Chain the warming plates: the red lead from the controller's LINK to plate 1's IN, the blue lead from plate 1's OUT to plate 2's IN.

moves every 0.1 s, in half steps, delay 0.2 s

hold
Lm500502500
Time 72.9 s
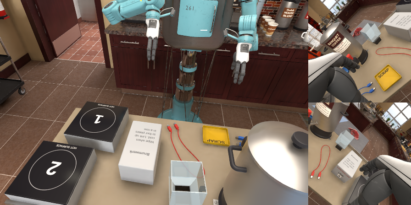C541 R500599455500600500484500401096t515488623i521606624m504606625e446576518 L594617438500600500516500599096t515512623i521394624m504394625e635610508

Li498500500m500519499
Li496500500m500544485
Li495500500m501556462
Lm502542456
Li498500500m502519468
hold
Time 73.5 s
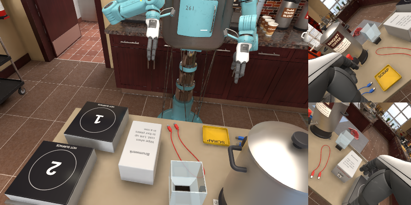C541 R500599455500600500484500401096t515488623i521606624m504606625e446576518 L594617438500600500516500599074t515512623i517395624m505452592e635610508

Lm500502493
Li499501500m500500495
R522514492497494500500 L504510498500504503500t500494501i499506501
R556534480494484498500 L508526493504508505500t500489501i500511501
R580548471490478497500 L512538491505512509500t500488501i500514501
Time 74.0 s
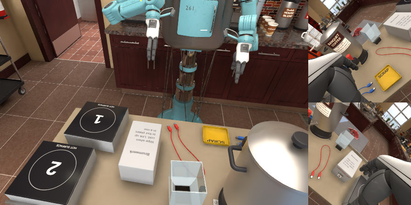C541 R501600454500600499486499401096t515488623i521606624m504606625e447577518 L594618438499600500517500599069t515511623i515397624m506456575e636610509

R586550468490476497500 L513542490507514511500t500487500i500513500
R585550469490476497500 L512542491505514509500t500488500i500513500
R583552471490478497500 L512540491505512509500t500487500i500512500
R583552471488478496500 L512540491504512511500t500487500i500513500
R585552469488476496500e545524484 L513540490504514511500t500488500i500512500
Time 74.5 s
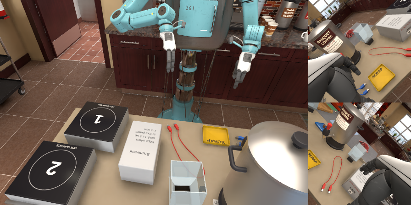C541 R523613446503600491506491401096t515488623i521606624m504606625e459586512 L597629436492599506528496596040t515492624i515418625m506456574e641611512

R585552469488476496500e546520483 L513540490505514509500t500490500i500512500
R583550468488476499500 L512542491505514509500t500491500i500505500
R583552468490476497500 L510542490505512509500t500492500i500505500
R585552469488476496500 L513540490505512509500t500496499i500507499m500500499
R585552469488476496500 L513540490505514509500t502482495i503522493m500500497
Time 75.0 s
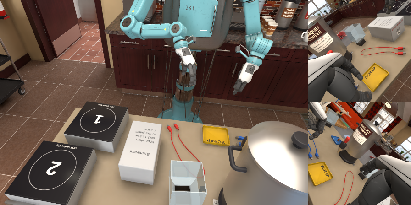C541 R546627437508598483527481406096t515488623i521606624m504606625e473592507 L600639433484598513540495591017t515476624i515431625m506456574e644610513

R583552468488476496500 L510540490504514511500t500498500i500501500m500501500
R583550468488478496500e564504479 L510540490504512511500t500490498i501507498m500500499
R583552468490478497500 L512540491505512509500t499507502i498488503m500500502
R583550468490476497500 L512542491505514509500
R583552468490476497500 L511542489505514509500
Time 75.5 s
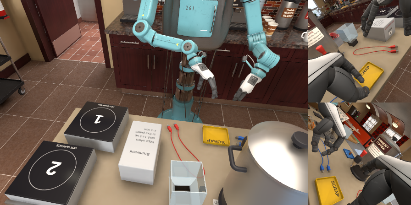C541 R568640429515596475546471416096t515488623i521606624m504606625e490594503 L602650431477595520552494586002t516466623i516442623m506457573e646608510

R561538474492482497500 L509530492505510506500
R528516486 L504512498502504504500
R502502497498500499500
R497498500
hold
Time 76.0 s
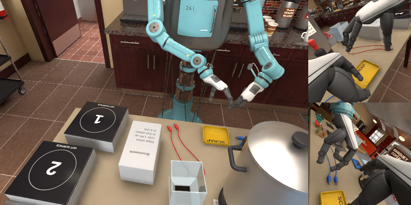C541 R581648424520594473555466424096t515488623i521606624m504606625e503593499 L604656430473593525558495581013t515473624i515434625m506456574e645607506

hold
hold
B500499500
B501494500
B504485500
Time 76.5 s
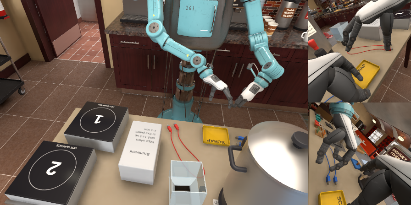C541 R581648424520594472555466424096t515488623i521606624m504606625e503593500 L604656430473593525558495581013t515473624i515434625m506456574e645607506

B506475500
L494500498 B508465500
B510456500
B512449500
B514444500
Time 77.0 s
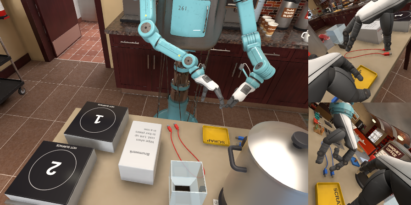C541 R565648423520594472555466424096t515488623i521606624m504606625e488593499 L589656429473593525558495582013t515473624i515434625m506456574e629607505

B515439500
B515436500
B515435500
B515435500
B515437500
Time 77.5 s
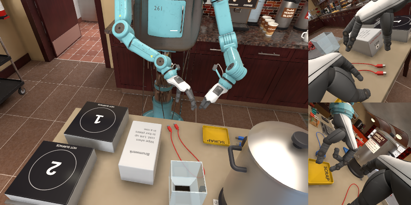C541 R531648420520594473555466424096t515488623i521606624m504606625e453593496 L554656426474593525558495581013t515473624i515434625m506456574e595607503

B514440500
B513445500
B511452500
B510460500
B508468500
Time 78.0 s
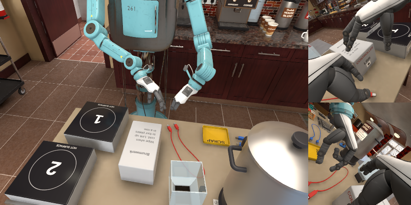C541 R498648418520594473555466424096t515488623i521606624m504606625e421593494 L521656424474593525558495581013t515473624i515434625m506456574e562607500

B505477500
B503487500
hold
hold
B500500500
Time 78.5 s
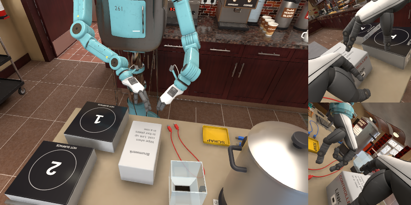C541 R487648417520594472555466424096t515488623i521606624m504606625e409593493 L510656423474593525558495581013t515473624i515434625m506456574e551607499

hold
hold
Re494506498 Le503508500
hold
R500498500e491514495 L500498500e504516501
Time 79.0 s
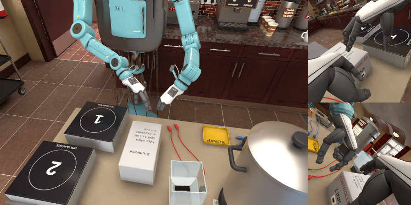C541 R487648417520594472555466424096t515488623i521606624m504606625e409593492 L510656423474593525558495581013t515473624i515434625m506456574e551607499

Re489516494 Le506518499
Re488520493 Le506522499
Re489518491 Le507522498
Re489520491 Le507524498
Re489524491 Le507528498
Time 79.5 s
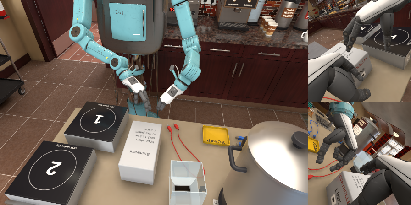C541 R487648417520594472555466424096t515488623i521606624m504606625e406597491 L510656423474593525558495581013t515473624i515434625m506456574e553612499

Re487526490 Le508530496
Re487526487 Le509532495
R501498498e487528487 Le508534493
Re488530486 Le508534493
Re488530486 L500498500e509536492
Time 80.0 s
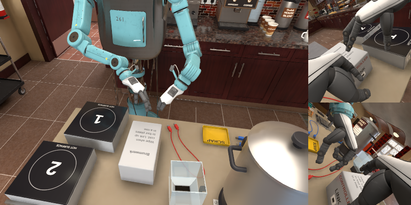C541 R487648417520594472555466424096t515488623i521606624m504606625e403604488 L510656423474593525558495582013t515473624i515434625m506456574e555620498

R500498500e488530486 Le509536489
Re489530484 Le509536489
Re489530484 Le507536488
Re492530484 Le507536488
Re492530484 Le508536486
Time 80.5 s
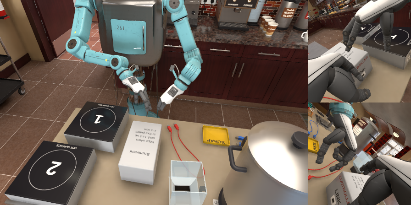C541 R487648417520594473555466424096t515488623i521606624m504606625e400612484 L510656423474593525558495582013t515473624i515434625m506456574e557630495

Re492530484 Le507536485
Re494530482 Le507536485
Re495530484 Le506534482
Re496530482 Le506534482
Re496528482 L500500500e505534481
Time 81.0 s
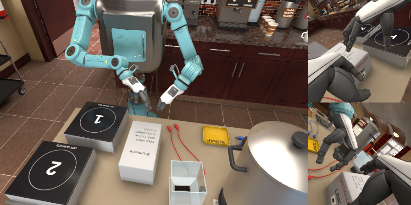C541 R487647417520594472555466424096t515488623i521606624m504606625e399621480 L510656423474593525558495582013t515473624i515434625m506456574e559639491

Re498528480 Le505534481
R500500500e498528480 Le504532478
Re498528480 Le504532478
Re500528480 Le504532478
Re500528480 Le504532475
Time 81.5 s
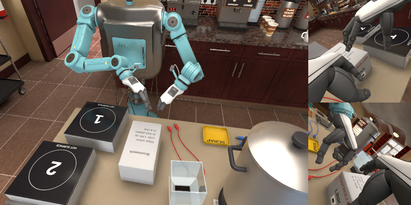C541 R487648417520594473555466424096t515488623i521606624m504606625e398628475 L510656423474593525558495582013t515473624i515434625m506456574e560648486

Re500526477 Le502532474
Re500526477 L500502500e502532474
Re502526478 Le504530472
Re503526480 Le504528472
R500502500e503520482 Le501524476
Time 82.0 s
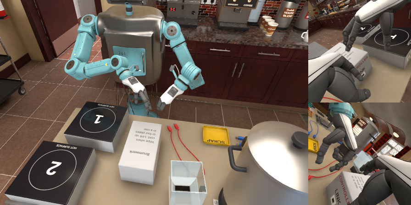C541 R487648417520594472555466424096t515488623i521606624m504606625e398635469 L510656423474593525558495582013t515473624i515434625m506456574e561657479

Re502516484 Le500518480
Re503514487 Le501516483
Re503514490 Le501514486
Re502512491 Le500512487
L500502500
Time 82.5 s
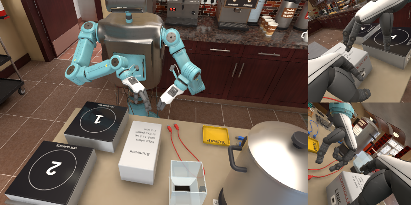C541 R487648417520594472555466424096t515488623i521606624m504606625e399640465 L510656423473593525558495582013t515473624i515434625m506456574e561661474

Re502506494 Le501508493
R500502500 L500502500
hold
hold
hold
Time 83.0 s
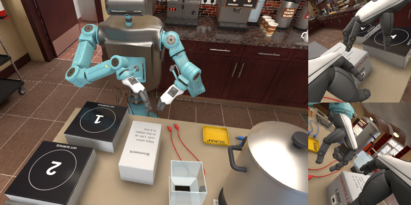C541 R487648417520594472555466424096t515488623i521606624m504606625e399641464 L510656423473593525558495581013t515473624i515434625m506456574e561663472

hold
hold
L502502497502502501500
R500500500 L520504480505510506500e522484497
L539508462507520513500e541466493
L551524451509522517500e538466494
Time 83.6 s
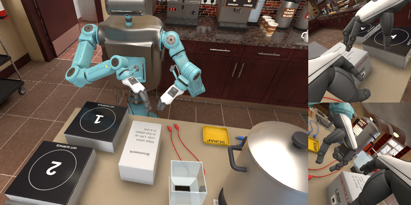C541 R487648417520594472555466424096t515488623i521606624m504606625e399641464 L511656422473593526559495580013t515473624i515434625m506456574e563662472

L549540450509522517500e526470492
L546558454509520515500e513478490
L541570461507518513500e497488485
L532576469507516511500
L523572480505512509500
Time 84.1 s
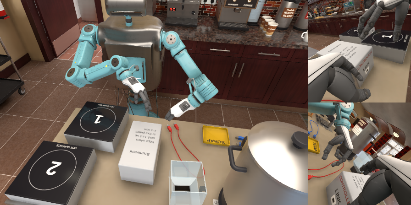C541 R487648417520594472555466424096t515488623i521606624m504606625e399641464 L523666411467586540574498567013t515473624i515434625m506456574e568655469

L513564493502508504500
L504554501502504501500
L500534503
hold
hold
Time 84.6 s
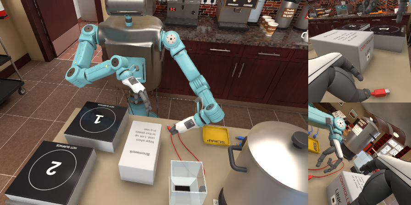C541 R487648417520594472555466424096t515488623i521606624m504606625e399641464 L527682408465582546580500561013t515473624i515434625m506456574e565657468

hold
L495508516
L488514531
L485518536
L487518530
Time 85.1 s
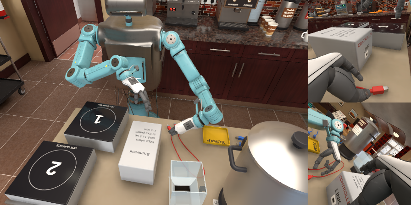C541 R487648417520594473555466424096t515488623i521606624m504606625e399642464 L525684411465582546579500561013t515473624i515434625m506456574e566659471

L491520521
L495518514
L497518508
L498518506
L499512504
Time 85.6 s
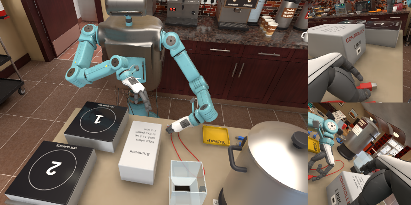C541 R487648417520594473555466424096t515488623i521606624m504606625e399641464 L523689416465582546579500561013t515473624i515434625m506456574e567662476

hold
L500502500
Lt500498500i500501500
Lt500496500i500503500
hold
Lt499496500i500503500
Lt499497500i500503500
Lt499497500i500503500
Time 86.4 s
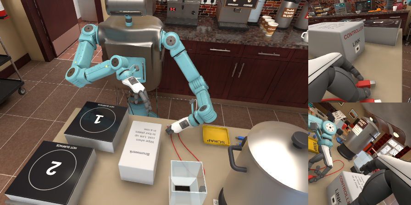C541 R487648417520594473555466424096t515488623i521606624m504606625e399642464 L523690417465582546579500561008t516469624i515436625m506456574e567663477

Lt499496500i500504500
Lt499496500
Lt499498500i500504500
Lt500494498i501505498m500500499
Lt500487495i502512495m500500497
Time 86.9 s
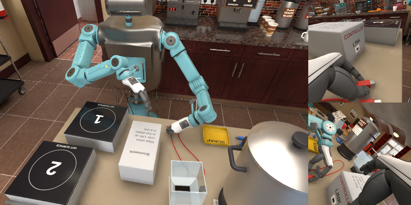C541 R487648417520594472555466424096t515488623i521606624m504606625e399642464 L523690417465582546579500561004t516467625i515440626m506456574e567663477

Lt501481493i503517493
Lt500488496i502511496m500500497
Lt499493498i501506498m500500497
Lm500500497
Lm500500497
Lm500500497
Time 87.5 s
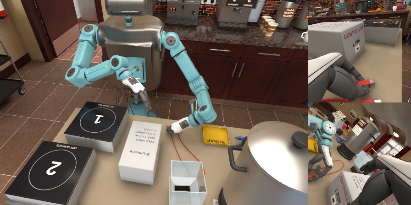C541 R487648417520594473555466424096t515488623i521606624m504606625e399642464 L523690417465582546579500561002t516465624i516441625m506456569e567663477

L500498500t500491497i502509497m500500497
R498506496 L498484499502498501500t500485495i502515495m500500497
R496512492 L498470499504496501500t501483494i503517494m500500497
R495514491 L497470500509492502500t501482494m500500497
R497512490 L496478499513486503500t501482493i503517493m500499498
R497514490 L493488499520480503500
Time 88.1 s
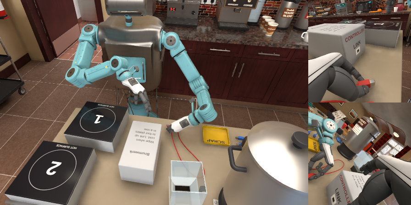C541 R486650416520594473555466424096t515488623i521606624m504606625e398642464 L523687417464581547578499562001t516465624i516441625m507456565e567662476

R496514492 L490494500525476504500m500499499
R496514492 L489498501526474505500
R496512492 L490500500526474505500
R496514492 L490500500526474505500
R496512492 L490500500526474505500
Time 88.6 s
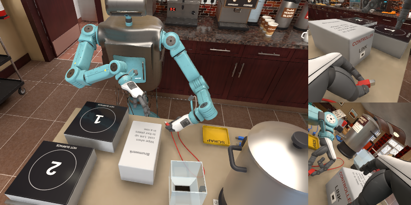C541 R486653413520594473555466424096t515488623i521606624m504606625e397644465 L520684417451569554565487575002t516465624i516441625m507455563e567663478

R498512493 L490500503526474505500
R498510496 L490500503526474505500
R498510496 L490500503526474505500
R500510497 L489500501528476504500
R500510497 L489500501528474504500
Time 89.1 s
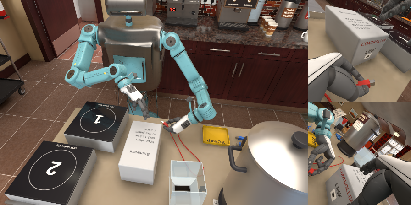C541 R485656412520594472555466424096t515488623i521606624m504606625e397645466 L517683417436553555546470583002t516465624i516441625m507455563e567666481

R498510499 L490500503526474505500
R498508499 L492500504526474505500
R500508500 L490500503526474505500
R501508498 L490500503525474504500
R500508497 L489498504526474502500
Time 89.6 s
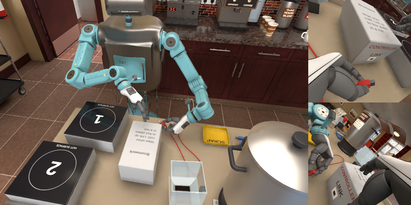C541 R485658411520594473555466424096t515488623i521606624m504606625e397646467 L514682418421537549528450582002t516465624i516441625m507455563e567668485

R500508497 L489498504528474504500
R498508499 L489500504526474505500
R498508499 L489500504526474505500
R501508498 L489498504526474505500
R501510498 L489498504526474505500
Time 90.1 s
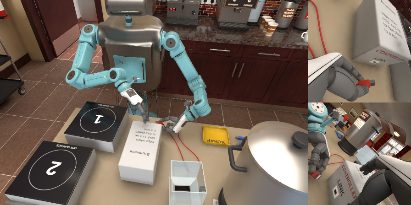C541 R484661411520594472555466424096t515488623i521606624m504606625e396648467 L510682418410523536512432573002t516465624i516441625m507455563e567670490

R500510500 L489500504526476505500t502482494
R498508499 L489498504526476505500
R498508499 L488498506528474504500
R500506500 L488498506528474504500
R500506500 L488498506526474505500
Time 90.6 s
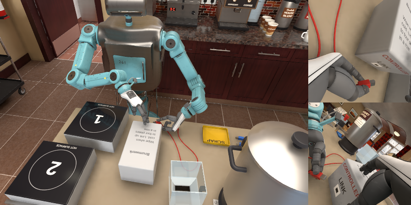C541 R484663410520594473555466424096t515488623i521606624m504606625e396649468 L507681419403512519500417555002t516465624i516441625m507455563e567672495

L488498503526474505500
R500504500 L486498505526474505500
R500504500 L488498506528474504500
R500504500 L488496506528474504500
R500504500 L486496505526474505500
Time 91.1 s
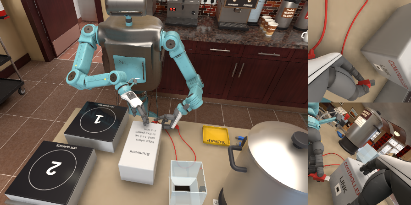C541 R484664410520594473555466424096t515488623i521606624m504606625e396649468 L504680419400506497493406532002t516465624i516441625m507455563e566674498

R500504500 L486498505526474505500
R500504500 L488498506526474505500e484510505
R500504500 L486496505526474505500
R499504502 L486496505526476505500
R499504502 L486498505526476505500
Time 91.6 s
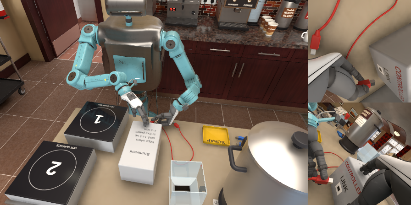C541 R484665410520594473555466424096t515488623i521606624m504606625e396650469 L501679420404506474492400506002t516465624i516441625m507455563e563676500

R500504500 L487502500523478503500
R500504500 L488508493519482502500
R500504500 L491516485513488503500
R500506500 L494522482509494502500
R500506500 L495522481
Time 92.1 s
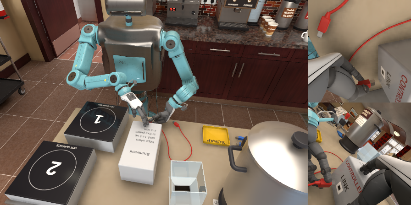C541 R484666410520594472555466424096t515488623i521606624m504607625e396650469 L497680419410510458496401484002t516465624i516441625m507455563e559678499

R500508500 L496522482
Rm500498501 L499514489
L501506496500498500500
hold
L500500500
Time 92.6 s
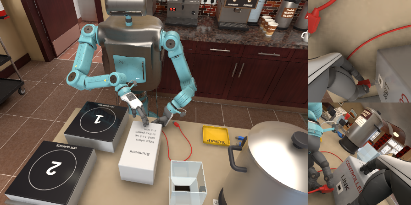C541 R484666411521594471555465424096t515488623i521606624m504608625e396651469 L496685415410511457497402482002t516465624i516441625m507455563e557678497

Rm500497501
L499500494499502502500t501483494i503516494
Ri500499500 L500500490t501484495i503515495
Rm501496501 L500498487499502502500t500485495
L499498489i502515495
L500500490
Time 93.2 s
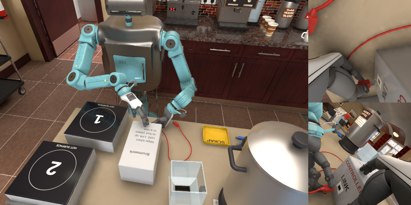C541 R484666411521594471555465424096t515488623i521606624m504608625e396651469 L496685414410510457498402483002t516465624i517441625m507455563e557678496

L499500492
L499500492i502515495
R500508500m501496501 L499500492
R499516502m501495501 L499500489
R496526505 L498498486497500500500
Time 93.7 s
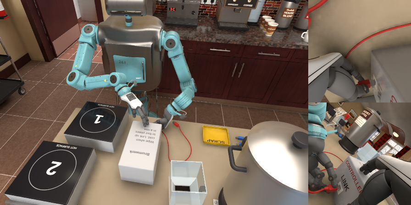C541 R484666410521594471555465424096t515488623i521606624m504607625e396651469 L496684411410510457498402483002t516464624i516441625m507455563e556678494

R495536506 L498498483t502483494i503518493
R495540506m501492502e494510508 L498498480t503480492i504521491
R496538505i500495501m501489503e498504503 L498498483t504478491i504524489
Ri500492503m501486504 Lt504475489i505527487
Ri500489504m501484504 L499498489499498502500t505473488i504530485
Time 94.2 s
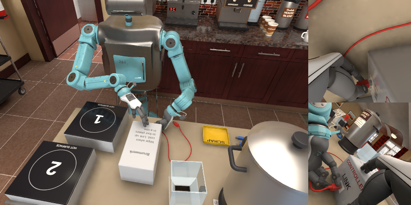C541 R484668412522592468554461425096t515488623i521611622m504614623e394653471 L496684409410509458498401483001t514463624i516440626m507455563e555677492

Ri500486504m501482504 Lt506473487i503532483
Ri500484505m502481504
Ri500483505m502479504 Lt508471486
R498536503i500481505m502479504 L500496490t509465481i508538477
R496540505i500481505m502478504 L499496489
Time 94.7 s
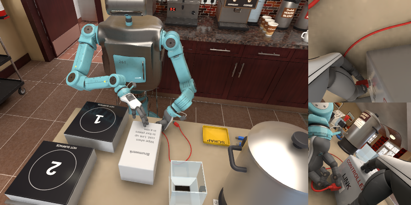C541 R484668411523592467554460426096t515488623i521609622m504613623e394653471 L496684409410509457498401483000t513462623i516440625m507455563e555677492

R496542505m502477504 L498496486
R496542505514500508500m502475504 L498494483499498502500i509539477
Rm502474504 L496492479
Rm502473504 L496490476496496502500
Rm502472503 L497490475t508465480i508539477
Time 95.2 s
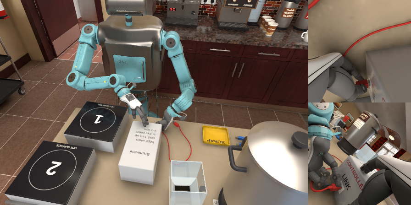C541 R484668411524591466553459426096t515488623i521608623m504613624e394654472 L496684408410509458498402483000t512461623i516440625m507455563e555677491

Rm502471503 L496488472496496502500
Rm502470503 L495488474
Rm502469502
Ri501482504m502468502
Rm502467502
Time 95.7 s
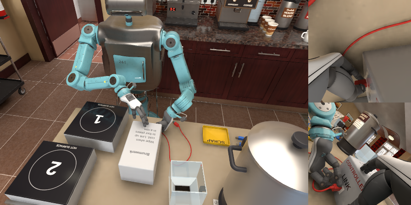C541 R484668411524591466553458426096t515488623i521608623m504612624e394654472 L496684407410509457498402483000t510459621i515438626m507455563e554677489

Rm502466502
Rm502466501
Ri500483504m502465501
Rm502464501
Rm502464501
Rm502463500
Rm502462500
Rm502461500
hold
hold
Rm502461499
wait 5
R494542508 L495492486t506479491i505527489
R494540508515500509500 L497494490t501496499i501505499
R494540508514500508500i499484504 L499496492497498500500t500501500i500499500
R494538508 L501498496500500500500t500502500i500499500
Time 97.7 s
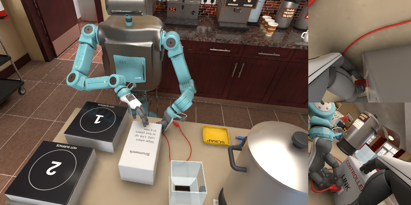C541 R484668411524591466553458426096t515488623i522606624m505609624e394654472 L496684407410509457498402483000t510459622i515437626m507455563e554677490

R495536506513500510500 L504500501t501503500i500500499
R495534506m500464499 L509500505t501503500i500500499
R494534508512500507500m500465499 L517498508t502508501i500497499m500501503
R494532508 L525496507t503509502m500500504
R494530508m501466499 L531486509501502498500t504508502m500502508
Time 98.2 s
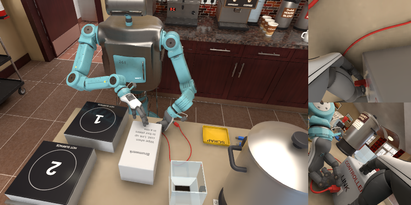C541 R484667411524591465553458426096t515488623i521603625m505606625e394654472 L497683407410509456499401483003t510462622i515433626m507455563e556677491

R495528506509500507500 L533474510500502500500t503505502i500501500m500501508
R494528508m501467500 L531466512496504499500t502503501i500503500
R494526508 L530464511491508498500
R495526506509502505500 L527472508487514497500m499500502
R496526505m501471499 L522484502482518497500
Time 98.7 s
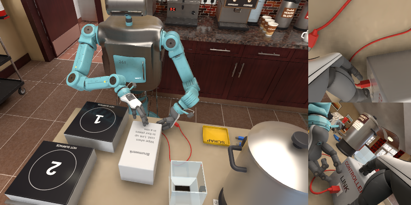C541 R484667411525590465553457427096t515488623i521601626m504603626e394654472 L505677410410509458498401485012t514472624i515433625m507457572e562674492

R496524505m501474499 L518494499478522496500
R496522505509500505500i500492501m500475499 L515498497472526496500
R496522505i500493501m500477500 L516502495472528496500
R498520503506500505500m500480500 L516502495474526495500
R496518502i500495501m501481500 L515502494474526495500
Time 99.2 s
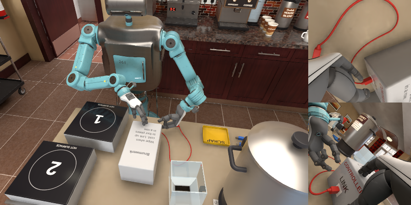C541 R484666411526590464552456427095t515488623i521596626m504599626e394654472 L510674411403505475493400506012t515472624i515434625m506457574e566672492

R498518503m501484500 L514502495471526495500
R498514503508500503500i500496501m501485500 L515504497471526495500
R498512503m501487500 L515502497472526496500
R498510503m501489500 L515502494474526495500
R499506504i500497500m500491500 L514500495474526495500
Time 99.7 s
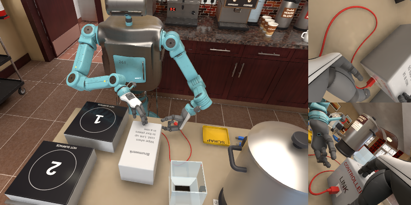C541 R484666411525590464552456427094t515488623i521596627m504598627e394654472 L514674411400506498494405532012t515472624i515434625m506457574e567669490

R499504504i500498500m500493500 L515502497472526494500
R499500504503500502500m500495500 L515502497471526495500
R499498504m500497500 L512502497472526496500
R500496503i500499500m500499500 L512500497474526495500
R499494502m500502500 L512500497474526495500
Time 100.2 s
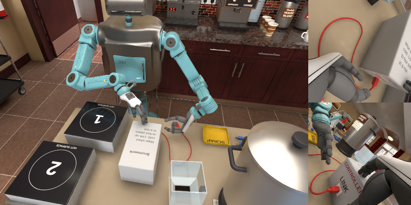C541 R484665412524591466553458426093t515488623i521595627m504596626e394654472 L518675410403512519501417556012t515472624i515434625m506457574e568667486

R500492500i500507499m500508500 L514500495472526496500
R502492501i500510498m500510499 L512500497472526496500
R502492501i500509498m500508499 L514500498472526494500
R500492503m500505499 L514500498472526494500
R500492503i500503499 L512500497474526495500
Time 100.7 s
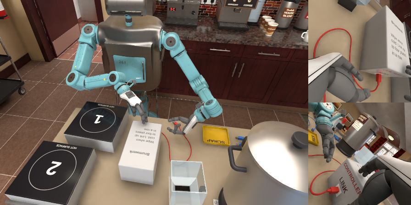C541 R484664412524591466553459426096t515488623i521602625m504603626e394653471 L522675410410523538513433573012t515472624i515434625m506457574e569664481

R499492502 L512500497472528496500
R500492500 L514500498472528496500
R500494500 L514498498471526495500
R500494503 L511498499472526494500
R500492503 L511500499474526495500
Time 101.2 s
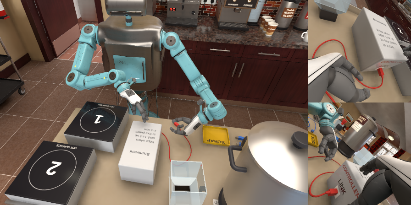C541 R484662412524591466553459426096t515488623i521605624m504606625e394652470 L526675410423538551530452582012t515472624i515434625m506457574e568661476

R502492501 L511500499474526495500
R503494500 L513500500474526495500
R501494498 L513498500471526495500
R502494497502502501500 L512500501472526496500
R505494496503502502500 L512498501474526495500
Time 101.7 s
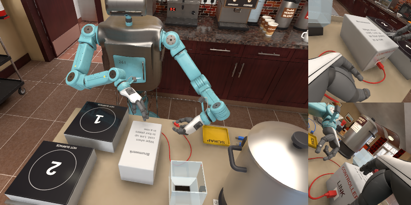C541 R484660413524591466553459426096t515488623i521605624m504606625e395651470 L530676410438555556548471583012t515472624i515434625m506457574e568658472

R506494495503502502500 L513498500474526495500
R506494495503502502500e507486491 L513500500472526494500
R506496495503502502500 L512500501472526496500
R505496494503502502500 L510502503474526495500
R506496495504502501500 L509506505475524496500
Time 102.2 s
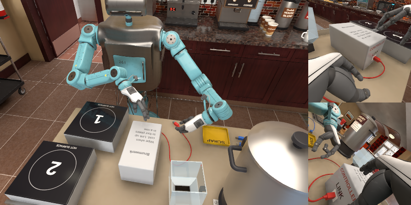C541 R486658412522592468552461424096t515488623i521605624m504606625e397648467 L534676410454571553567489574012t515472624i515434625m506457574e569655470

R506494495504502501500 L506512505480520497500
R505494494503502502500 L504524508487514497500
R505494494503502502500 L500532510491508498500
L498524509
hold
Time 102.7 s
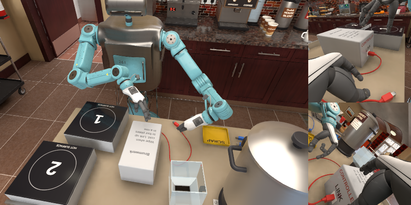C541 R487657410519594471552465422096t515488623i521605624m504606625e400646466 L536680411465582546579499562012t515472624i515434625m506457574e569656472

hold
hold
L498506516500488500500
L497512533500474500500
L495514542500468500500
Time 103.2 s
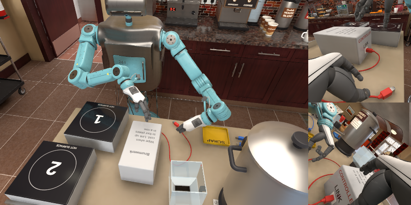C541 R487657410519594472551466421096t515488623i521605624m504606625e401645466 L536683413464582544577500564012t515472624i515434625m506457574e570658474

L495512542500468500500
L495512536502472501500
L495512532502478501500
L496516522500484500500
L496518515500490500500
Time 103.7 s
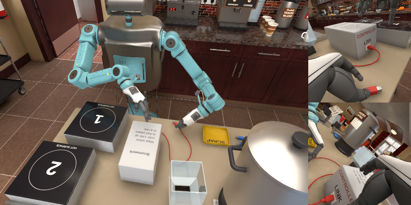C541 R487657410519594472551466421096t515488623i521605624m504606625e400645466 L534686423453582533558500582012t515472624i515434625m506457574e575665494

L497518508
L496518505
L498512503
hold
hold
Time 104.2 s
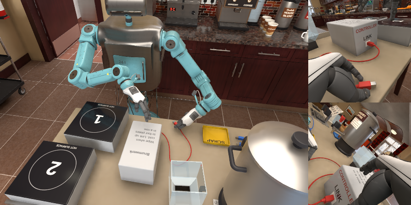C541 R487657410519594472551466421096t515488623i521605624m504606625e400645466 L533690425452582531554500584012t515472624i515434625m506457574e574667498

Lt500496500i500505500
hold
Lt500496500i500505500
Lt500496500i501505500
Lt500496500i501505500
Lt500496500i501506500
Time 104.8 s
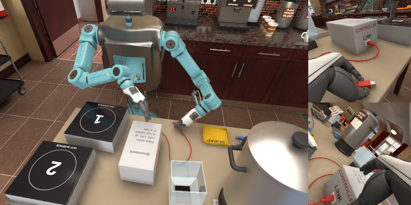C541 R487657410519594472551466421096t515488623i521605624m504606625e401645466 L533690425452582531554500584005t515468624i515439626m506457574e574667498

L500502500t500497499i500504499
Lt501489496i502511495m500500498
Lt502482493i503517492m501500497
Lt502481493i503518493
L500500500m500500497
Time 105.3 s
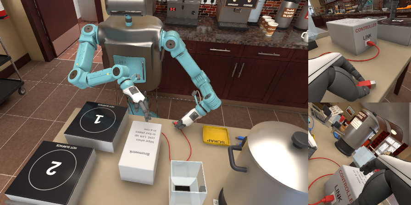C541 R487657410519594472551466421096t515488623i521605624m504606625e401645466 L533690425452582531554500584002t516466624i516442625m506457572e574667498

Lm500500497
Li503518493m500500497
Lm500500497
hold
L500492500500498500500t502475490i505524489m500500497
R500498500 L498476499502496501500t502474489i505525488m500500497
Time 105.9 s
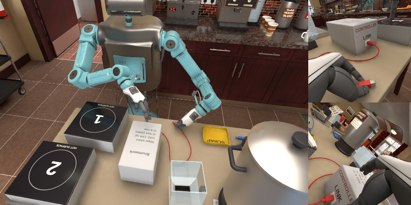C541 R487657410519594472551466421096t515488623i521605624m504606625e401645466 L533690425452582531554500584001t516466624i516442625m506456567e574667498

R500496500 L496468499508494503500t502473488i505526487m500500497
R500494500 L493470499512490504500m500499498
R500494500 L490478497518484506500
R500494500 L488484496522480507500
R500494500 L487490497525476507500e491506495
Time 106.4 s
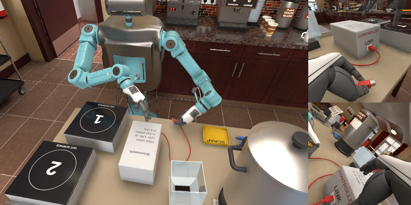C541 R487656410519594472551466421096t515488623i521605624m504606625e401645465 L532684425447578534547494588001t515465624i516443625m507456564e575666497

L487492497527474508500e491508498
R500496500 L485492496525476510500
R500494500 L484492498525476510500
R500494500 L484492498525476510500
R500494500 L486492499527474508500
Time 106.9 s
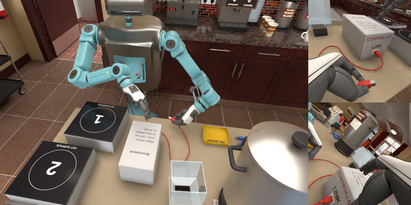C541 R487654410519594472551466421096t515488623i521605624m504606625e401644465 L527681424434565538528475593001t515465624i517442625m507455564e574667496

R500494500 L486492499527474508500
R500496500 L486492499528476509500
R500496500 L486492499527476511500
R500496500 L484492498525474510500
R500494500 L486492499527474508500t504473489m500499499
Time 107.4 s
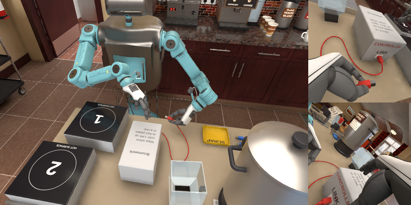C541 R487653410519594471552466421096t515488623i521605624m504606625e401644465 L523678424421549535511454588001t515465624i517442625m507455564e573668496

R500494500 L486492499527476508500
R500496500 L486492499527476508500
R500496500 L483492499527476508500
R500494500 L483492499525476510500
R500494500 L484492501525474510500
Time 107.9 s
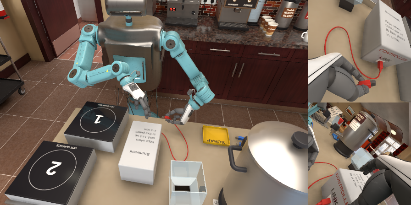C541 R487652410519594472551466421096t515488623i521605624m504606625e401643464 L518675423410536526496434575002t516465624i517443625m507454563e571669497

R500496500 L484492501527474508500
R500496500 L484490501528476509500
R500494500 L484490501527476511500
R500494500 L484492501527476508500
R500494500 L483492502527476508500
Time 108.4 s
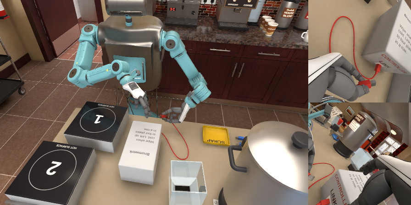C541 R487650410519594472551466421096t515488623i521605624m504606625e401642464 L514672423403523512487417554002t516465624i517443625m507454563e570671497

R500496500 L482490501527474508500
R500496500 L482490501527474508500
R500496500 L484490501525476510500
R500494500 L484492501525476510500e482510497
R500494500 L483490502527476508500
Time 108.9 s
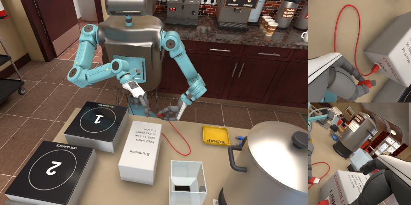C541 R487649410519594471551466421096t515488623i521605624m504606625e401642464 L509670422401515494484406529002t516465624i517443625m507454563e567672496

R500496500 L482490501528474509500
R500496500 L482490501527474508500
R500496500 L482490501527476508500
R500494500 L482488501525476510500
R500494500 L482490501527476511500
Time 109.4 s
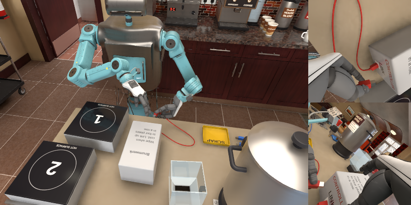C541 R487648410519594471551466421096t515488623i521605624m504606625e402641464 L505667422404511474488401502002t516465624i517443625m507454563e563674495

L482490501528476509500
R500496500 L487492500521480506500
L494496501510490503500
hold
hold
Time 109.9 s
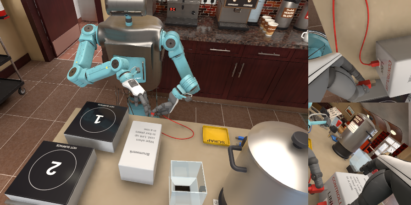C541 R487647410519594472551466421096t515488623i521605624m504606625e402640463 L501665421409512459496402481002t516465624i517443625m507454563e560675493

hold
B496495500
B488485500
B479475500
B471467499
B466460499
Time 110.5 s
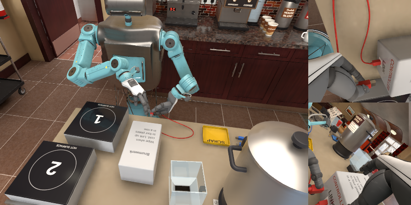C541 R484647414519594472552466421096t515488623i521605624m504606625e397640469 L498665425409511460496402481002t516465624i517443625m507454563e555675498

B462455500
B460453500
R499500502 B460454499
L500500500 B463456499
B467461500
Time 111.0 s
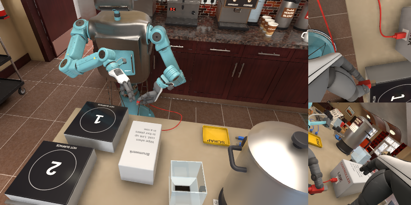C541 R464646437519594471551466421096t515488623i521605624m504606625e376640493 L478665449409511460496402481002t516465624i517443625m507454563e534675522

B473468500
B480476500
B488486500
hold
hold
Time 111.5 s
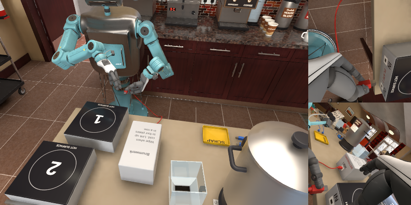C541 R448646456519594471551465421096t515488623i521605624m504606625e362640509 L462665467409511460496402481002t516465624i517443625m507454563e520675538

hold
hold
hold
hold
hold
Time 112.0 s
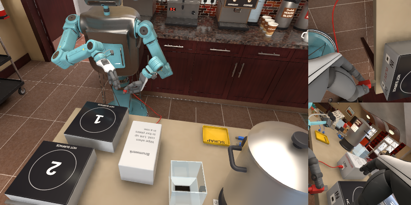C541 R448647456519594471551466421096t515488623i521605624m504606625e363640509 L462665467409511460496402481002t516465624i517443625m507454563e521675538

R499536489 L496526482
R496570476 L494550465
R495584471 L493560459499500502500
R497576475 L494554462
R498568483 L495548468
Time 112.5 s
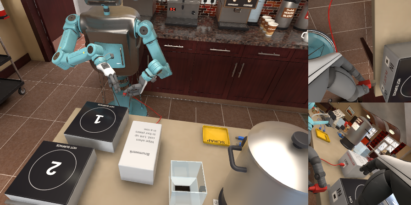C541 R447656452519594472551466421096t515488623i521605624m504606625e362646511 L461672462409511460496402481002t516465624i517443625m507454563e518676537

R497558488 L495538471
R497546490 L496530476
R499538494 L496524482
R498530499 L497518485
R499524502 L497514488
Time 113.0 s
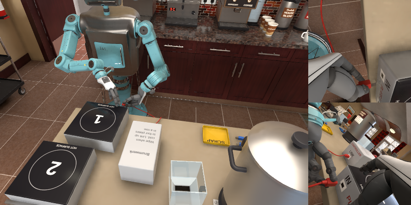C541 R447671448519594472551466421096t515488623i521605624m504606625e362652515 L460682454409510460497402482002t516465624i517443625m507454563e515677535

R499514502
L501504498
hold
Rm500498500
L500500500
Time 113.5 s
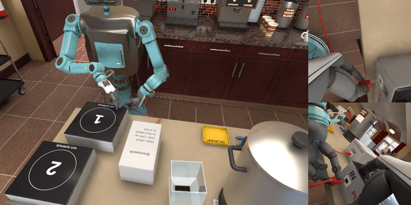C541 R447675449520594471551465422096t515488623i521606624m504608625e362654516 L459685452409510460497402482002t516465624i517443625m507454563e515677535

Rm500498501
Rm500497501 Lt504471487i505528486
L498500496500502500500t504470486i505529485
Ri501500500m500497501 L499500492501504498500t505470486
R500504500503500502500 L499500489503504500500
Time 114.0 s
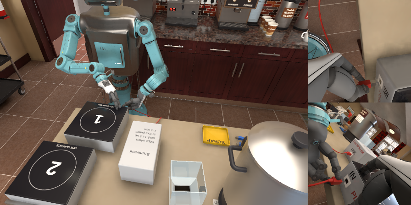C541 R447675449520593470551464422096t515488623i521606624m504608625e362654516 L459685452409511460497402482002t516465624i516443625m507454563e514677534

L500500487503504500500
Rm500496501 L499500489
R500506500 L499500492
Re498492496 L498500493
L499500492
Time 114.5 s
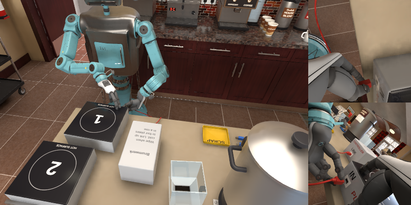C541 R447675449519594471551465422096t515488623i521605624m504607625e362653516 L459685450408512463495402480002t518465624i516443625m507454563e514676531

R499514502m500496501 L499500489
R496526505i500501500 L498500486
R495536506m500495502 L495500484
R494542508 L495500481499498502500
R495540506i500497501m501490503 L496500482
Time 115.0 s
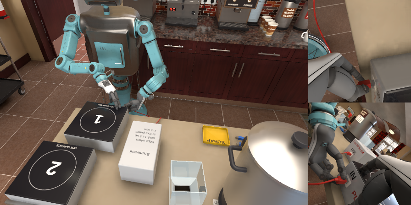C541 R446676449520593469551463422096t515488623i521608623m504610624e361654517 L458684448408512463495402480001t516465624i516442625m507454563e513675529

R496536502i500494502m501487503
Ri500492503m502484504
Ri500491504m502482504
Ri500490504m502481504
Ri500489504m502479504
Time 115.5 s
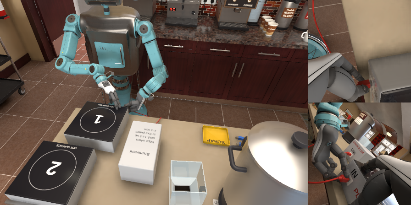C541 R446677450521592466550460423096t515488623i521611622m503614623e360656518 L458685447408511463496402481001t515464624i516442625m507454563e513675528

R497536500i500489504m502478504 L498500486t507464481i508536479
R495542504i500488504m502477504 Lt507463480i508537477
R496544505i500488504m502476503 L497500485i508538477
R496544505i500487504m502474503 L496498482
Ri500485505m502473504 L496496479499498502500
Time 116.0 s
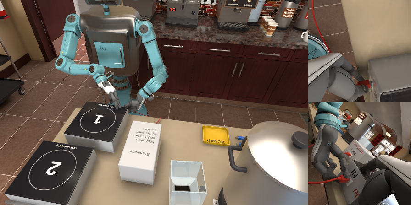C541 R446677450522591466550459424096t515488623i521610622m503614624e360656519 L458685447408511463496402481001t514464623i516442625m507454563e513675528

Rm502471503 L494494478
Ri500484505m502470503 L494494475t507464480
Ri500483505m502469503 L494492475496496502500
Rm503468503 L493492477
Ri501483505m503467502
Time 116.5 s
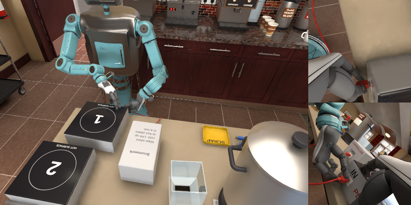C541 R446677450522591465550458424096t515488623i521609623m503613624e360657519 L458685446408511463496402480000t510462622i516441626m507454563e512674527

Ri501482505m503466502
Rm503465502
Ri500481505m502464502
Rm502463501 L494494485t506482493i504523491
Ri500481505m502463501 L496496489499498502500t501500500i500501500
R494546508i500481505m502462500 L498498496t500501500i500499500
Ri500481505m502461500 L499500502500500500500t500502500i500499499
Ri499481505 L501502506t501502500i500500499
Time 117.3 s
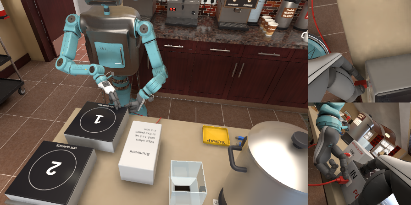C541 R446677449523591465550458424096t515488623i522607624m504611624e360656519 L458684445408510462497402480000t508461621i515437627m507454563e512675527

L501504508t501503500i500499499
L501504511504500498500t501503500i500498500
L501502518507500498500t500503500
L502500524508500496500t501502500i500499500m500500502
L503502525510500497500t503503502i500501500m500502506
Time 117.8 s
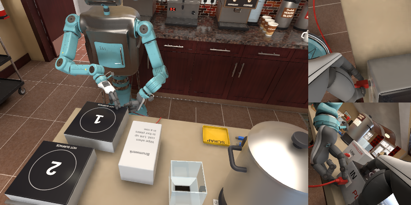C541 R446676449523591465550458424096t515488623i521605624m504609625e360656518 L458685447408512462496402479005t509465621i515435626m507454563e513675529

Rm502463499 L502502520508500499500t505503502m500501504
Lt505503502m500501507
Lm500499504
Lt502501501m500499504
Li500501500m500500502
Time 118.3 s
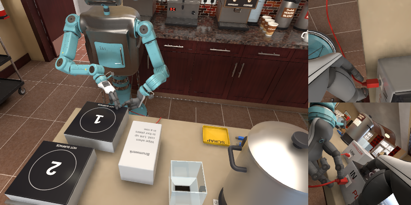C541 R446676449523591465550458424096t515488623i521605624m504608625e360656518 L459685452408515463495404473008t513469624i515436626m507456569e514675531

Lm499500502
Ri499484504
L500502497m500500502
hold
L500502497m500501501
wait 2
L500502497t500495500i500506500
L498504499
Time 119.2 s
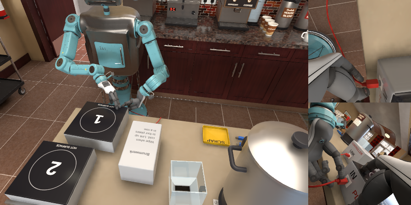C541 R446676449523591465550458424096t515488623i521605624m504608625e360656518 L459685452408515463495404473008t515470624i515437626m506456574e514675530

Ri499485503 L498504499i501507500
Rm501463499 Lt501500500i501507500
L500502497i501507500
Li501509498
Ri500486503 L500498497t500499500i501509498
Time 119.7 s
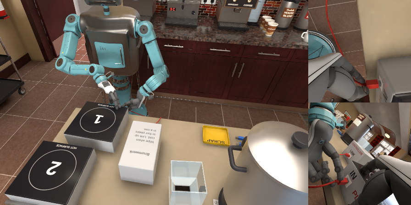C541 R447676449523591465550458424096t515488623i521604625m504608625e360656518 L459685452408515463495404473003t515468625i516444627m506457574e514675531

Ri500487503 L499498494t501490497i502511496m500500499
L499498492t502481494i503518493m500500497
Ri500488502 L499498489500498500500t504474491i505524489
Ri500489502m502463499 L498496483t505474491i505524489m500500497
Ri500490502 L498494480m500500497
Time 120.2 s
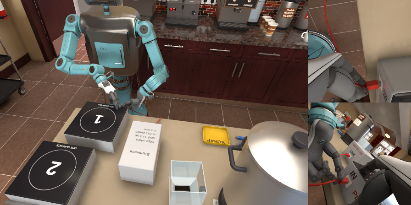C541 R447676449523591465550458424096t515488623i521604625m503608625e360656518 L459685452408516463495404473000t512466624i517450625m506457572e514675530

Ri501491502m503464499 L496494476497496500500m500500497
Ri501491502 L495494474m500500497
Ri501492502 L496492472496496502500
Ri501493502 L495492471m500500497
L493490469496496502500
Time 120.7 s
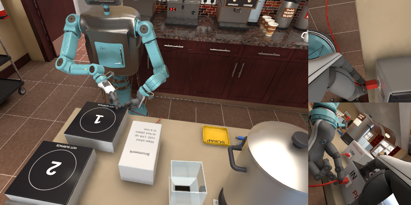C541 R446676449523591465550458424096t515488623i521605624m504608625e360656518 L459685451409516463495404473000t511463624i516447626m506456567e514675529

Ri500494501m502464500 L493488469t506479492m500500497
hold
Ri500495501
Ri500496501 Lm500499499
Ri500496501
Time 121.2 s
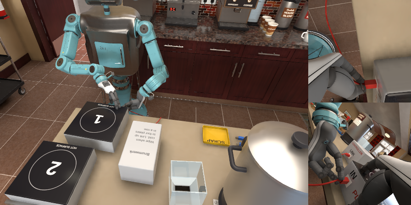C541 R446676449522591465550458424096t515488623i521605624m504609625e360656518 L459684450409516463494404472000t511460623i516444627m506456564e513674528

Ri500496501 Lm500499499
R494544508515500509500i500497501 L493492477t506486494i504524490m500500501
R495536506512500507500i500497500 L495494481496496502500t505498499i502509496m500501505
R496528505511500506500 L495496486t504510501i499492499m500500506
R496520505509500505500i500498500m502463499 L497498490499498502500t504513502i499491499m500501506
R496514505508500503500i500499500 L504500495500500500500t505514502i499490498m500500503
R496508505506500502500i500501499 L508502506t503507501i500494498m500500502
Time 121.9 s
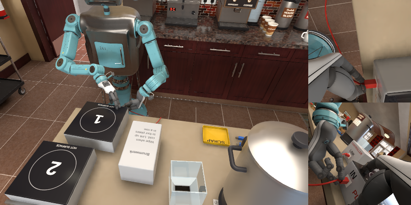C541 R446676449523590464549457424096t515488623i521605624m505607625e360657519 L459684449409516462495404473001t512464623i515439626m506456568e513675528

R498500506i500504498 L517500511500502500500t501502500i500498499m500500502
R499494507505500504500m499475498 L524498508i500500501m500500502
R499488507m499482499 L531492506t499499500i500502501m500500502
R499482507i500504499m499491500 L534482509m500500502
R497476508504500501500m499500501 L531470512498502499500m500500502
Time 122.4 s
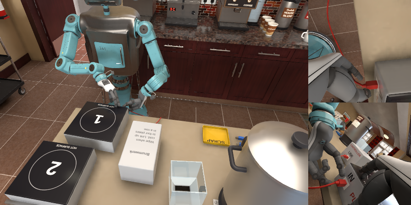C541 R447673450523590463550457425091t515488623i521602625m506585626e360656518 L463684450409516463495404473014t516473624i515432625m506456572e517674529

R494472511503498500500m499520501 L529462512495506496500
R485474513506496499500m499525500 L520468513491512493500
R476478514508494499500m499522499 L511478511486516492500
R469482517510492500500m500512499e461480495 L504488508482522491500
R465482519511492499500m500505499 L501494506479526488500
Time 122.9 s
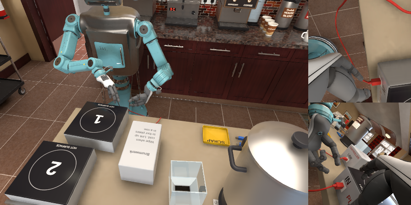C541 R444667453523591467551460424096t515488623i521605624m504598627e356653517 L470676454407517467490403478013t515473625i515434625m506457574e522671530

R462482519511490499500 L498500506477526487500
R461484521511490499500 L497502508475526486500
R461484521511490499500 L497502508475526486500
R461484521511490499500 L498500506477526487500
R461486521513490500500 L495500506477526487500
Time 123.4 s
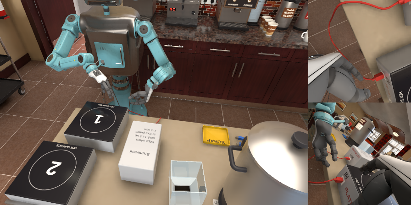C541 R435662458527594478557466425096t515488623i521606624m504606625e345649517 L470675456404523485476403502013t515473625i515434625m506457574e525669529

R462484519513492500500 L495500506477526487500
R464484520511492499500 L495500506477528487500
R462484519511490499500 L498500506477528487500
R461484521512490497500 L497500508477526487500
R461484521512490497500 L494500508477526487500
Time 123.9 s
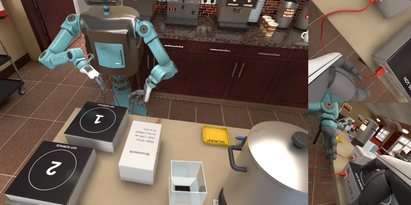C541 R425658464529595490563473427096t515488623i521606624m504606625e335645519 L469675459406533503469409529013t515473625i515434625m506457574e528666528

R461484521511490499500 L495498506477526487500
R462484519513492500500 L497498508475526486500
R462484519513492500500 L495500509475526486500
R464486520511490499500 L494500508477526487500
R461486521511490499500 L495498506477526487500
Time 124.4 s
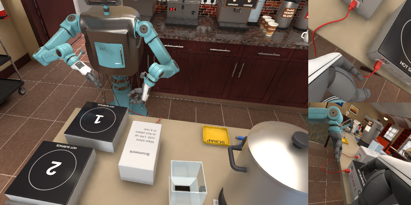C541 R415654470531595503568480430096t515488623i521606624m504606625e327641522 L468675461413546516469423555013t515473625i515434625m506457574e530664528

R461486521511490499500 L497498508477526487500
R462484519511490499500 L495500509477526487500
R464484520513490500500 L493500509477526487500
R462484519513492500500 L494498508477526487500
R462484519511492499500 L495498509477526487500
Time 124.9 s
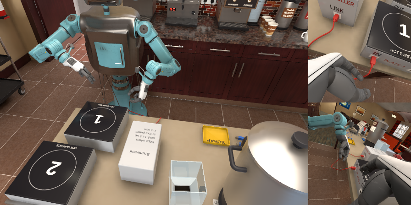C541 R405649476532594515574485435096t515488623i521606624m504606625e321639526 L467676464424561525477440577012t515473625i515434625m506457574e532663528

R461484521511490499500 L494498511477528487500
R463486522511490499500 L494500511477528487500
R464484520511490499500 L494500508477526487500
R464484520511490499500 L493500509477526487500
R462484519511490499500 L494498511475526486500
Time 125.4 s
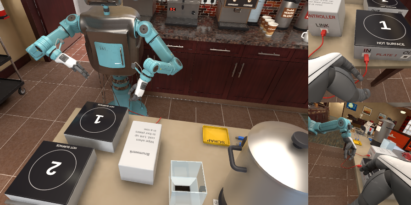C541 R395645482531591527580491440096t515488623i521606624m504606625e316637529 L466676466439575527492461592012t515473625i515434625m506457574e535661529

R462486519513492500500e483484509 L494498511475526486500
R462484519513492500500 L494500511477526487500
R461484521511490499500 L494500511477526487500
R463484522511490499500 L494500511477526487500
R464486520511490499500 L493500512477526487500
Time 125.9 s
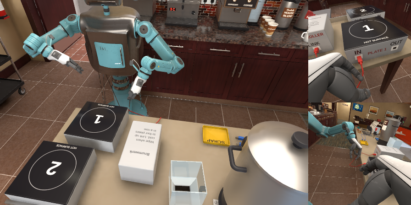C541 R385640488529587539584496446096t515488623i521606624m504606625e312633532 L465676469455587522512482598012t515473625i515434625m506457574e537659530

R464486520511490499500 L493500512477526487500
R464484520513490500500 L494500511478526486500
R473488515 L495500509485520491500
hold
hold
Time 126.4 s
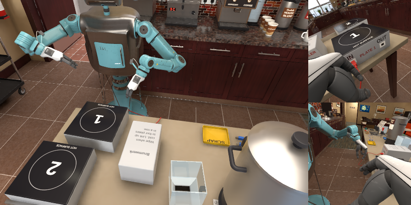C541 R375636494527582550589500454096t515488623i521606624m504606625e310632534 L464676471470595512534499594012t515473625i515434625m506457574e540657531

hold
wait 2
L502500501
R501500498
hold
hold
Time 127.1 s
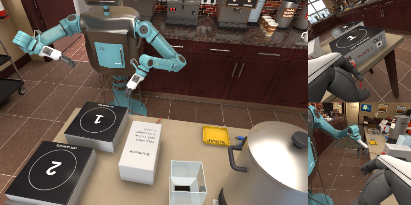C541 R375636494526582551589500454096t515488623i521606624m504606625e310632534 L464676472471595511535500594012t515473625i515434625m506457574e540657532

hold
B502502501
B505507502
L501500498 B509513505
B513519507
B517525509
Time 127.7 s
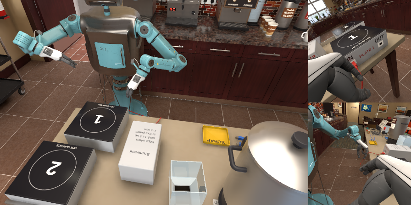C541 R378636492526582551589500454096t515488623i521606624m504606625e313632531 L467676470471595511535500594012t515473625i515434625m506457574e543657530

B520531511
B524536514
B527540515
B530544517
B532548518
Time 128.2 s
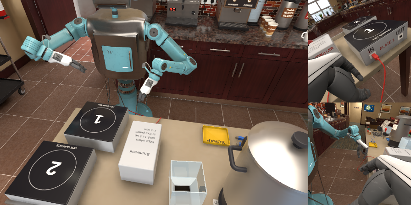C541 R398636475524582552591500459096t515488623i521606624m504606625e331632511 L488676457470595509530500595012t515473625i515434625m506457574e561657521

B535552519
B536555520
B538557521
B538558522
B539559522
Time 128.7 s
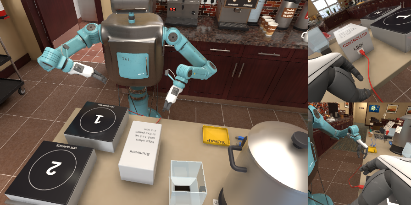C541 R433636450520582553594500465096t515488623i521606624m504606625e363632481 L524676439470595507523500597012t515473625i515434625m506457574e592657508

B539559522
B539559522
B538558522
B537556521
B536553520
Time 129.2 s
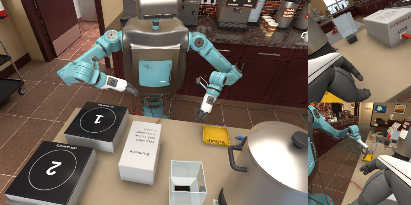C541 R474636425515582555596500474096t515488623i521606624m504606625e402631450 L566676421469595505515500599012t515473625i515434625m506457574e628657496

B534550519
B531547517
B529543516
B526539514
B523534513
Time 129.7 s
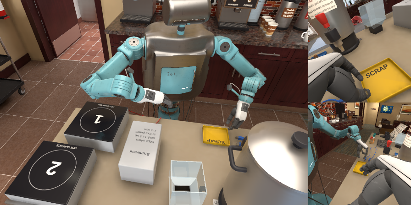C541 R510636406511582556598500480096t515488623i521606624m504606625e436631426 L602676410469595502508500600012t515473625i515434625m506457574e658657489

B519528511
B515522509
B511517506
B508511504
hold
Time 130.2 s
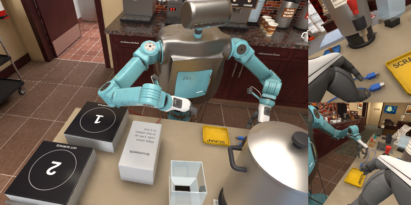C541 R530636398509582556599500484096t515488623i521606624m504606625e456631415 L622676404469595501504500600012t515473625i515434625m506457574e675657485

hold
hold
hold
hold
hold
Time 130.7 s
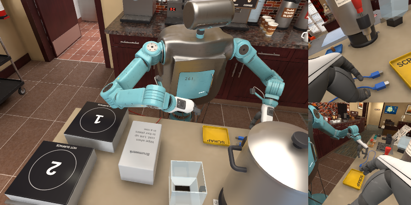C541 R531636397509582556599500484096t515488623i521606624m504606625e457631414 L623676404469595501504500600012t515473625i515434625m506457574e676657485

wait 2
Ri499500500m500487500
Ri497500500m500461491
Ri495500499m501444468
Ri495500499m502453453
Rm502476459
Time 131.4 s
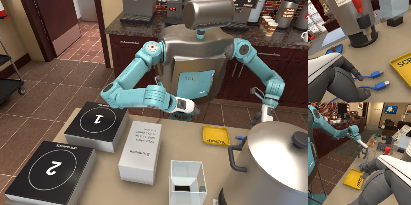C541 R531636397509582556599500484084t515488623i518605624m504567615e457632414 L623676404469595501504500600012t515473625i515434625m506457574e676657485

hold
hold
hold
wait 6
R496514502t500509501i500496500 L494508485
R493526502t500514501i500491500 L486516469
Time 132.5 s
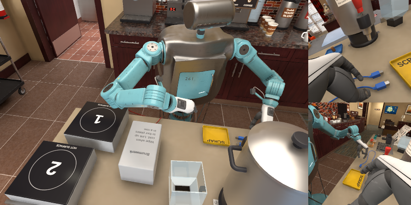C541 R531636397509582556599500484070t515488623i515601625m506543575e457632414 L623676404469595501504500600012t515473625i515434625m506457574e676657485

R490532503t500515501i500490500 L482518461
R489532501t500513500 L485518461
R490532503500502500500t500513500i500493499 L485518463
R492530504t500513500i500489500 L487518465
R493518502t500513500i500489500 L490512477
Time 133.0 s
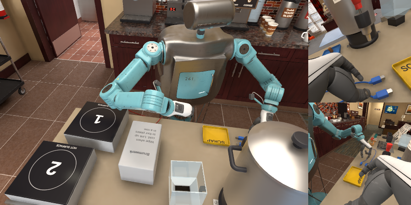C541 R529643397509582556599500484046t515505624i515590626m506543575e454635417 L620680396469595501504500600012t515473625i515434625m506457574e671661477

Rt500510500i500488500
R500500500t500509500i500488500
Rt500508500i500488500
Rt500502499i500495499
Rt501516496i502483495m500500497
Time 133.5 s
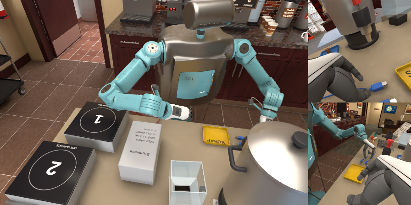C541 R528646398509582556599500484021t515522624i515572626m506543575e453636418 L618682392469595501504500600012t515473625i515434625m506457574e669663475

Rt500502500i500498500m500500499
R499500502m500500501
Rt500506499i500495499m500500501
Rt500498501i499502501m500500501
hold
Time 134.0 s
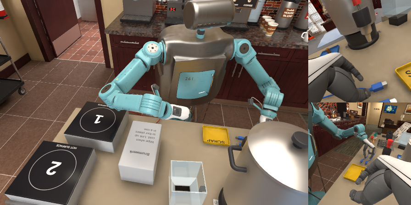C541 R528646398509582556599500484010t515528624i516565625m506543574e453636418 L618682392469595501504500600012t515473625i515434625m506457574e669662475

hold
L485510503
L469522507
L469526507
L479526504
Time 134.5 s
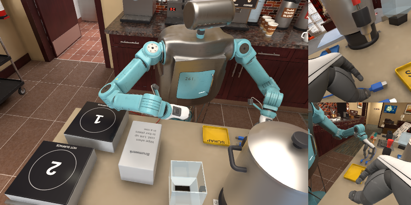C541 R528646398509582556599500484012t515528624i515565626m506543574e453636418 L616684392469595501504500600012t515473625i515434625m506457574e667664475

L488524503
L493522502
L497514500
hold
hold
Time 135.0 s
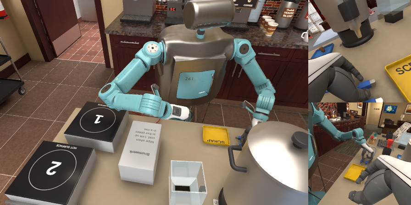C541 R528646398509582556599500484012t515528624i515565626m506543574e453636418 L612690394469595501504500600012t515473625i515434625m506457574e665667476

Lt500497500i500503500
Lt500495500i500505500
Lt500495500
Lt500495500i500505500
Lt500495500i500505500
Lt500495500i501505500
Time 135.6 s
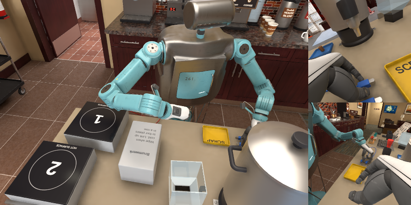C541 R528646398509582556599500484012t515528624i515565626m506543574e453636418 L612690393469595501504500600006t515468625i515438625m506456574e665667476

Lt500496499i500504499
Lt501489496i502511496m500500498
Lt502482493i503518493m500500497
Lt502481492i503519492
Lt502480493i504519492m500500497
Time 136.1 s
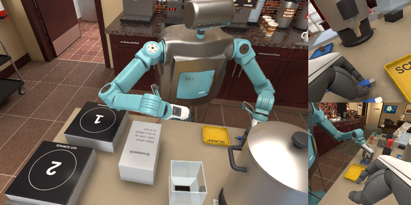C541 R528646398509582556599500484012t515528624i515565626m506543574e453636418 L612690393469595501504500600002t515466625i516441626m506456573e665667476

Lm500500497
Lm500500497
Lm500500497
hold
Lt503481493i499519492m500500497
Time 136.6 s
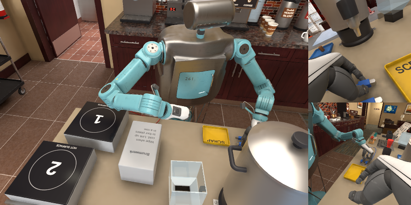C541 R528646398509582556599500484012t515528624i515565626m506543574e453636418 L612690393469595501504500600000t515464624i520442626m506456569e665667476

L499492502t505475489i500525488m500500497
L496476502500502500500t506473488i502527487m500500497
L488460503500506500500
L477454507500514500500m500499498
L463454512500522500500
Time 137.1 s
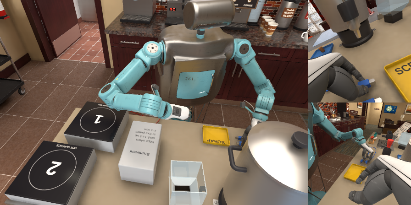C541 R528646398509582556599500484012t515528624i515565626m506543574e453636418 L611687394469595501505500600000t515464624i516442625m506456564e665666474

L452458516501528498500
L444464520500534500500
L441474520500538500500
L441486520500538500500
L440492519502536501500t501473488
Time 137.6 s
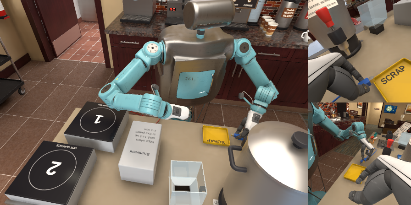C541 R528646398509582556599500484012t515528624i515565626m506543574e453636418 L600676398471595508528500596001t518464624i516442625m506455563e663663465

L441498520502536501500
L441500520500538500500
L441500520500538500500
L440500519500538500500
L440500519500536500500
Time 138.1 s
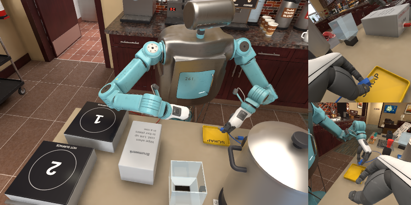C541 R528646398509582556599500484012t515528624i515565626m506543574e453636418 L584675404476595518559500581001t518464624i516442625m506455563e657663456

L441500520500536500500
L441502520502536501500t500473488
L441504520502536501500
L444512520499532502500
L448522518499528502500
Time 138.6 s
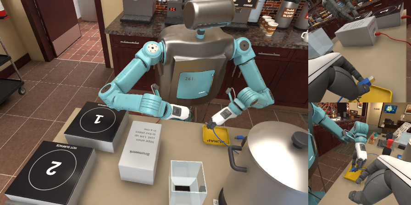C541 R528646398509582556599500484012t515528624i515565626m506543574e453636418 L569675409483595526583499556001t517464624i516442625m506455563e646663448

L452532516500524500500
L458540515500518500500
L467542513500514500500
L479538507500508500500
L488530503500504500500
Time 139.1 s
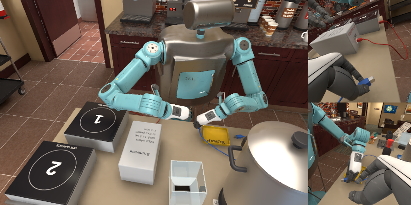C541 R528646398509582556599500484012t515528624i515565626m506543574e453636418 L556683414489595529593500536001t517464624i516442625m506455563e638665446

L496528502
L499522502
Lt499474488i505528486
hold
hold
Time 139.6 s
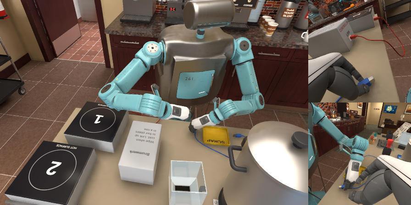C541 R528646398509582556599500484012t515528624i515565626m506543574e453636418 L554690415490595529594500533001t517464624i516442625m506455563e637667447

hold
Lt502486495i501515494
Lt503500500i499500500
Lt504501500i500499500
Lt503501500i501498500
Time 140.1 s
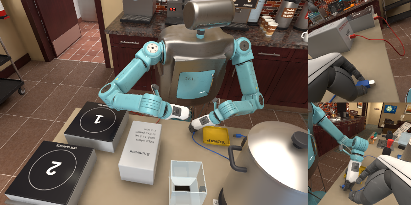C541 R528646398509582556599500484012t515528624i515565626m506543574e453636418 L554690415490595529594500534001t512464624i516441625m506455563e637667447

Lt501501500
Lt500502500i500498500
Lt500507500i499494500m500501504
Lm500501506
Lt500504500i499497499m500500506
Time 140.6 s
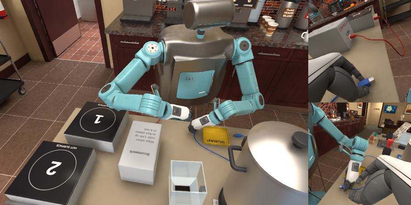C541 R528646398509582556599500484012t515528624i515565626m506543574e453636418 L554690415490595529594500534006t516467624i517438626m506455563e637667447

Li499499500m500499505
R504506501 L500492497m500499504
R515516504 L501476496m500500502
R524526506 L503460492i500501500m500500502
R526528505 L506452492499498502500m500500502
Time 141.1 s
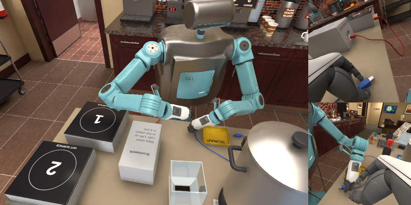C541 R529647398509582556599500484012t515528624i515565626m506543574e454637418 L554689415490595529594500534014t516473624i515433626m507455571e636666446

R525528504 L515454491500492503500
R524530506 L529462489503486502500
R525530507 L545472487505478504500m500501501
R526528505 L557484489505472506500
R526528505 L567494489504468508500
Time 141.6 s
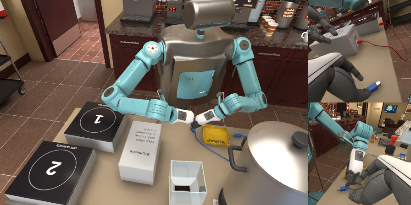C541 R535655400509582556599500484012t515528624i515565626m506543574e457641418 L558678412486595529591501541013t516473624i515434626m507456573e641663445

R525530507 L571500490504466508500
R525528507 L571502490505464506500
R525528504 L571502490505464506500
R524528506 L571500490505464506500
R525528507 L571500490507464508500
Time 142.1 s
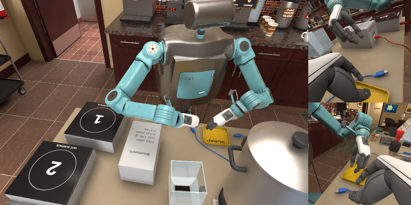C541 R542662401509582556599500484012t515528624i515565626m506543574e460645418 L576676409471592526574504567013t516473624i515434626m507456574e656665458

R525528507 L573502491505464509500e537500557
R525530504 L573502491504464508500e533500559
R525528504 L573502491505464506500
R524528506 L570500491505464506500
R522528507 L570502491505466506500
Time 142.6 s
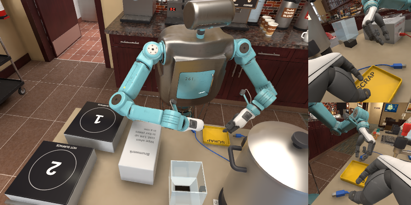C541 R549670402509582556599500484012t515528624i515565626m506543574e465649418 L594676406457588518548505588013t516473624i515434626m507456574e666665473

R521528506 L571502490505466506500
R516524505 L571502490505464506500
R509522505 L570502491505464506500
R504520505 L563504493505466506500
R501518506 L552510495504470505500
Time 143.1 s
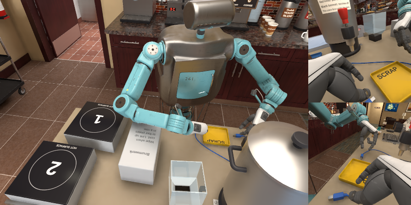C541 R554677404509582556599500484012t515528624i515565626m506543574e468652418 L613676403447584507517503599013t516473624i515434626m507456574e673661486

R499518507 L536520495502478504500
R499518507 L520532498502486504500
R499514504 L506530499502492501500
R499508502
L499504502
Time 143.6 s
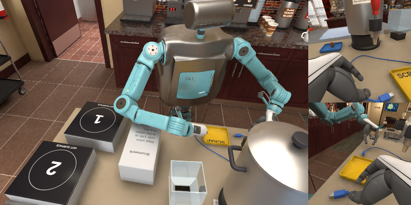C541 R554682406509582556599500484012t515528624i515565626m506543574e467654420 L623681401442582498496500600013t516473624i515434626m507456574e673662493

hold
hold
Re492480491
Re482456478
Re478440473
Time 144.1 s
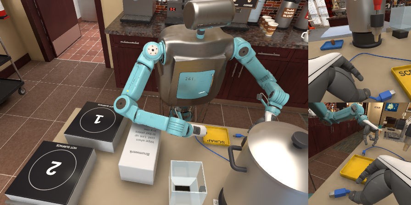C541 R554682406509582556599500484012t515528624i515565626m506543574e467653419 L623682401443582497495500600013t516473624i515434626m507456574e673662494

Re482438474
Re487436475
R500500500501500498500e491438475
Re496438476
Re502440478
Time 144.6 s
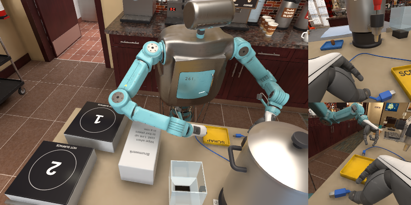C541 R554682406509582556599500484012t515528624i515565626m506543574e462637413 L623682401443582497495500600013t516473624i515434626m507456574e673662494

Re505440481
Re509442482
Re513442483
Re517444485
Re518446486
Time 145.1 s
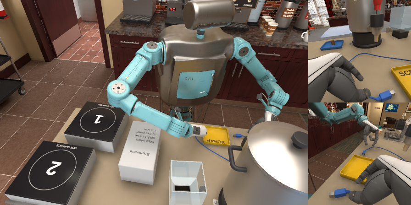C541 R554682406510582557599500484012t515528624i515565626m506543574e464621408 L623682401443582497495500600013t516473624i515434626m507456574e673662493

Re523448487
Re524450488
Re527452491
hold
hold
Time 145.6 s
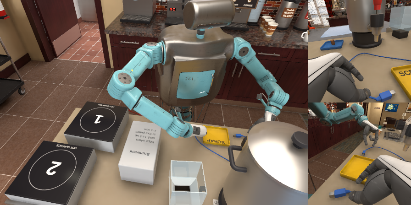C541 R554682406510582557599500484012t515528624i515565626m506543574e470608404 L623682401443582497495500600013t516473624i515434626m507456574e673662493

hold
hold
R501504511500486500500
R501508521500474500500 L498500503500498500500
R503512525500470500500e519528492 L483508512500490500500
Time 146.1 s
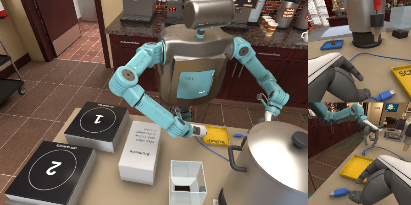C541 R554682406509582557599500485012t515528624i515565626m506543574e471607404 L623682401443582497495500600013t516473624i515434626m507456574e673662494

R502512524500470500500e515534494 L467514523500480500500
R500514523500472500500e514534495 L459516527500476500500
R500514520500478500500e512530497 L463516525500476500500
R501516516500484500500e508526499 L471518518500482500500
R499518512500490500500e504524501 L479520514500488500500
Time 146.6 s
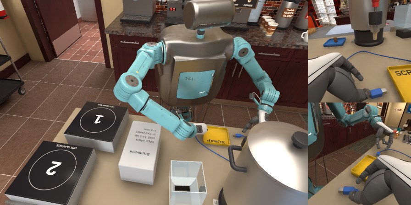C541 R554686412494582557599500511012t515528624i515565626m506543574e475615402 L616685406444582489481500598013t516473624i515434626m507456574e666668500

R498518506e502522501 L487520507
R499518504e499520502 L490520503
R499510502e499512502 L494514501500500500500
R499504502e499504502
hold
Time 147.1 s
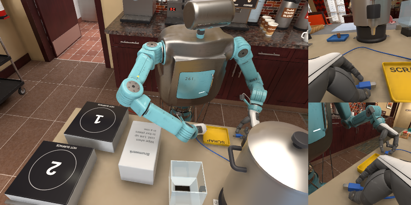C541 R554690414491582557599500517012t516528625i515565626m506543574e476620403 L612690408445582485474500597013t516473624i515434626m507456574e661672503

Rt499504500i500496500 Lt500498501i500503500
Rt500506500i501493500 Lt500496500i500506500
Lt499496500
Rt499505500i501493500 Lt499495500i500506500
Rt499501499i500498499 Lt500496500i501506500
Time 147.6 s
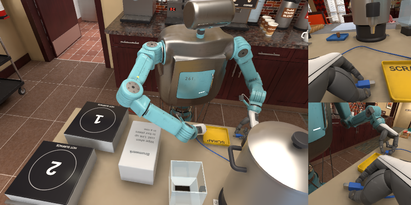C541 R554690414491582557599500517006t516531625i516561626m506543574e476620403 L612690408445582485474500597009t516471625i516437626m507457574e661672503

Rt499508498i501491497m500500499 Lt500495500i501506500
Rt500515495i502485494m500500497 Lt500496498i501505498
Ri502486495 Lt501488496i502512495m500500498
Rt501516494i503486494m500500497 Lt501486495i502514494m500500497
Rt500510497i502491497m500500497 Lt500491497i501508497m500500497
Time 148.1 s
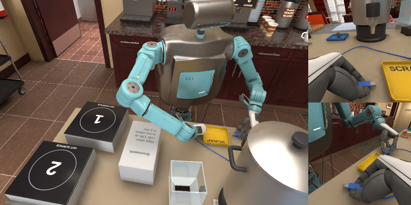C541 R553690414491582557599500517003t516533624i516557625m506544573e476620403 L612690408445582485474500597004t516468625i516442626m507457574e661672503

Rt499508498i501492498m500500497 Lm500500497
Rt500508498m500500497 Lm500500497
Ri501491497m500500497 Lm500500497
Rm500500497
Lm500500497
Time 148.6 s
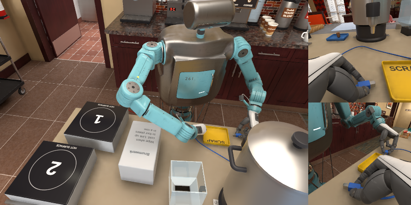C541 R554690415491582557599500517003t516533624i516558626m506544568e476620403 L612690408445582485474500597003t516467624i516443625m507456569e661672503

R500496500t500511497i502490497m500500497 L500498500t501490497i502510497m500500497
R498478499502502501500t501517494i503484493m500501498e490496503 L500486500t502483495i503516494m500500497
R496458499502504501500t501519493i503481492m500501498e478492506 L501474498t501481494i503518493m500500497
R490446497506508502500t501520493i503480492m500501498 L500466500t502481493i503518492m500499498
R482442497510514503500 L497464500502500501500i503519492m500499498
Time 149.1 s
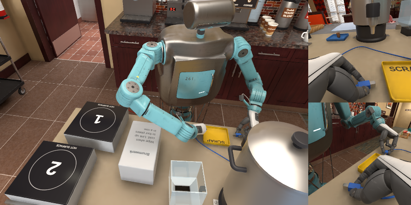C541 R553687414491582557599500516002t516533624i517557625m507544564e473619403 L612688408445582485474500597002t516467624i516443625m507456565e662671502

R475440493515522504500 L494458498505498504500
R468438493519528505500t502520493 L491452498506496505500
R465436493522530504500 L488446496508496506500
R465436493524530506500e443488531 L486442495508496509500
R463436492522530507500 L486440495508496509500
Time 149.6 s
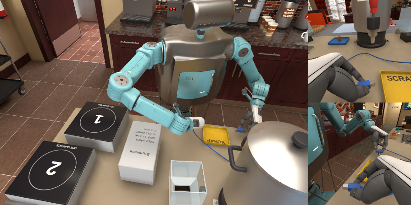C541 R548671413500574567600502498002t516534624i519557626m507545563e461613408 L611677408443581487472496596002t516466624i516443625m507455563e663671494

R463438492522530507500 L485440496509496507500
R463436492521530506500 L484440495509494507500
R463436492522530504500t504520493e450490542 L484440495511494509500
R464440487522530504500e457494540 L485440496511496509500
R468444483522530507500 L486440495509496507500e504470430
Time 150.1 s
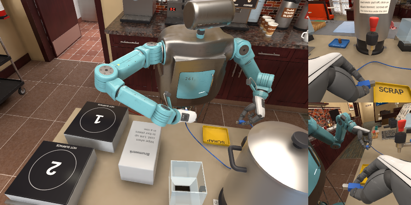C541 R539654412517560578595511471002t516534624i519557626m507545563e447609419 L607661406438577490468486594002t516466624i516443625m507455563e663669476

R471448472522532507500 L485440493509496507500e520452435
R474450465521530506500 L484440495511494509500e529438439
R478456457521530506500 L481442495511494509500t502479492i504521491e527434445
R478458453522530504500 L476444494510494510500t502475490i505525488e522434449
R480460451522532504500 L471448495511494511500t503471488i506528486e515434451
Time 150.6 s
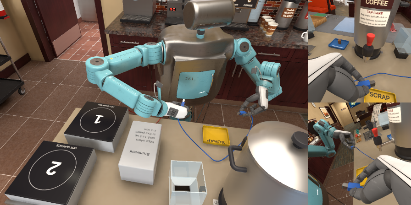C541 R531639405537546581583523449002t517534624i519557626m507545563e440606426 L602645405432573495465475590002t516466624i516443625m507455563e667656459

R480460451521532506500 L465450496511494511500t504467485i507532483e510434452
R480460451521530506500 L462452493511494511500t504464482i507535480e503434454
R480458451521530506500 L461452495513494510500t505461479i509538476e499434456
R481458452521532506500 L461454495514494511500e492440458
R480458454521532506500t504520493 L461454495513494513500e487444462
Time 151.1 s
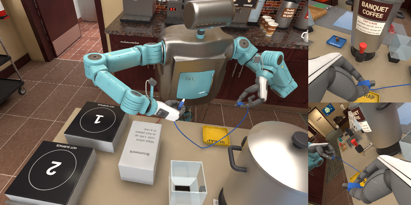C541 R527627392557532575565539434002t517534624i519557626m507545563e438603429 L593631404426567498463462585001t516466624i516443625m507455563e669638446

R480460454521530506500 L459454494513494513500e483446464
R481460452521530506500e501494498 L459452494511492511500e475452463
R481458452521530506500 L460454497511492511500e477448467
R480458454521532506500 L460454497513494510500e478450470
R480456454521532506500 L461454495514494511500e471458469
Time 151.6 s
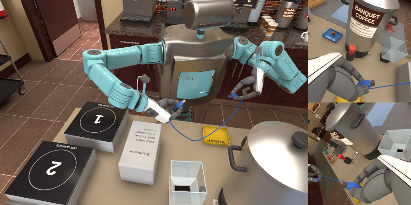C541 R522616379576522561542555428002t519534624i519557626m507545563e438600429 L582619403420559501463448577001t516465624i516443625m507455563e664624437

R481458452521532506500 L460454497513494513500
R481458452522530504500 L461454495511492511500
R483458454522530504500 L459452494511492511500
R482458455521532506500 L458454495511492511500t504465482i508535479
R482456455522532507500 L460454497513494513500t505462479i509538476e469458484
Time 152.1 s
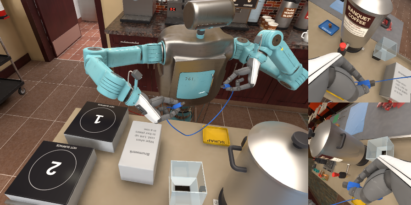C541 R517604366589516542519571432002t519534624i519557626m507545563e440594428 L571606402414551502464436568001t516465624i516443625m507455563e654614429

R482456455522530507500 L461454495513494513500e479452491
R484456455521530506500t502522491i501478490 L461454495511494511500
R484458455521532506500t503526489i503474488 L460454497513492510500
R483456454521532506500t502522491i501478490 L460454497513492510500
R483456454521532506500t503525489i503474487 L460454497513492513500
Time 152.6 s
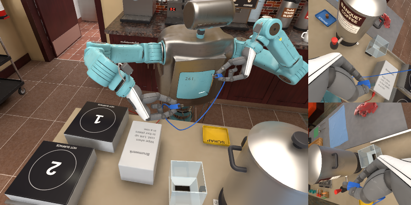C541 R513593353597515518497584445002t519534624i519557626m507545563e447586425 L560594401409542502467425558001t516465624i516443625m507455563e646603425

R486458459518528506500t501529487i506472486 L462458496511494511500e471466495
R492474474512518504500t501532484i507468482 L477472497507496508500e483472499
R497490490t499531485i507469483 Lt504464482i508536478e499488502
Rt498524490i505475488m500501499 Lt503471487i506530484m500499499
Rt496517494i503481492 L500500500t502477491i505524489m500499498
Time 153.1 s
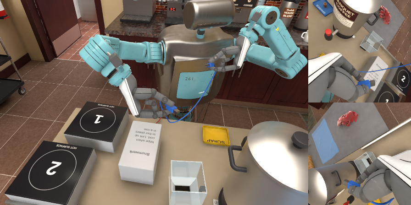C541 R509584343598519498482590461000t522536624i516557625m507545563e455579421 L552584400406534501470418548001t516465624i516443625m507455563e640596424

Lt501483494i503519492
Rm500499500 Lt501482494m499500500 B498498500
Lm500501501 B494494501
B489489503
B484484504
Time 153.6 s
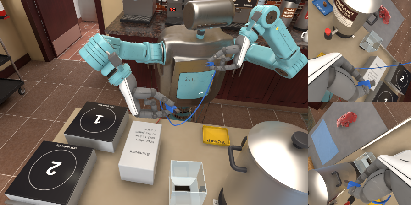C541 R509584343598519498482590461002t520534624i516557625m507545562e454580422 L551584400406534500471418548003t516467624i516443625m506454561e639596425

B479480505
Rt497519493m500500501 L499500502501500498500 B475476506
B471472508
L497500500 B467467509
B463463509
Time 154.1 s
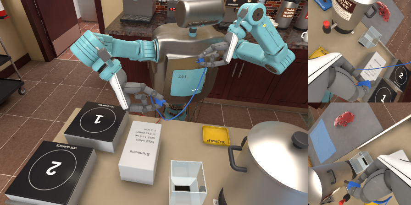C541 R500584351598519500483590460002t519534624i516557625m507545562e442580429 L541584409406534499469418548003t516467624i516443625m507455562e627596437

B460461509
B457458510
B455455512
B453453512
B451452512
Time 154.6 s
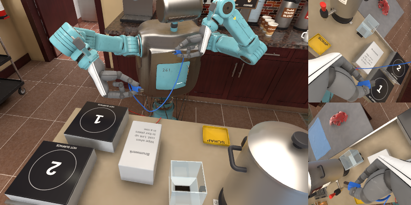C541 R481584367598519504484590460002t518534624i516557626m507545563e420580443 L520584426406534495468418546003t516467624i516443625m507455562e604596458

B450451513
B449450513
Rt498519493i504480491 B449449513
B449449513
B450450512
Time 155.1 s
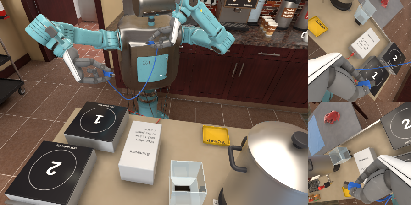C541 R456584386598519509487590459002t518534624i516557626m507545563e391580459 L493584447407534491465418545003t516467624i516443625m507455562e574596483

B451452512
Rt505518493 B453453512
Rt508518494 B455455512
B457458511
Rt509519493 B460461510
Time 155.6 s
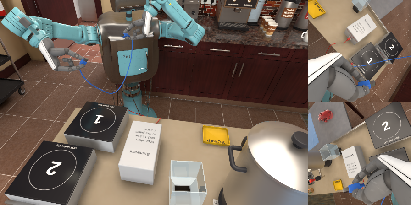C541 R431584403597519513489590458000t511535624i522556625m507545563e363580473 L464584466407534486463418543003t516467624i516443625m507455562e545596505

B463464509
B467467508
B471471507
Rt507520493i498480491 B475476506
B479480505
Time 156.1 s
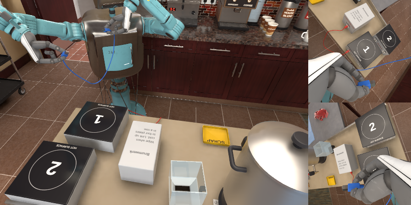C541 R411584416597518517490590458001t515534624i522556625m507545563e342580483 L442584480408534483462418542003t516467624i516443625m507455562e522596521

B484484504
Ri503482493 B489489503
B493494502
hold
Rt498518493
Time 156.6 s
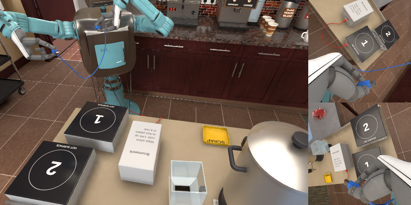C541 R402584421597518518491590458001t521535624i516557625m507545563e333580487 L432584486408535482461418541003t516467624i516443625m507455562e513596527

hold
hold
Ri504480492
hold
Rt497517493
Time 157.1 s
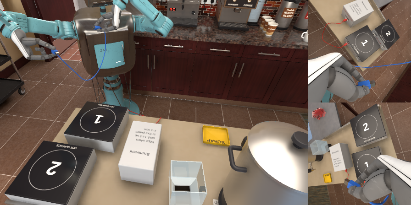C541 R402584421597519518491590458001t521535624i516558626m507545563e333580487 L432584486408534482461418541003t516467624i516443625m507455562e513596527

Ri500479490
hold
Rt502518493i496479490
Rt507519493i491481490
Rt505517494i490486494
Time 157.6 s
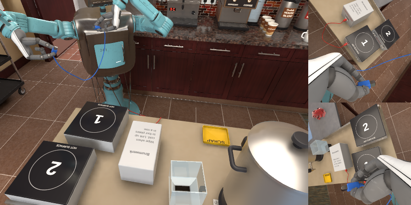C541 R402584421597519518491590458000t512536623i529553624m507545563e333580487 L432584486408534482461418541003t516467624i516443625m507455562e513596527

Ri494483493
Ri499480491 Lt502480493
Rt504517494i505477490
Rt502517494i502478490
R491514498507508498500i495483492 L495508496
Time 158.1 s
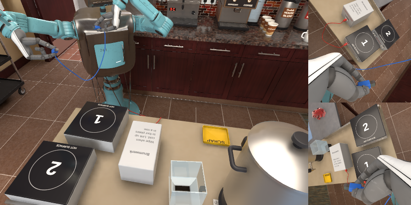C541 R402584421597519518491590458000t512535623i523556626m507545563e333580487 L432584486408534482461418541002t516466624i516443625m507455562e513596527

R482530494516518495500t505519494i504480491 L489522489
R473542492523526493500 L482530484
R472546491526526492500t504519494 L482530484e500512497
R473544492526526492500 L484530485e502498501
R475544493525526491500t503520493i504480491 L484530485e502500501
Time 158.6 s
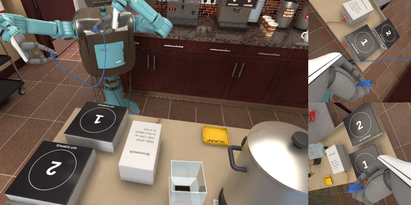C541 R398590419599513507489595471002t509533624i516556625m507545563e326584488 L429588483408534482461418541002t516466624i516443625m507455562e512598526

R475542493523526493500 L484530485
R473544492525526494500t503519493 L482532484
R475544490526526492500 L484532485
R476544492525526491500t504518494 L485530483
R476542492523526493500 L484528485
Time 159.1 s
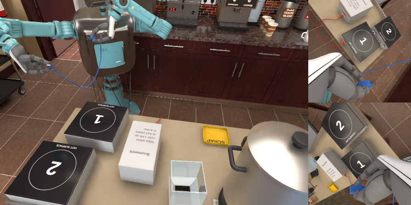C541 R391602417599507485492600496001t505534623i516555625m507545563e319589491 L425596479408535482461418541002t516466624i516443625m507455562e511601525

R475542493525526494500 L482530484
R475542493526526492500 L482530484
R476542492525526491500 L484530485
R476542492523526493500 L484530485
R476542492525526494500 L484530485
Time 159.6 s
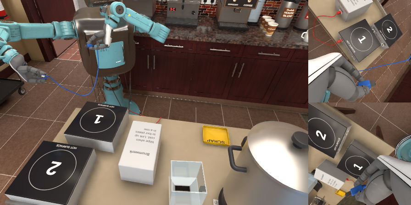C541 R385613414593505463502598519000t502535622i517553624m507545563e314594494 L420604475408534482461418541002t516466624i516443625m507455562e508605523

R477542490525526494500 L482530484
R477546490523526493500 L485530483
R486552489519522495500 L484530485
R493560487516516495500 L484530485
R502572484510510497500 L482530484
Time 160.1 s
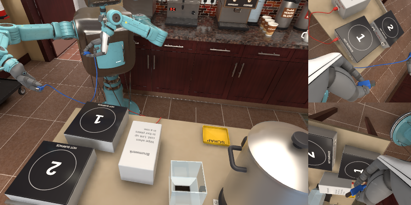C541 R378625410582510444515591538000t501535622i517553624m507545563e311598495 L416612471408534482461418541002t516466624i516443625m507455562e505610522

R508584483504506498500 L482530484
R515590481 L482532484
R518592481 L485530483
R518594481e525548474 L484530485
R518594481e527558475 L484530485
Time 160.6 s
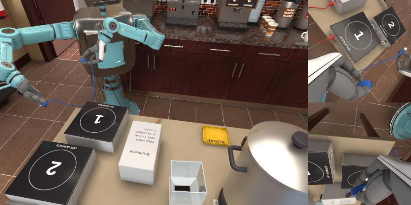C541 R380646406578512439520588543000t501535622i517553624m507545563e315605491 L411621467408535482461418541002t516466624i516443625m507455562e501614520

R518594481e530562478 L484530485
R520590480e534564479 L482530484
R519582479e540564481 L482530484
R516574477e545560482 L484530485499500502500
R514558475t509518495e548552484 L484530485
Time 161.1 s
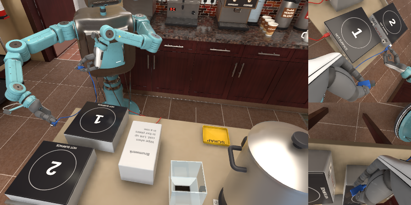C541 R385670400579512439520588543000t501535622i517553624m507545563e324622484 L407629462408535482461418541002t516466624i516443625m507455562e497618519

R514546475t509521494i503479490e549544485 L485532483e488502496
R510534477t509518495i503482491e547532486 L482530484e490488497
R506528482t509517495i502484492e543524488 L483528487e491484495
R504516488t516519495i501486493e529514492 L489520489e492488497
Re512506497 L496510495
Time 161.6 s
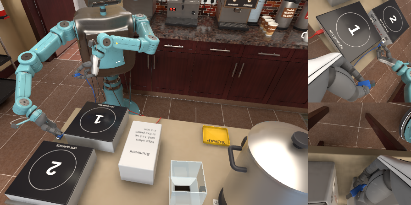C541 R388683394579512439520588542000t500536622i519551624m507545563e336632480 L402637458408534482462418541002t516466624i516443625m507455562e494618518

hold
hold
hold
hold
R500498500494502505500t513513497i496488495
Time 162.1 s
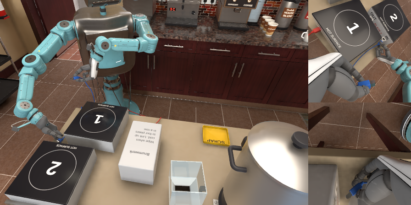C541 R388685393578512439520588542000t503538622i523551624m507545563e338633480 L401639457408534482462418542002t516466624i516443625m507455562e493617518

R500498503486504512500t513510498i496491496 L500498500500502500500
R500496503482504514500t513509499i497491497
R500496503482504514500t510510498i500490496 L500500500
R500498503482504514500t505510498i500490497
R501498506482504514500t502510497
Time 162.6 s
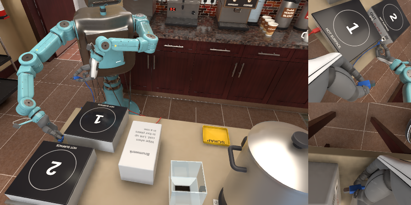C541 R388684393576511436514593533002t509534624i517556626m507545563e331631482 L401639457408534482462418542002t516466624i516443625m507455562e493617518

R499498504482504514500
R500496503483504512500t502509498i502490497
hold
R500500500498502503500t503509498i502491497
hold
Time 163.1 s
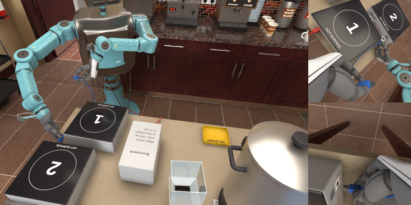C541 R388684394572510432503598517002t509533624i516556626m507545563e326628484 L401639457408534482462418542002t516466624i516443625m507455562e493617518

R500500500500500500500i501492497m500500501
hold
hold
R500500497506500495500
R499502494513500490500
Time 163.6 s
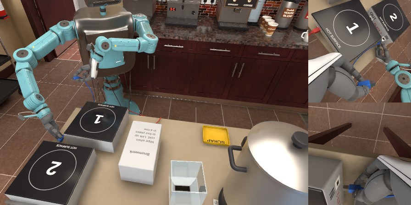C541 R388684394572510431503598517002t509533624i517556626m507545564e326628484 L401639457408534482462418542002t516466624i516443625m507455562e493617518

R501504493516500489500 Lt503480493i503518493
R499504492514500488500
R499504492514500488500
R498504493514500488500
hold
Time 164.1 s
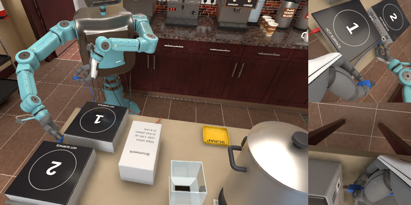C541 R388684392573511432511595528002t509533624i517556626m507545564e331631483 L401639457408534482462418542002t517466624i516443626m507455562e493617518

R500500500504500498500
hold
hold
R499502494500498500500
R499502489500496497500 Lt501482493i504519492
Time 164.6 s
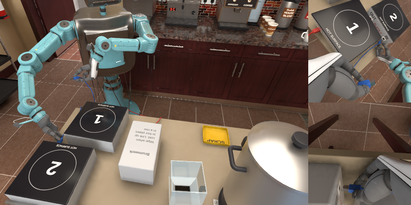C541 R388685392573512433515593534002t509533624i517556626m507545564e332632482 L401639457408534482462418542002t517466624i516443626m507455562e493617518

R499502489
R499500492
R499498492
R499498492
R500500490
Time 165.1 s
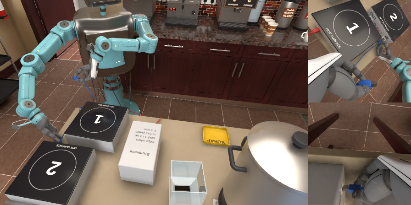C541 R388685390575511435516593534002t509533624i517556626m507545564e337633481 L401639457408534482462418542002t516466624i521443626m507455562e493617518

R497498488500502500500i501491497
R498498486 Lt505482493i498520491
R497496485t503510497i501489496
R497496488t504511497i502487495m500500499
R497498490t503511497i502485495
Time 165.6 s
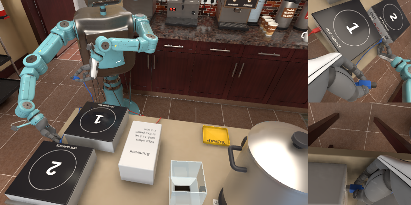C541 R388685388575511435516593534001t507535624i516557626m507545564e341633479 L401639458408534482462418542002t516466624i522443626m507455562e493617518

Rt503512497i503483494
Rt503513496i503481493 Lt506481493
Rt503511497i503483494
Rt502505499i501492498
R500496497t500499500i499500500
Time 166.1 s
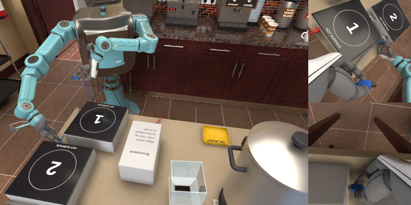C541 R387685387575511435516593534000t506536623i517557626m507545563e342634479 L401639457408534482462418542002t517466624i522443626m507455562e493617518

R500498500t501498500i499501500
R500498503500500500500t501497500i499501499
R500500503t501497500i500502499
R501500506499500502500t500496500i499504499
R503500512497500508500t504496501i499506499m500499505
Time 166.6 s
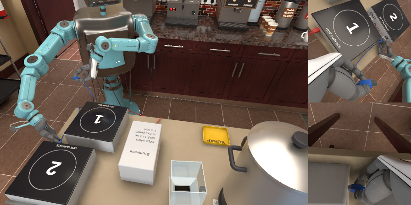C541 R387685387575511434516593534003t506534623i516559626m507545563e341633479 L401639457408534482462418542002t519466624i522443626m507455562e493617518

R504500521493500512500t506498501i499504500m500499504
R504498524491502515500t507499501i500501500m500499508 Lt504481493
R506500525491502515500t505500500m499500504
R505498519494500511500m499501504
R503500510t502500500m500500502
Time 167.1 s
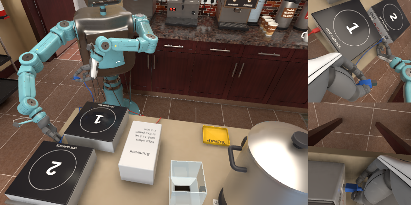C541 R388685391573515433507596529009t512530624i515565626m507543569e331629482 L401639457408534482462418542002t519466624i522443626m507455562e493617518

Rm500500502
Rm500500502
Ri500498500m500500503
Rt500504500i500494500m500500502
R503498500
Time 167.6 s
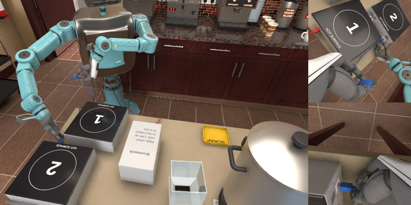C541 R389685393572516433504596527009t515530624i516564626m506544573e330629482 L401639457408534482462418542002t520466624i522443626m507455562e493617518

Ri501494500
Rt501504500i501494500
R501500498i501494500
Rt500504500i500494499 Lt504481493
R498500499t500504500i500499499
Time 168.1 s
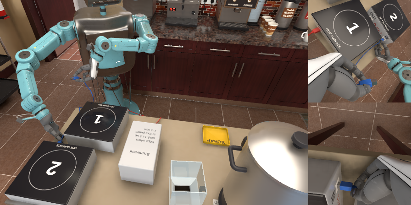C541 R389684393572516433504596527000t515535624i516556626m506544574e330628482 L401639457408534482462418542002t520466624i522443626m507455562e493617518

R497502498t500501500i500495499
R496500495500502500500t501510497i502487496m500500498
R497498490t503517493i504478491m500500497
R497496488498502499500t504523491i505474489m500500497
R497496485i505475489m500500497
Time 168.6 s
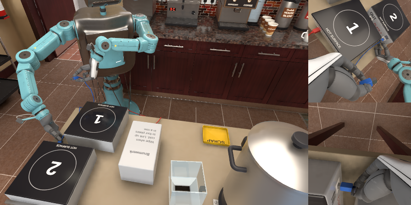C541 R389685392572516433504596527000t513537624i516554626m506544573e330629482 L401639457408534482462418542002t523466624i521443626m507455562e493617518

R495494484498504499500m500500497
R495494481i505475488m500500497
R494492478i505475489m500500497 Lt500481493
R494492478t506516495i504480492m500500497
R494490475496504499500t505510497i503485494m500500497
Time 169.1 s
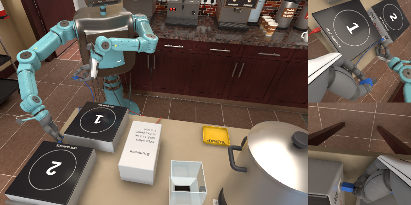C541 R389684391572516433505596528000t511539623i516554626m506544568e332629482 L401638458408534482462418542002t523466624i521443626m507455562e493617518

R494490472496506499500t505504499i502488496m500500499
R493490469t505504499m500500501
R497492478t504505499i502486496m500500502
hold
hold
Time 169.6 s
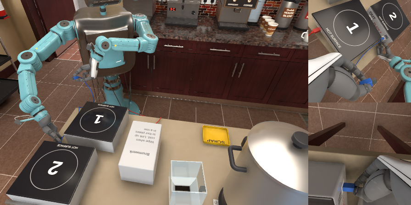C541 R388684390572516432505596528000t510540623i516557627m506544567e333629481 L401638458408534482462418542002t522466624i521443626m507455562e493617518

Rt505503499i502485496m500500502
hold
hold
hold
hold
hold
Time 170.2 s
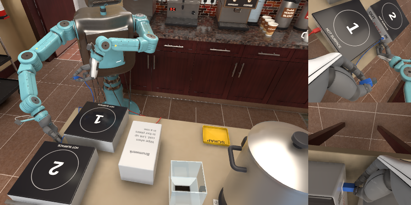C541 R389684390572516432505596528000t510540623i516557627m506544569e333630481 L401638458408534482462418542002t522466624i521443626m507455562e493617518

hold
hold
hold
hold
hold
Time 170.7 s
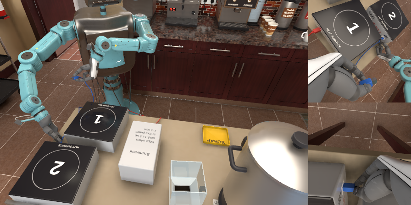C541 R389684390572516432505596528000t510540623i516557627m506544569e333630481 L401638458408534482462418542002t522466624i521443626m507455562e493617518

hold
Lt499481493
hold
hold
hold
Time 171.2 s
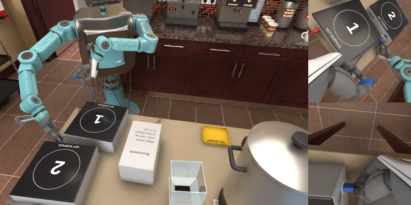C541 R389684390572516432505596528000t510540623i516557627m506544569e333630481 L401638458408534482462418542002t522466624i521443626m507455562e493617518

hold
hold
hold
hold
hold
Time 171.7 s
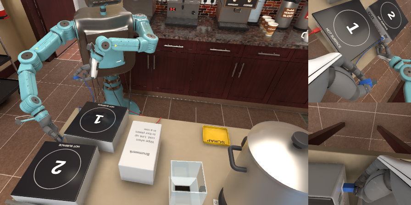C541 R389684390572516432505596528000t510540623i516557627m506544569e333629481 L401638458408534482462418542002t521466624i521443626m507455562e493617518

hold
hold
hold
hold
hold
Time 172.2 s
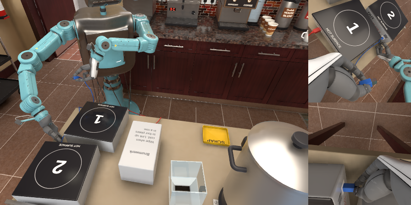C541 R389684390572516432505596528000t510540623i516557627m506544569e333629481 L401638458408534482462418542002t521466624i521443626m507455562e493617518

hold
R492492481 L503506500502498501500
R492492484t505502500i502490497m500500501 L504510501503496502500
R494494488498502499500t505495501i501499499m500500503e500490500 L507512501506496502500
R493494492t505489501i499510500m500500505 L506512502508498503500
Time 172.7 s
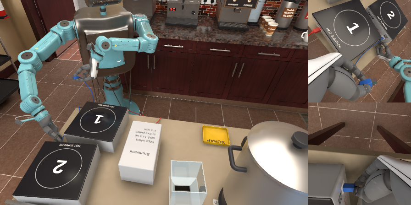C541 R389684390572516432505596528000t510540623i516556627m506544569e333629481 L402639458408533482462417541002t521466624i521443626m507455562e494618518

R491494495t504488501i499511499 L508512503505498504500
R489498501499502502500t503490501i499510497 L506512505505498504500
R485498509t501496500i500506496 L508512506505496504500
R479494514i500502499 L508510506505496504500
R472486516500498500500i500499501 L508510503505498504500t501481493i498521490
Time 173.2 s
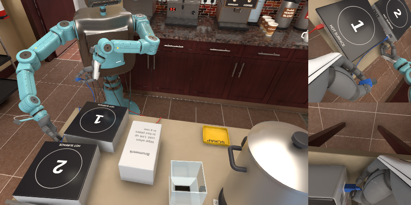C541 R387684390571516432505596527013t515528624i515566625m506544574e330628482 L404642459407531481464414536002t521466624i521443626m507455562e496621519

R471476518 L508510503505498504500
R474466520499496502500 L506510505505496504500
R479460524495492504500t500495500i500503500 L508510506505496504500
R487464523489486507500t500490500i500509500 L508512506505498504500
R497474520485480509500t500485500i500515500 L506512505505498504500
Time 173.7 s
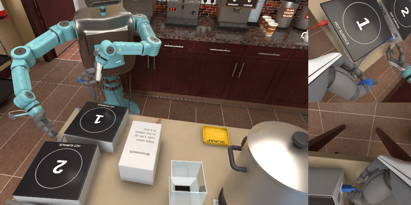C541 R381678395572516433503596527013t515527624i515567625m506544574e321623486 L406645460407529479465411531002t521466624i523444626m507455562e499623520

R505484519483476512500t500483500i500517500 L506510505505496504500
R505488519482474514500t500482500i500518500 L508510503505496504500
R508490519479472514500t500481500i500518500 L509510505505498504500
R509492517479470514500t500481500i500517499 L508510506505498504500
R509492517479472514500t500485499i500513498 L506512505505496504500t502481493i497521490
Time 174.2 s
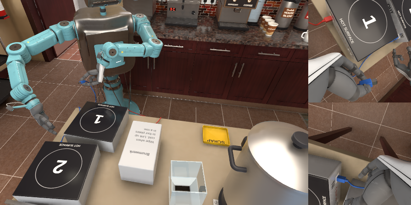C541 R381672401583515446489599512046t515505624i515589626m506544574e317621489 L408648461406527478468409526002t521466624i523444626m507455562e501626521

R509490517479472514500 L508512503505496504500
R508490519479472514500 L508512506505498504500
R509492517479472514500 L508510506505498504500i500520491
R509492517479472514500 L506510505506496505500
R511490519480472512500 L506510505506496505500i502518492
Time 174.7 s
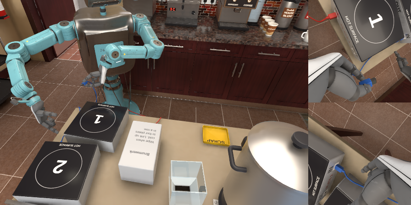C541 R383670407592518466476596488072t515488623i515605624m506544574e315621491 L410651463406524476470407521002t522466624i519444625m507455562e503629523

R511490519482472514500 L508510503505496504500t499482493i503516493
R511490519481472515500e497490500 L508510503505498504500
R509490517479472514500e497488500 L506510505505498504500t497482494i502518492
R511490519479470514500 L508512506505498504500
R511490519479472514500 L508512506505496504500
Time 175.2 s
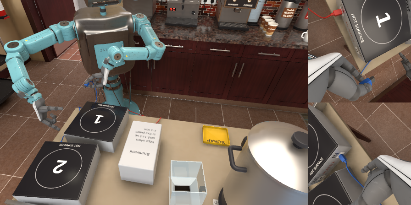C541 R386668412595527486470588463072t515488623i515605624m506544574e314619492 L411653464406522475474405516001t524465624i516444625m507455562e505632524

R511490519479472514500 L509512505505496504500
R511490519479472514500 L508510503505496504500
R512490517479472514500 L506510505505498504500t496482494
R512488517480472512500 L506510505505498504500
R514488518480472512500 L508510506505496504500
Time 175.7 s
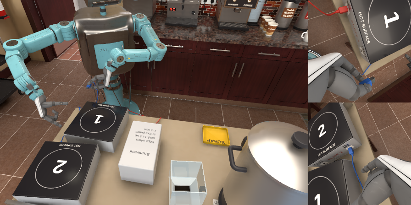C541 R389666418592538505472575440072t515488623i515605624m506544574e313618492 L413656465406520473476403511002t523466624i517444625m507455562e507635526

R512490520479472514500 L508510506505496504500e511502506
R512490520478472516500 L506510505505498504500
R512490520478472516500 L506510505505498504500
R512488520479474514500 L509512505505496504500
R512488520479474514500 L509512505505496504500
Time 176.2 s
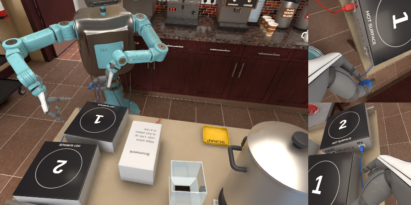C541 R392663423583553519481558421072t515488623i515605624m506544574e312617492 L415659466406518471480402506002t519467624i517444625m507455562e510636528

R512488520476474514500 L506512505505498504500
R514490521476474514500 L506510505505498504500
R513490523477474513500 L506510505505496504500
R513488523477474513500 L506510505505496504500
R514488521476474514500 L508510506505498504500
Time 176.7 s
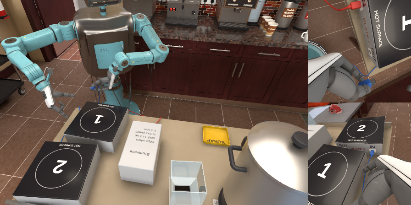C541 R395661429569568524496538408072t515488623i515605624m506544574e312616493 L417662467406516469483402501002t519467624i517444625m507455562e511639530

R514490521478474516500 L509510505505498504500t498481493
R514490521478474516500 L508512503505496504500
R513490523477474513500 L506512505505496504500
R514490524477474513500e500488500 L506510505505498504500
R514490524476474514500 L508510506505498504500
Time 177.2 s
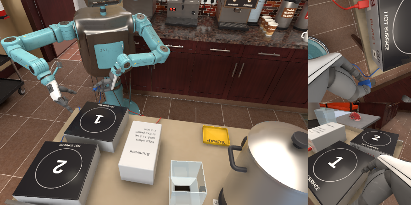C541 R398659435553581523515518403072t515488623i515605624m506544574e311614494 L419664469407514467486401496002t517466624i517443625m507455562e513641532

R514490524476474514500 L509510505505496504500
R513492523476474514500 L506512505505496504500
R513490523476474514500 L506510505505498504500
R513490523479474514500 L506510505505498504500
R514490524479474514500 L508510506505496504500
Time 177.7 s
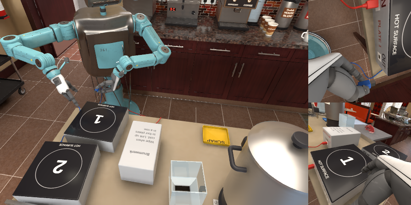C541 R401657441537592515537500407072t515488623i515605624m506544574e311612494 L421667470407513465490401492002t516466624i517443625m507455562e515644534

R514490524476474514500 L508512506505496504500
R513490525476474514500 L506510505505498504500
R513492525476474514500 L506510505505498504500t502481493
R512492524477474513500 L508512503505496504500
R513492525477474513500 L509512505505496504500
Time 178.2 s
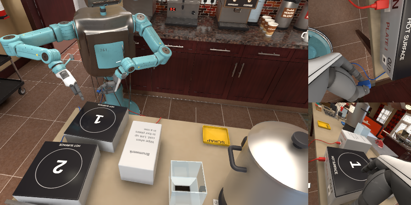C541 R404654447522598502558488420072t515488623i515605624m506544574e311612493 L423670471408511463493401487002t516466624i517443625m507455562e516646537

R513492523479476514500 L506510505505498504500
R509496515485486509500 L503506502503498502500
R502498504 L502502501
hold
hold
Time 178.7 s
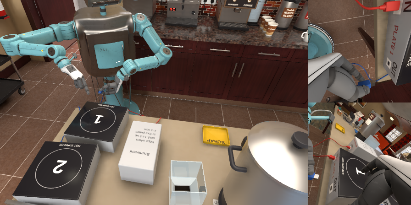C541 R407652451513598488573482434072t515488623i515605624m506544574e312611493 L425672472408510461497401483002t517467624i517443625m507455562e517647539

hold
Ri501500500m500500504
Ri503501500m499504522
Ri505501500m498526543
Ri505501500m498552545
Rm499553528
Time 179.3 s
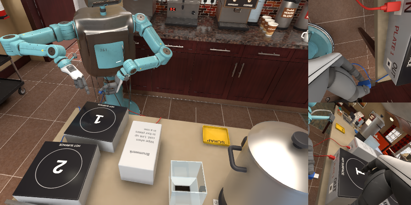C541 R406652451513598488573482434072t515488623i517606624m506544588e312611493 L425672472408510461497401483002t517467624i517443625m507455562e517647539

hold
Rm500519500
hold
hold
R501532511 L496518479499506494500
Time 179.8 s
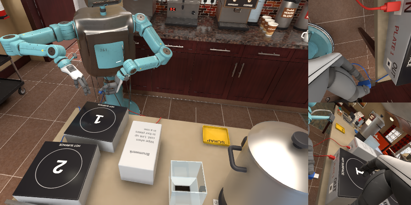C541 R406652451513598488573482434096t515488623i521606624m504603626e312611493 L425672472408510461497401483002t517467624i517443625m507455562e517647539

R505562519 L491536460497512490500
R503568515 L489542456496512492500
R501558508500498500500 L493536464496508495500t503479492i503520491
R500548503e501510498 L496528472t503481493i502518492
R498540499 L496524479
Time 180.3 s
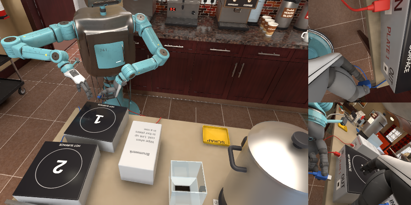C541 R407664454513598488573482434096t515488623i521606624m504606625e312616493 L423679465406514467491401486002t517467624i517443625m507455562e509648534

R498530499 L497520485t501481493
R499524502 L499514489
R499514502 L498508493
L500504497
hold
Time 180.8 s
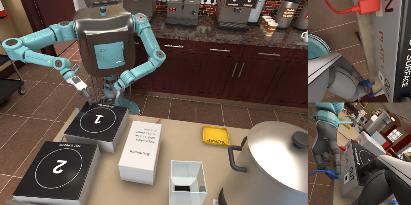C541 R407672454513598488574482435096t515488623i521606624m504606625e312618493 L422684461406514468490401486002t518466624i516444625m507455562e505650532

hold
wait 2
L502500494500498500500
L500498490497496500500t499482493i503517493
Rm500499501 L500498487496494502500t499483494i503516494
L499500489496494502500t499484494i503515494
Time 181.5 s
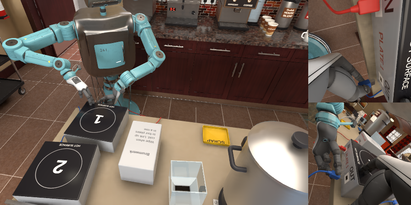C541 R407672454514598487573481435096t515488623i521606624m504607625e312618493 L422685460407514467490401487002t518466624i516443625m507455562e505650532

L499500489497494500500t500485495e500494497
L499500489t500485495i502515494
L500500490
R500508500 L499502492t500486495
R498516503 L499500489
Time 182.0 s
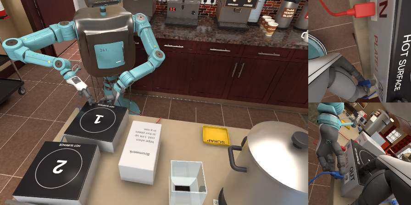C541 R407672454514598487573481435096t515488623i521606624m504607625e312618493 L422684457408513463491401489003t517466624i516443625m507455562e504649531

R495524506 L498498486499498502500i503514495
R494534508m501498501 L498496483t500485495i503516494
R494538508 L498498480t501482494i504519492
R496538505m502494503 Lt502480493i504523490
R498534503i500497501m502492503 L498496486t504478491i503527487
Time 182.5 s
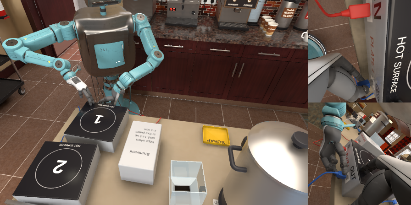C541 R406673455516597484573478435096t515488623i521608623m503611623e310619495 L422684455408512463491401489002t515465624i517442626m507455562e502649531

Ri500496502m502490504 Lt505476490i503530485
R499530502513500510500i500495502m502488504 Lt506473488i507532483
Ri501494502m502487504
Rm503486505
Ri501494502m503485505
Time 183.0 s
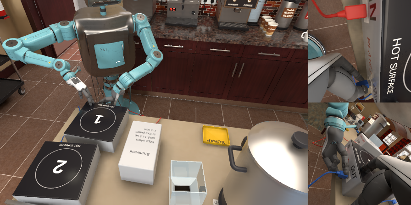C541 R406674455517597483572476436096t515487623i521608623m503612623e310619495 L422684454408512462491401489001t514464623i516442626m507455562e502649530

Ri500494502m503484505
Rm502483504 Lt508467483i509538478
Ri500495502 L499498489t508465481i509539476
Rm502482504 L498500486
R498534503m503481503 L497498485499498502500
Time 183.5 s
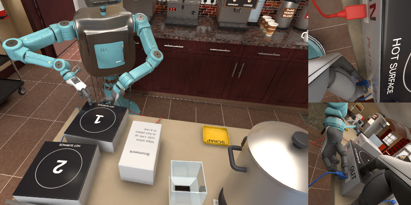C541 R406674455518597483572475436096t515488623i522606624m504611625e310619495 L422684454408512462491401489000t514464623i516442626m507455562e502649530

Ri500495501 L498496483
Rm503480503 L498494480
Ri499496501m503479503 L494492478499496502500
L494492475
Rm503478503 L494490475t508466482
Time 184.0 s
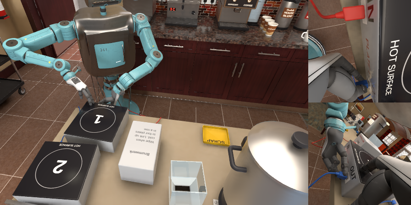C541 R406673455518597482572475436096t515488623i522605624m504610625e310619495 L422685453408512462492401488000t512462623i516441626m507455562e501648530

hold
Ri500495501m503477503
Ri500494501m503476503
Ri499493501 L496492482496498502500
Ri499493502m503475503
Ri499492502
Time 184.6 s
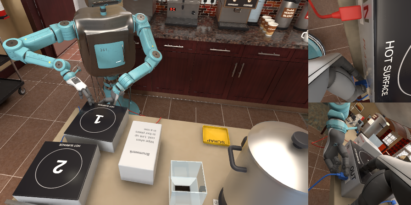C541 R406673455518597482572475436096t515488623i521603624m504609625e310619495 L421684452409512461492401488000t511462622i516440626m507455562e500648529

Ri499491503m503475503 Lt508470485i508537479
R496530505513500510500i499489503m503474503 L497492485t503485494i503518493
R496524505509500507500i499489503 L499494489t500501500i500499500
R496520505508500506500i499489502m503474502 L499496492497498500500
R496514505506500505500 L500498497500500500500t501503500i500500499
R495506506504500505500 L500500503t501503500i500500499
R495500506504500505500i500494501m501480500 L506500505t501504500i500498499
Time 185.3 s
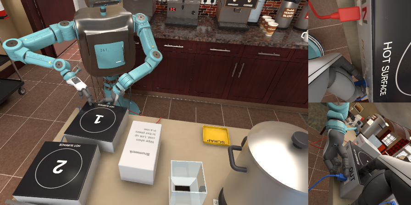C541 R407673454519597482572474436096t515488623i521598626m505604627e310619495 L421684451409512461492401489002t510463622i515437626m507455562e500648529

R497494508505500504500m500485500 L512500507501500498500t502507501i500496499m500501505
R499486507503500502500i501499500m500491500 L519500508t503507502m500501504
R501478506i501511498m500499500 L528494506t503505502i500498500m499501509
R501474506i501514497m499513499 L532484507t502503501i500501500
R502472507i500512497m498518498 L534472511498502499500m500500506
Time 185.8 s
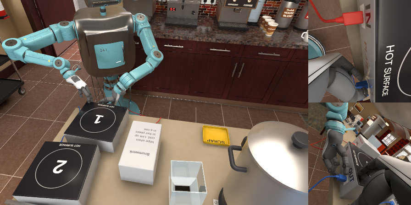C541 R406670455518597482572475436086t515488623i521591627m506586627e309618496 L424684452409512461492401488011t513470623i515433625m507456566e504648531

R502472507m498516498 L532460515496504499500t501501500m500500502
R502472507 L529454518492508497500i500501500m500500502
R501470508i500501500 L524452521488512493500m500500502e538472509
R501470508 L520454523483516489500
R501470508m500501500 L517458523479520488500
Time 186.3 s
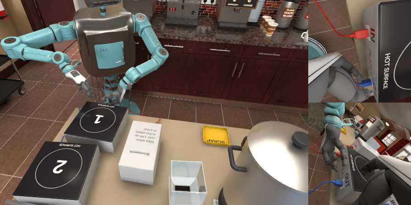C541 R407662457517597482572475435096t515488623i521605624m504605625e309616496 L433674456408513464489401492012t515472624i515434625m506457573e513644533

R501470508 L517460523477522487500
R503468510 L517460523475522486500t500502500i500498500
R503468510 L516460525475524486500t500508500i500492500
R503470510 L514460524475524486500t500513500i500487500
R504470508 L514460524475522486500t501517500i500484500
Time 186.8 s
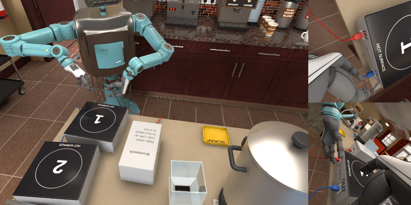C541 R407654460517597482572475435096t515488623i521606624m504606625e309613496 L437663463404518478478404516014t515473624i515433625m506457574e521638536

R503470510 L516460522475522486500t500518500i500483500
R501478506 L511472516483516489500t500519500i500482500
R500490503 L504488508492508497500t500519500i500482500
Lt500517499i500484498
hold
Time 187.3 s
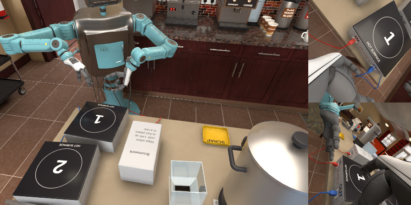C541 R408647462517597482572475436096t515488623i521606624m504606625e309611496 L441654469404526491472412538052t515499624i515407626m506457574e526633538

L500500500
hold
hold
hold
hold
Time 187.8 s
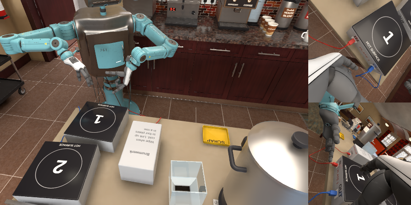C541 R408647462517597482572475435096t515488623i521606624m504606625e309611496 L441654469404525491473412538072t515512623i515395624m506457574e526634538

hold
hold
hold
hold
hold
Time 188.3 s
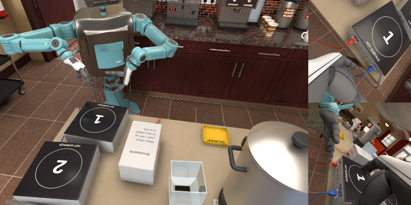C541 R408647462517597482572475435096t515488623i521606624m504606625e309611496 L441654469404525491473411538072t515512623i515394624m506457574e526634538

hold
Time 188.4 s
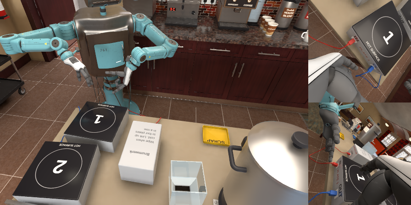C541 R408647462517597482572475435096t515488623i521606624m504606625e309611496 L441654469404525491473411538072t515512623i515394624m506457574e526634538

hold
hold
hold
hold
hold
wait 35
done
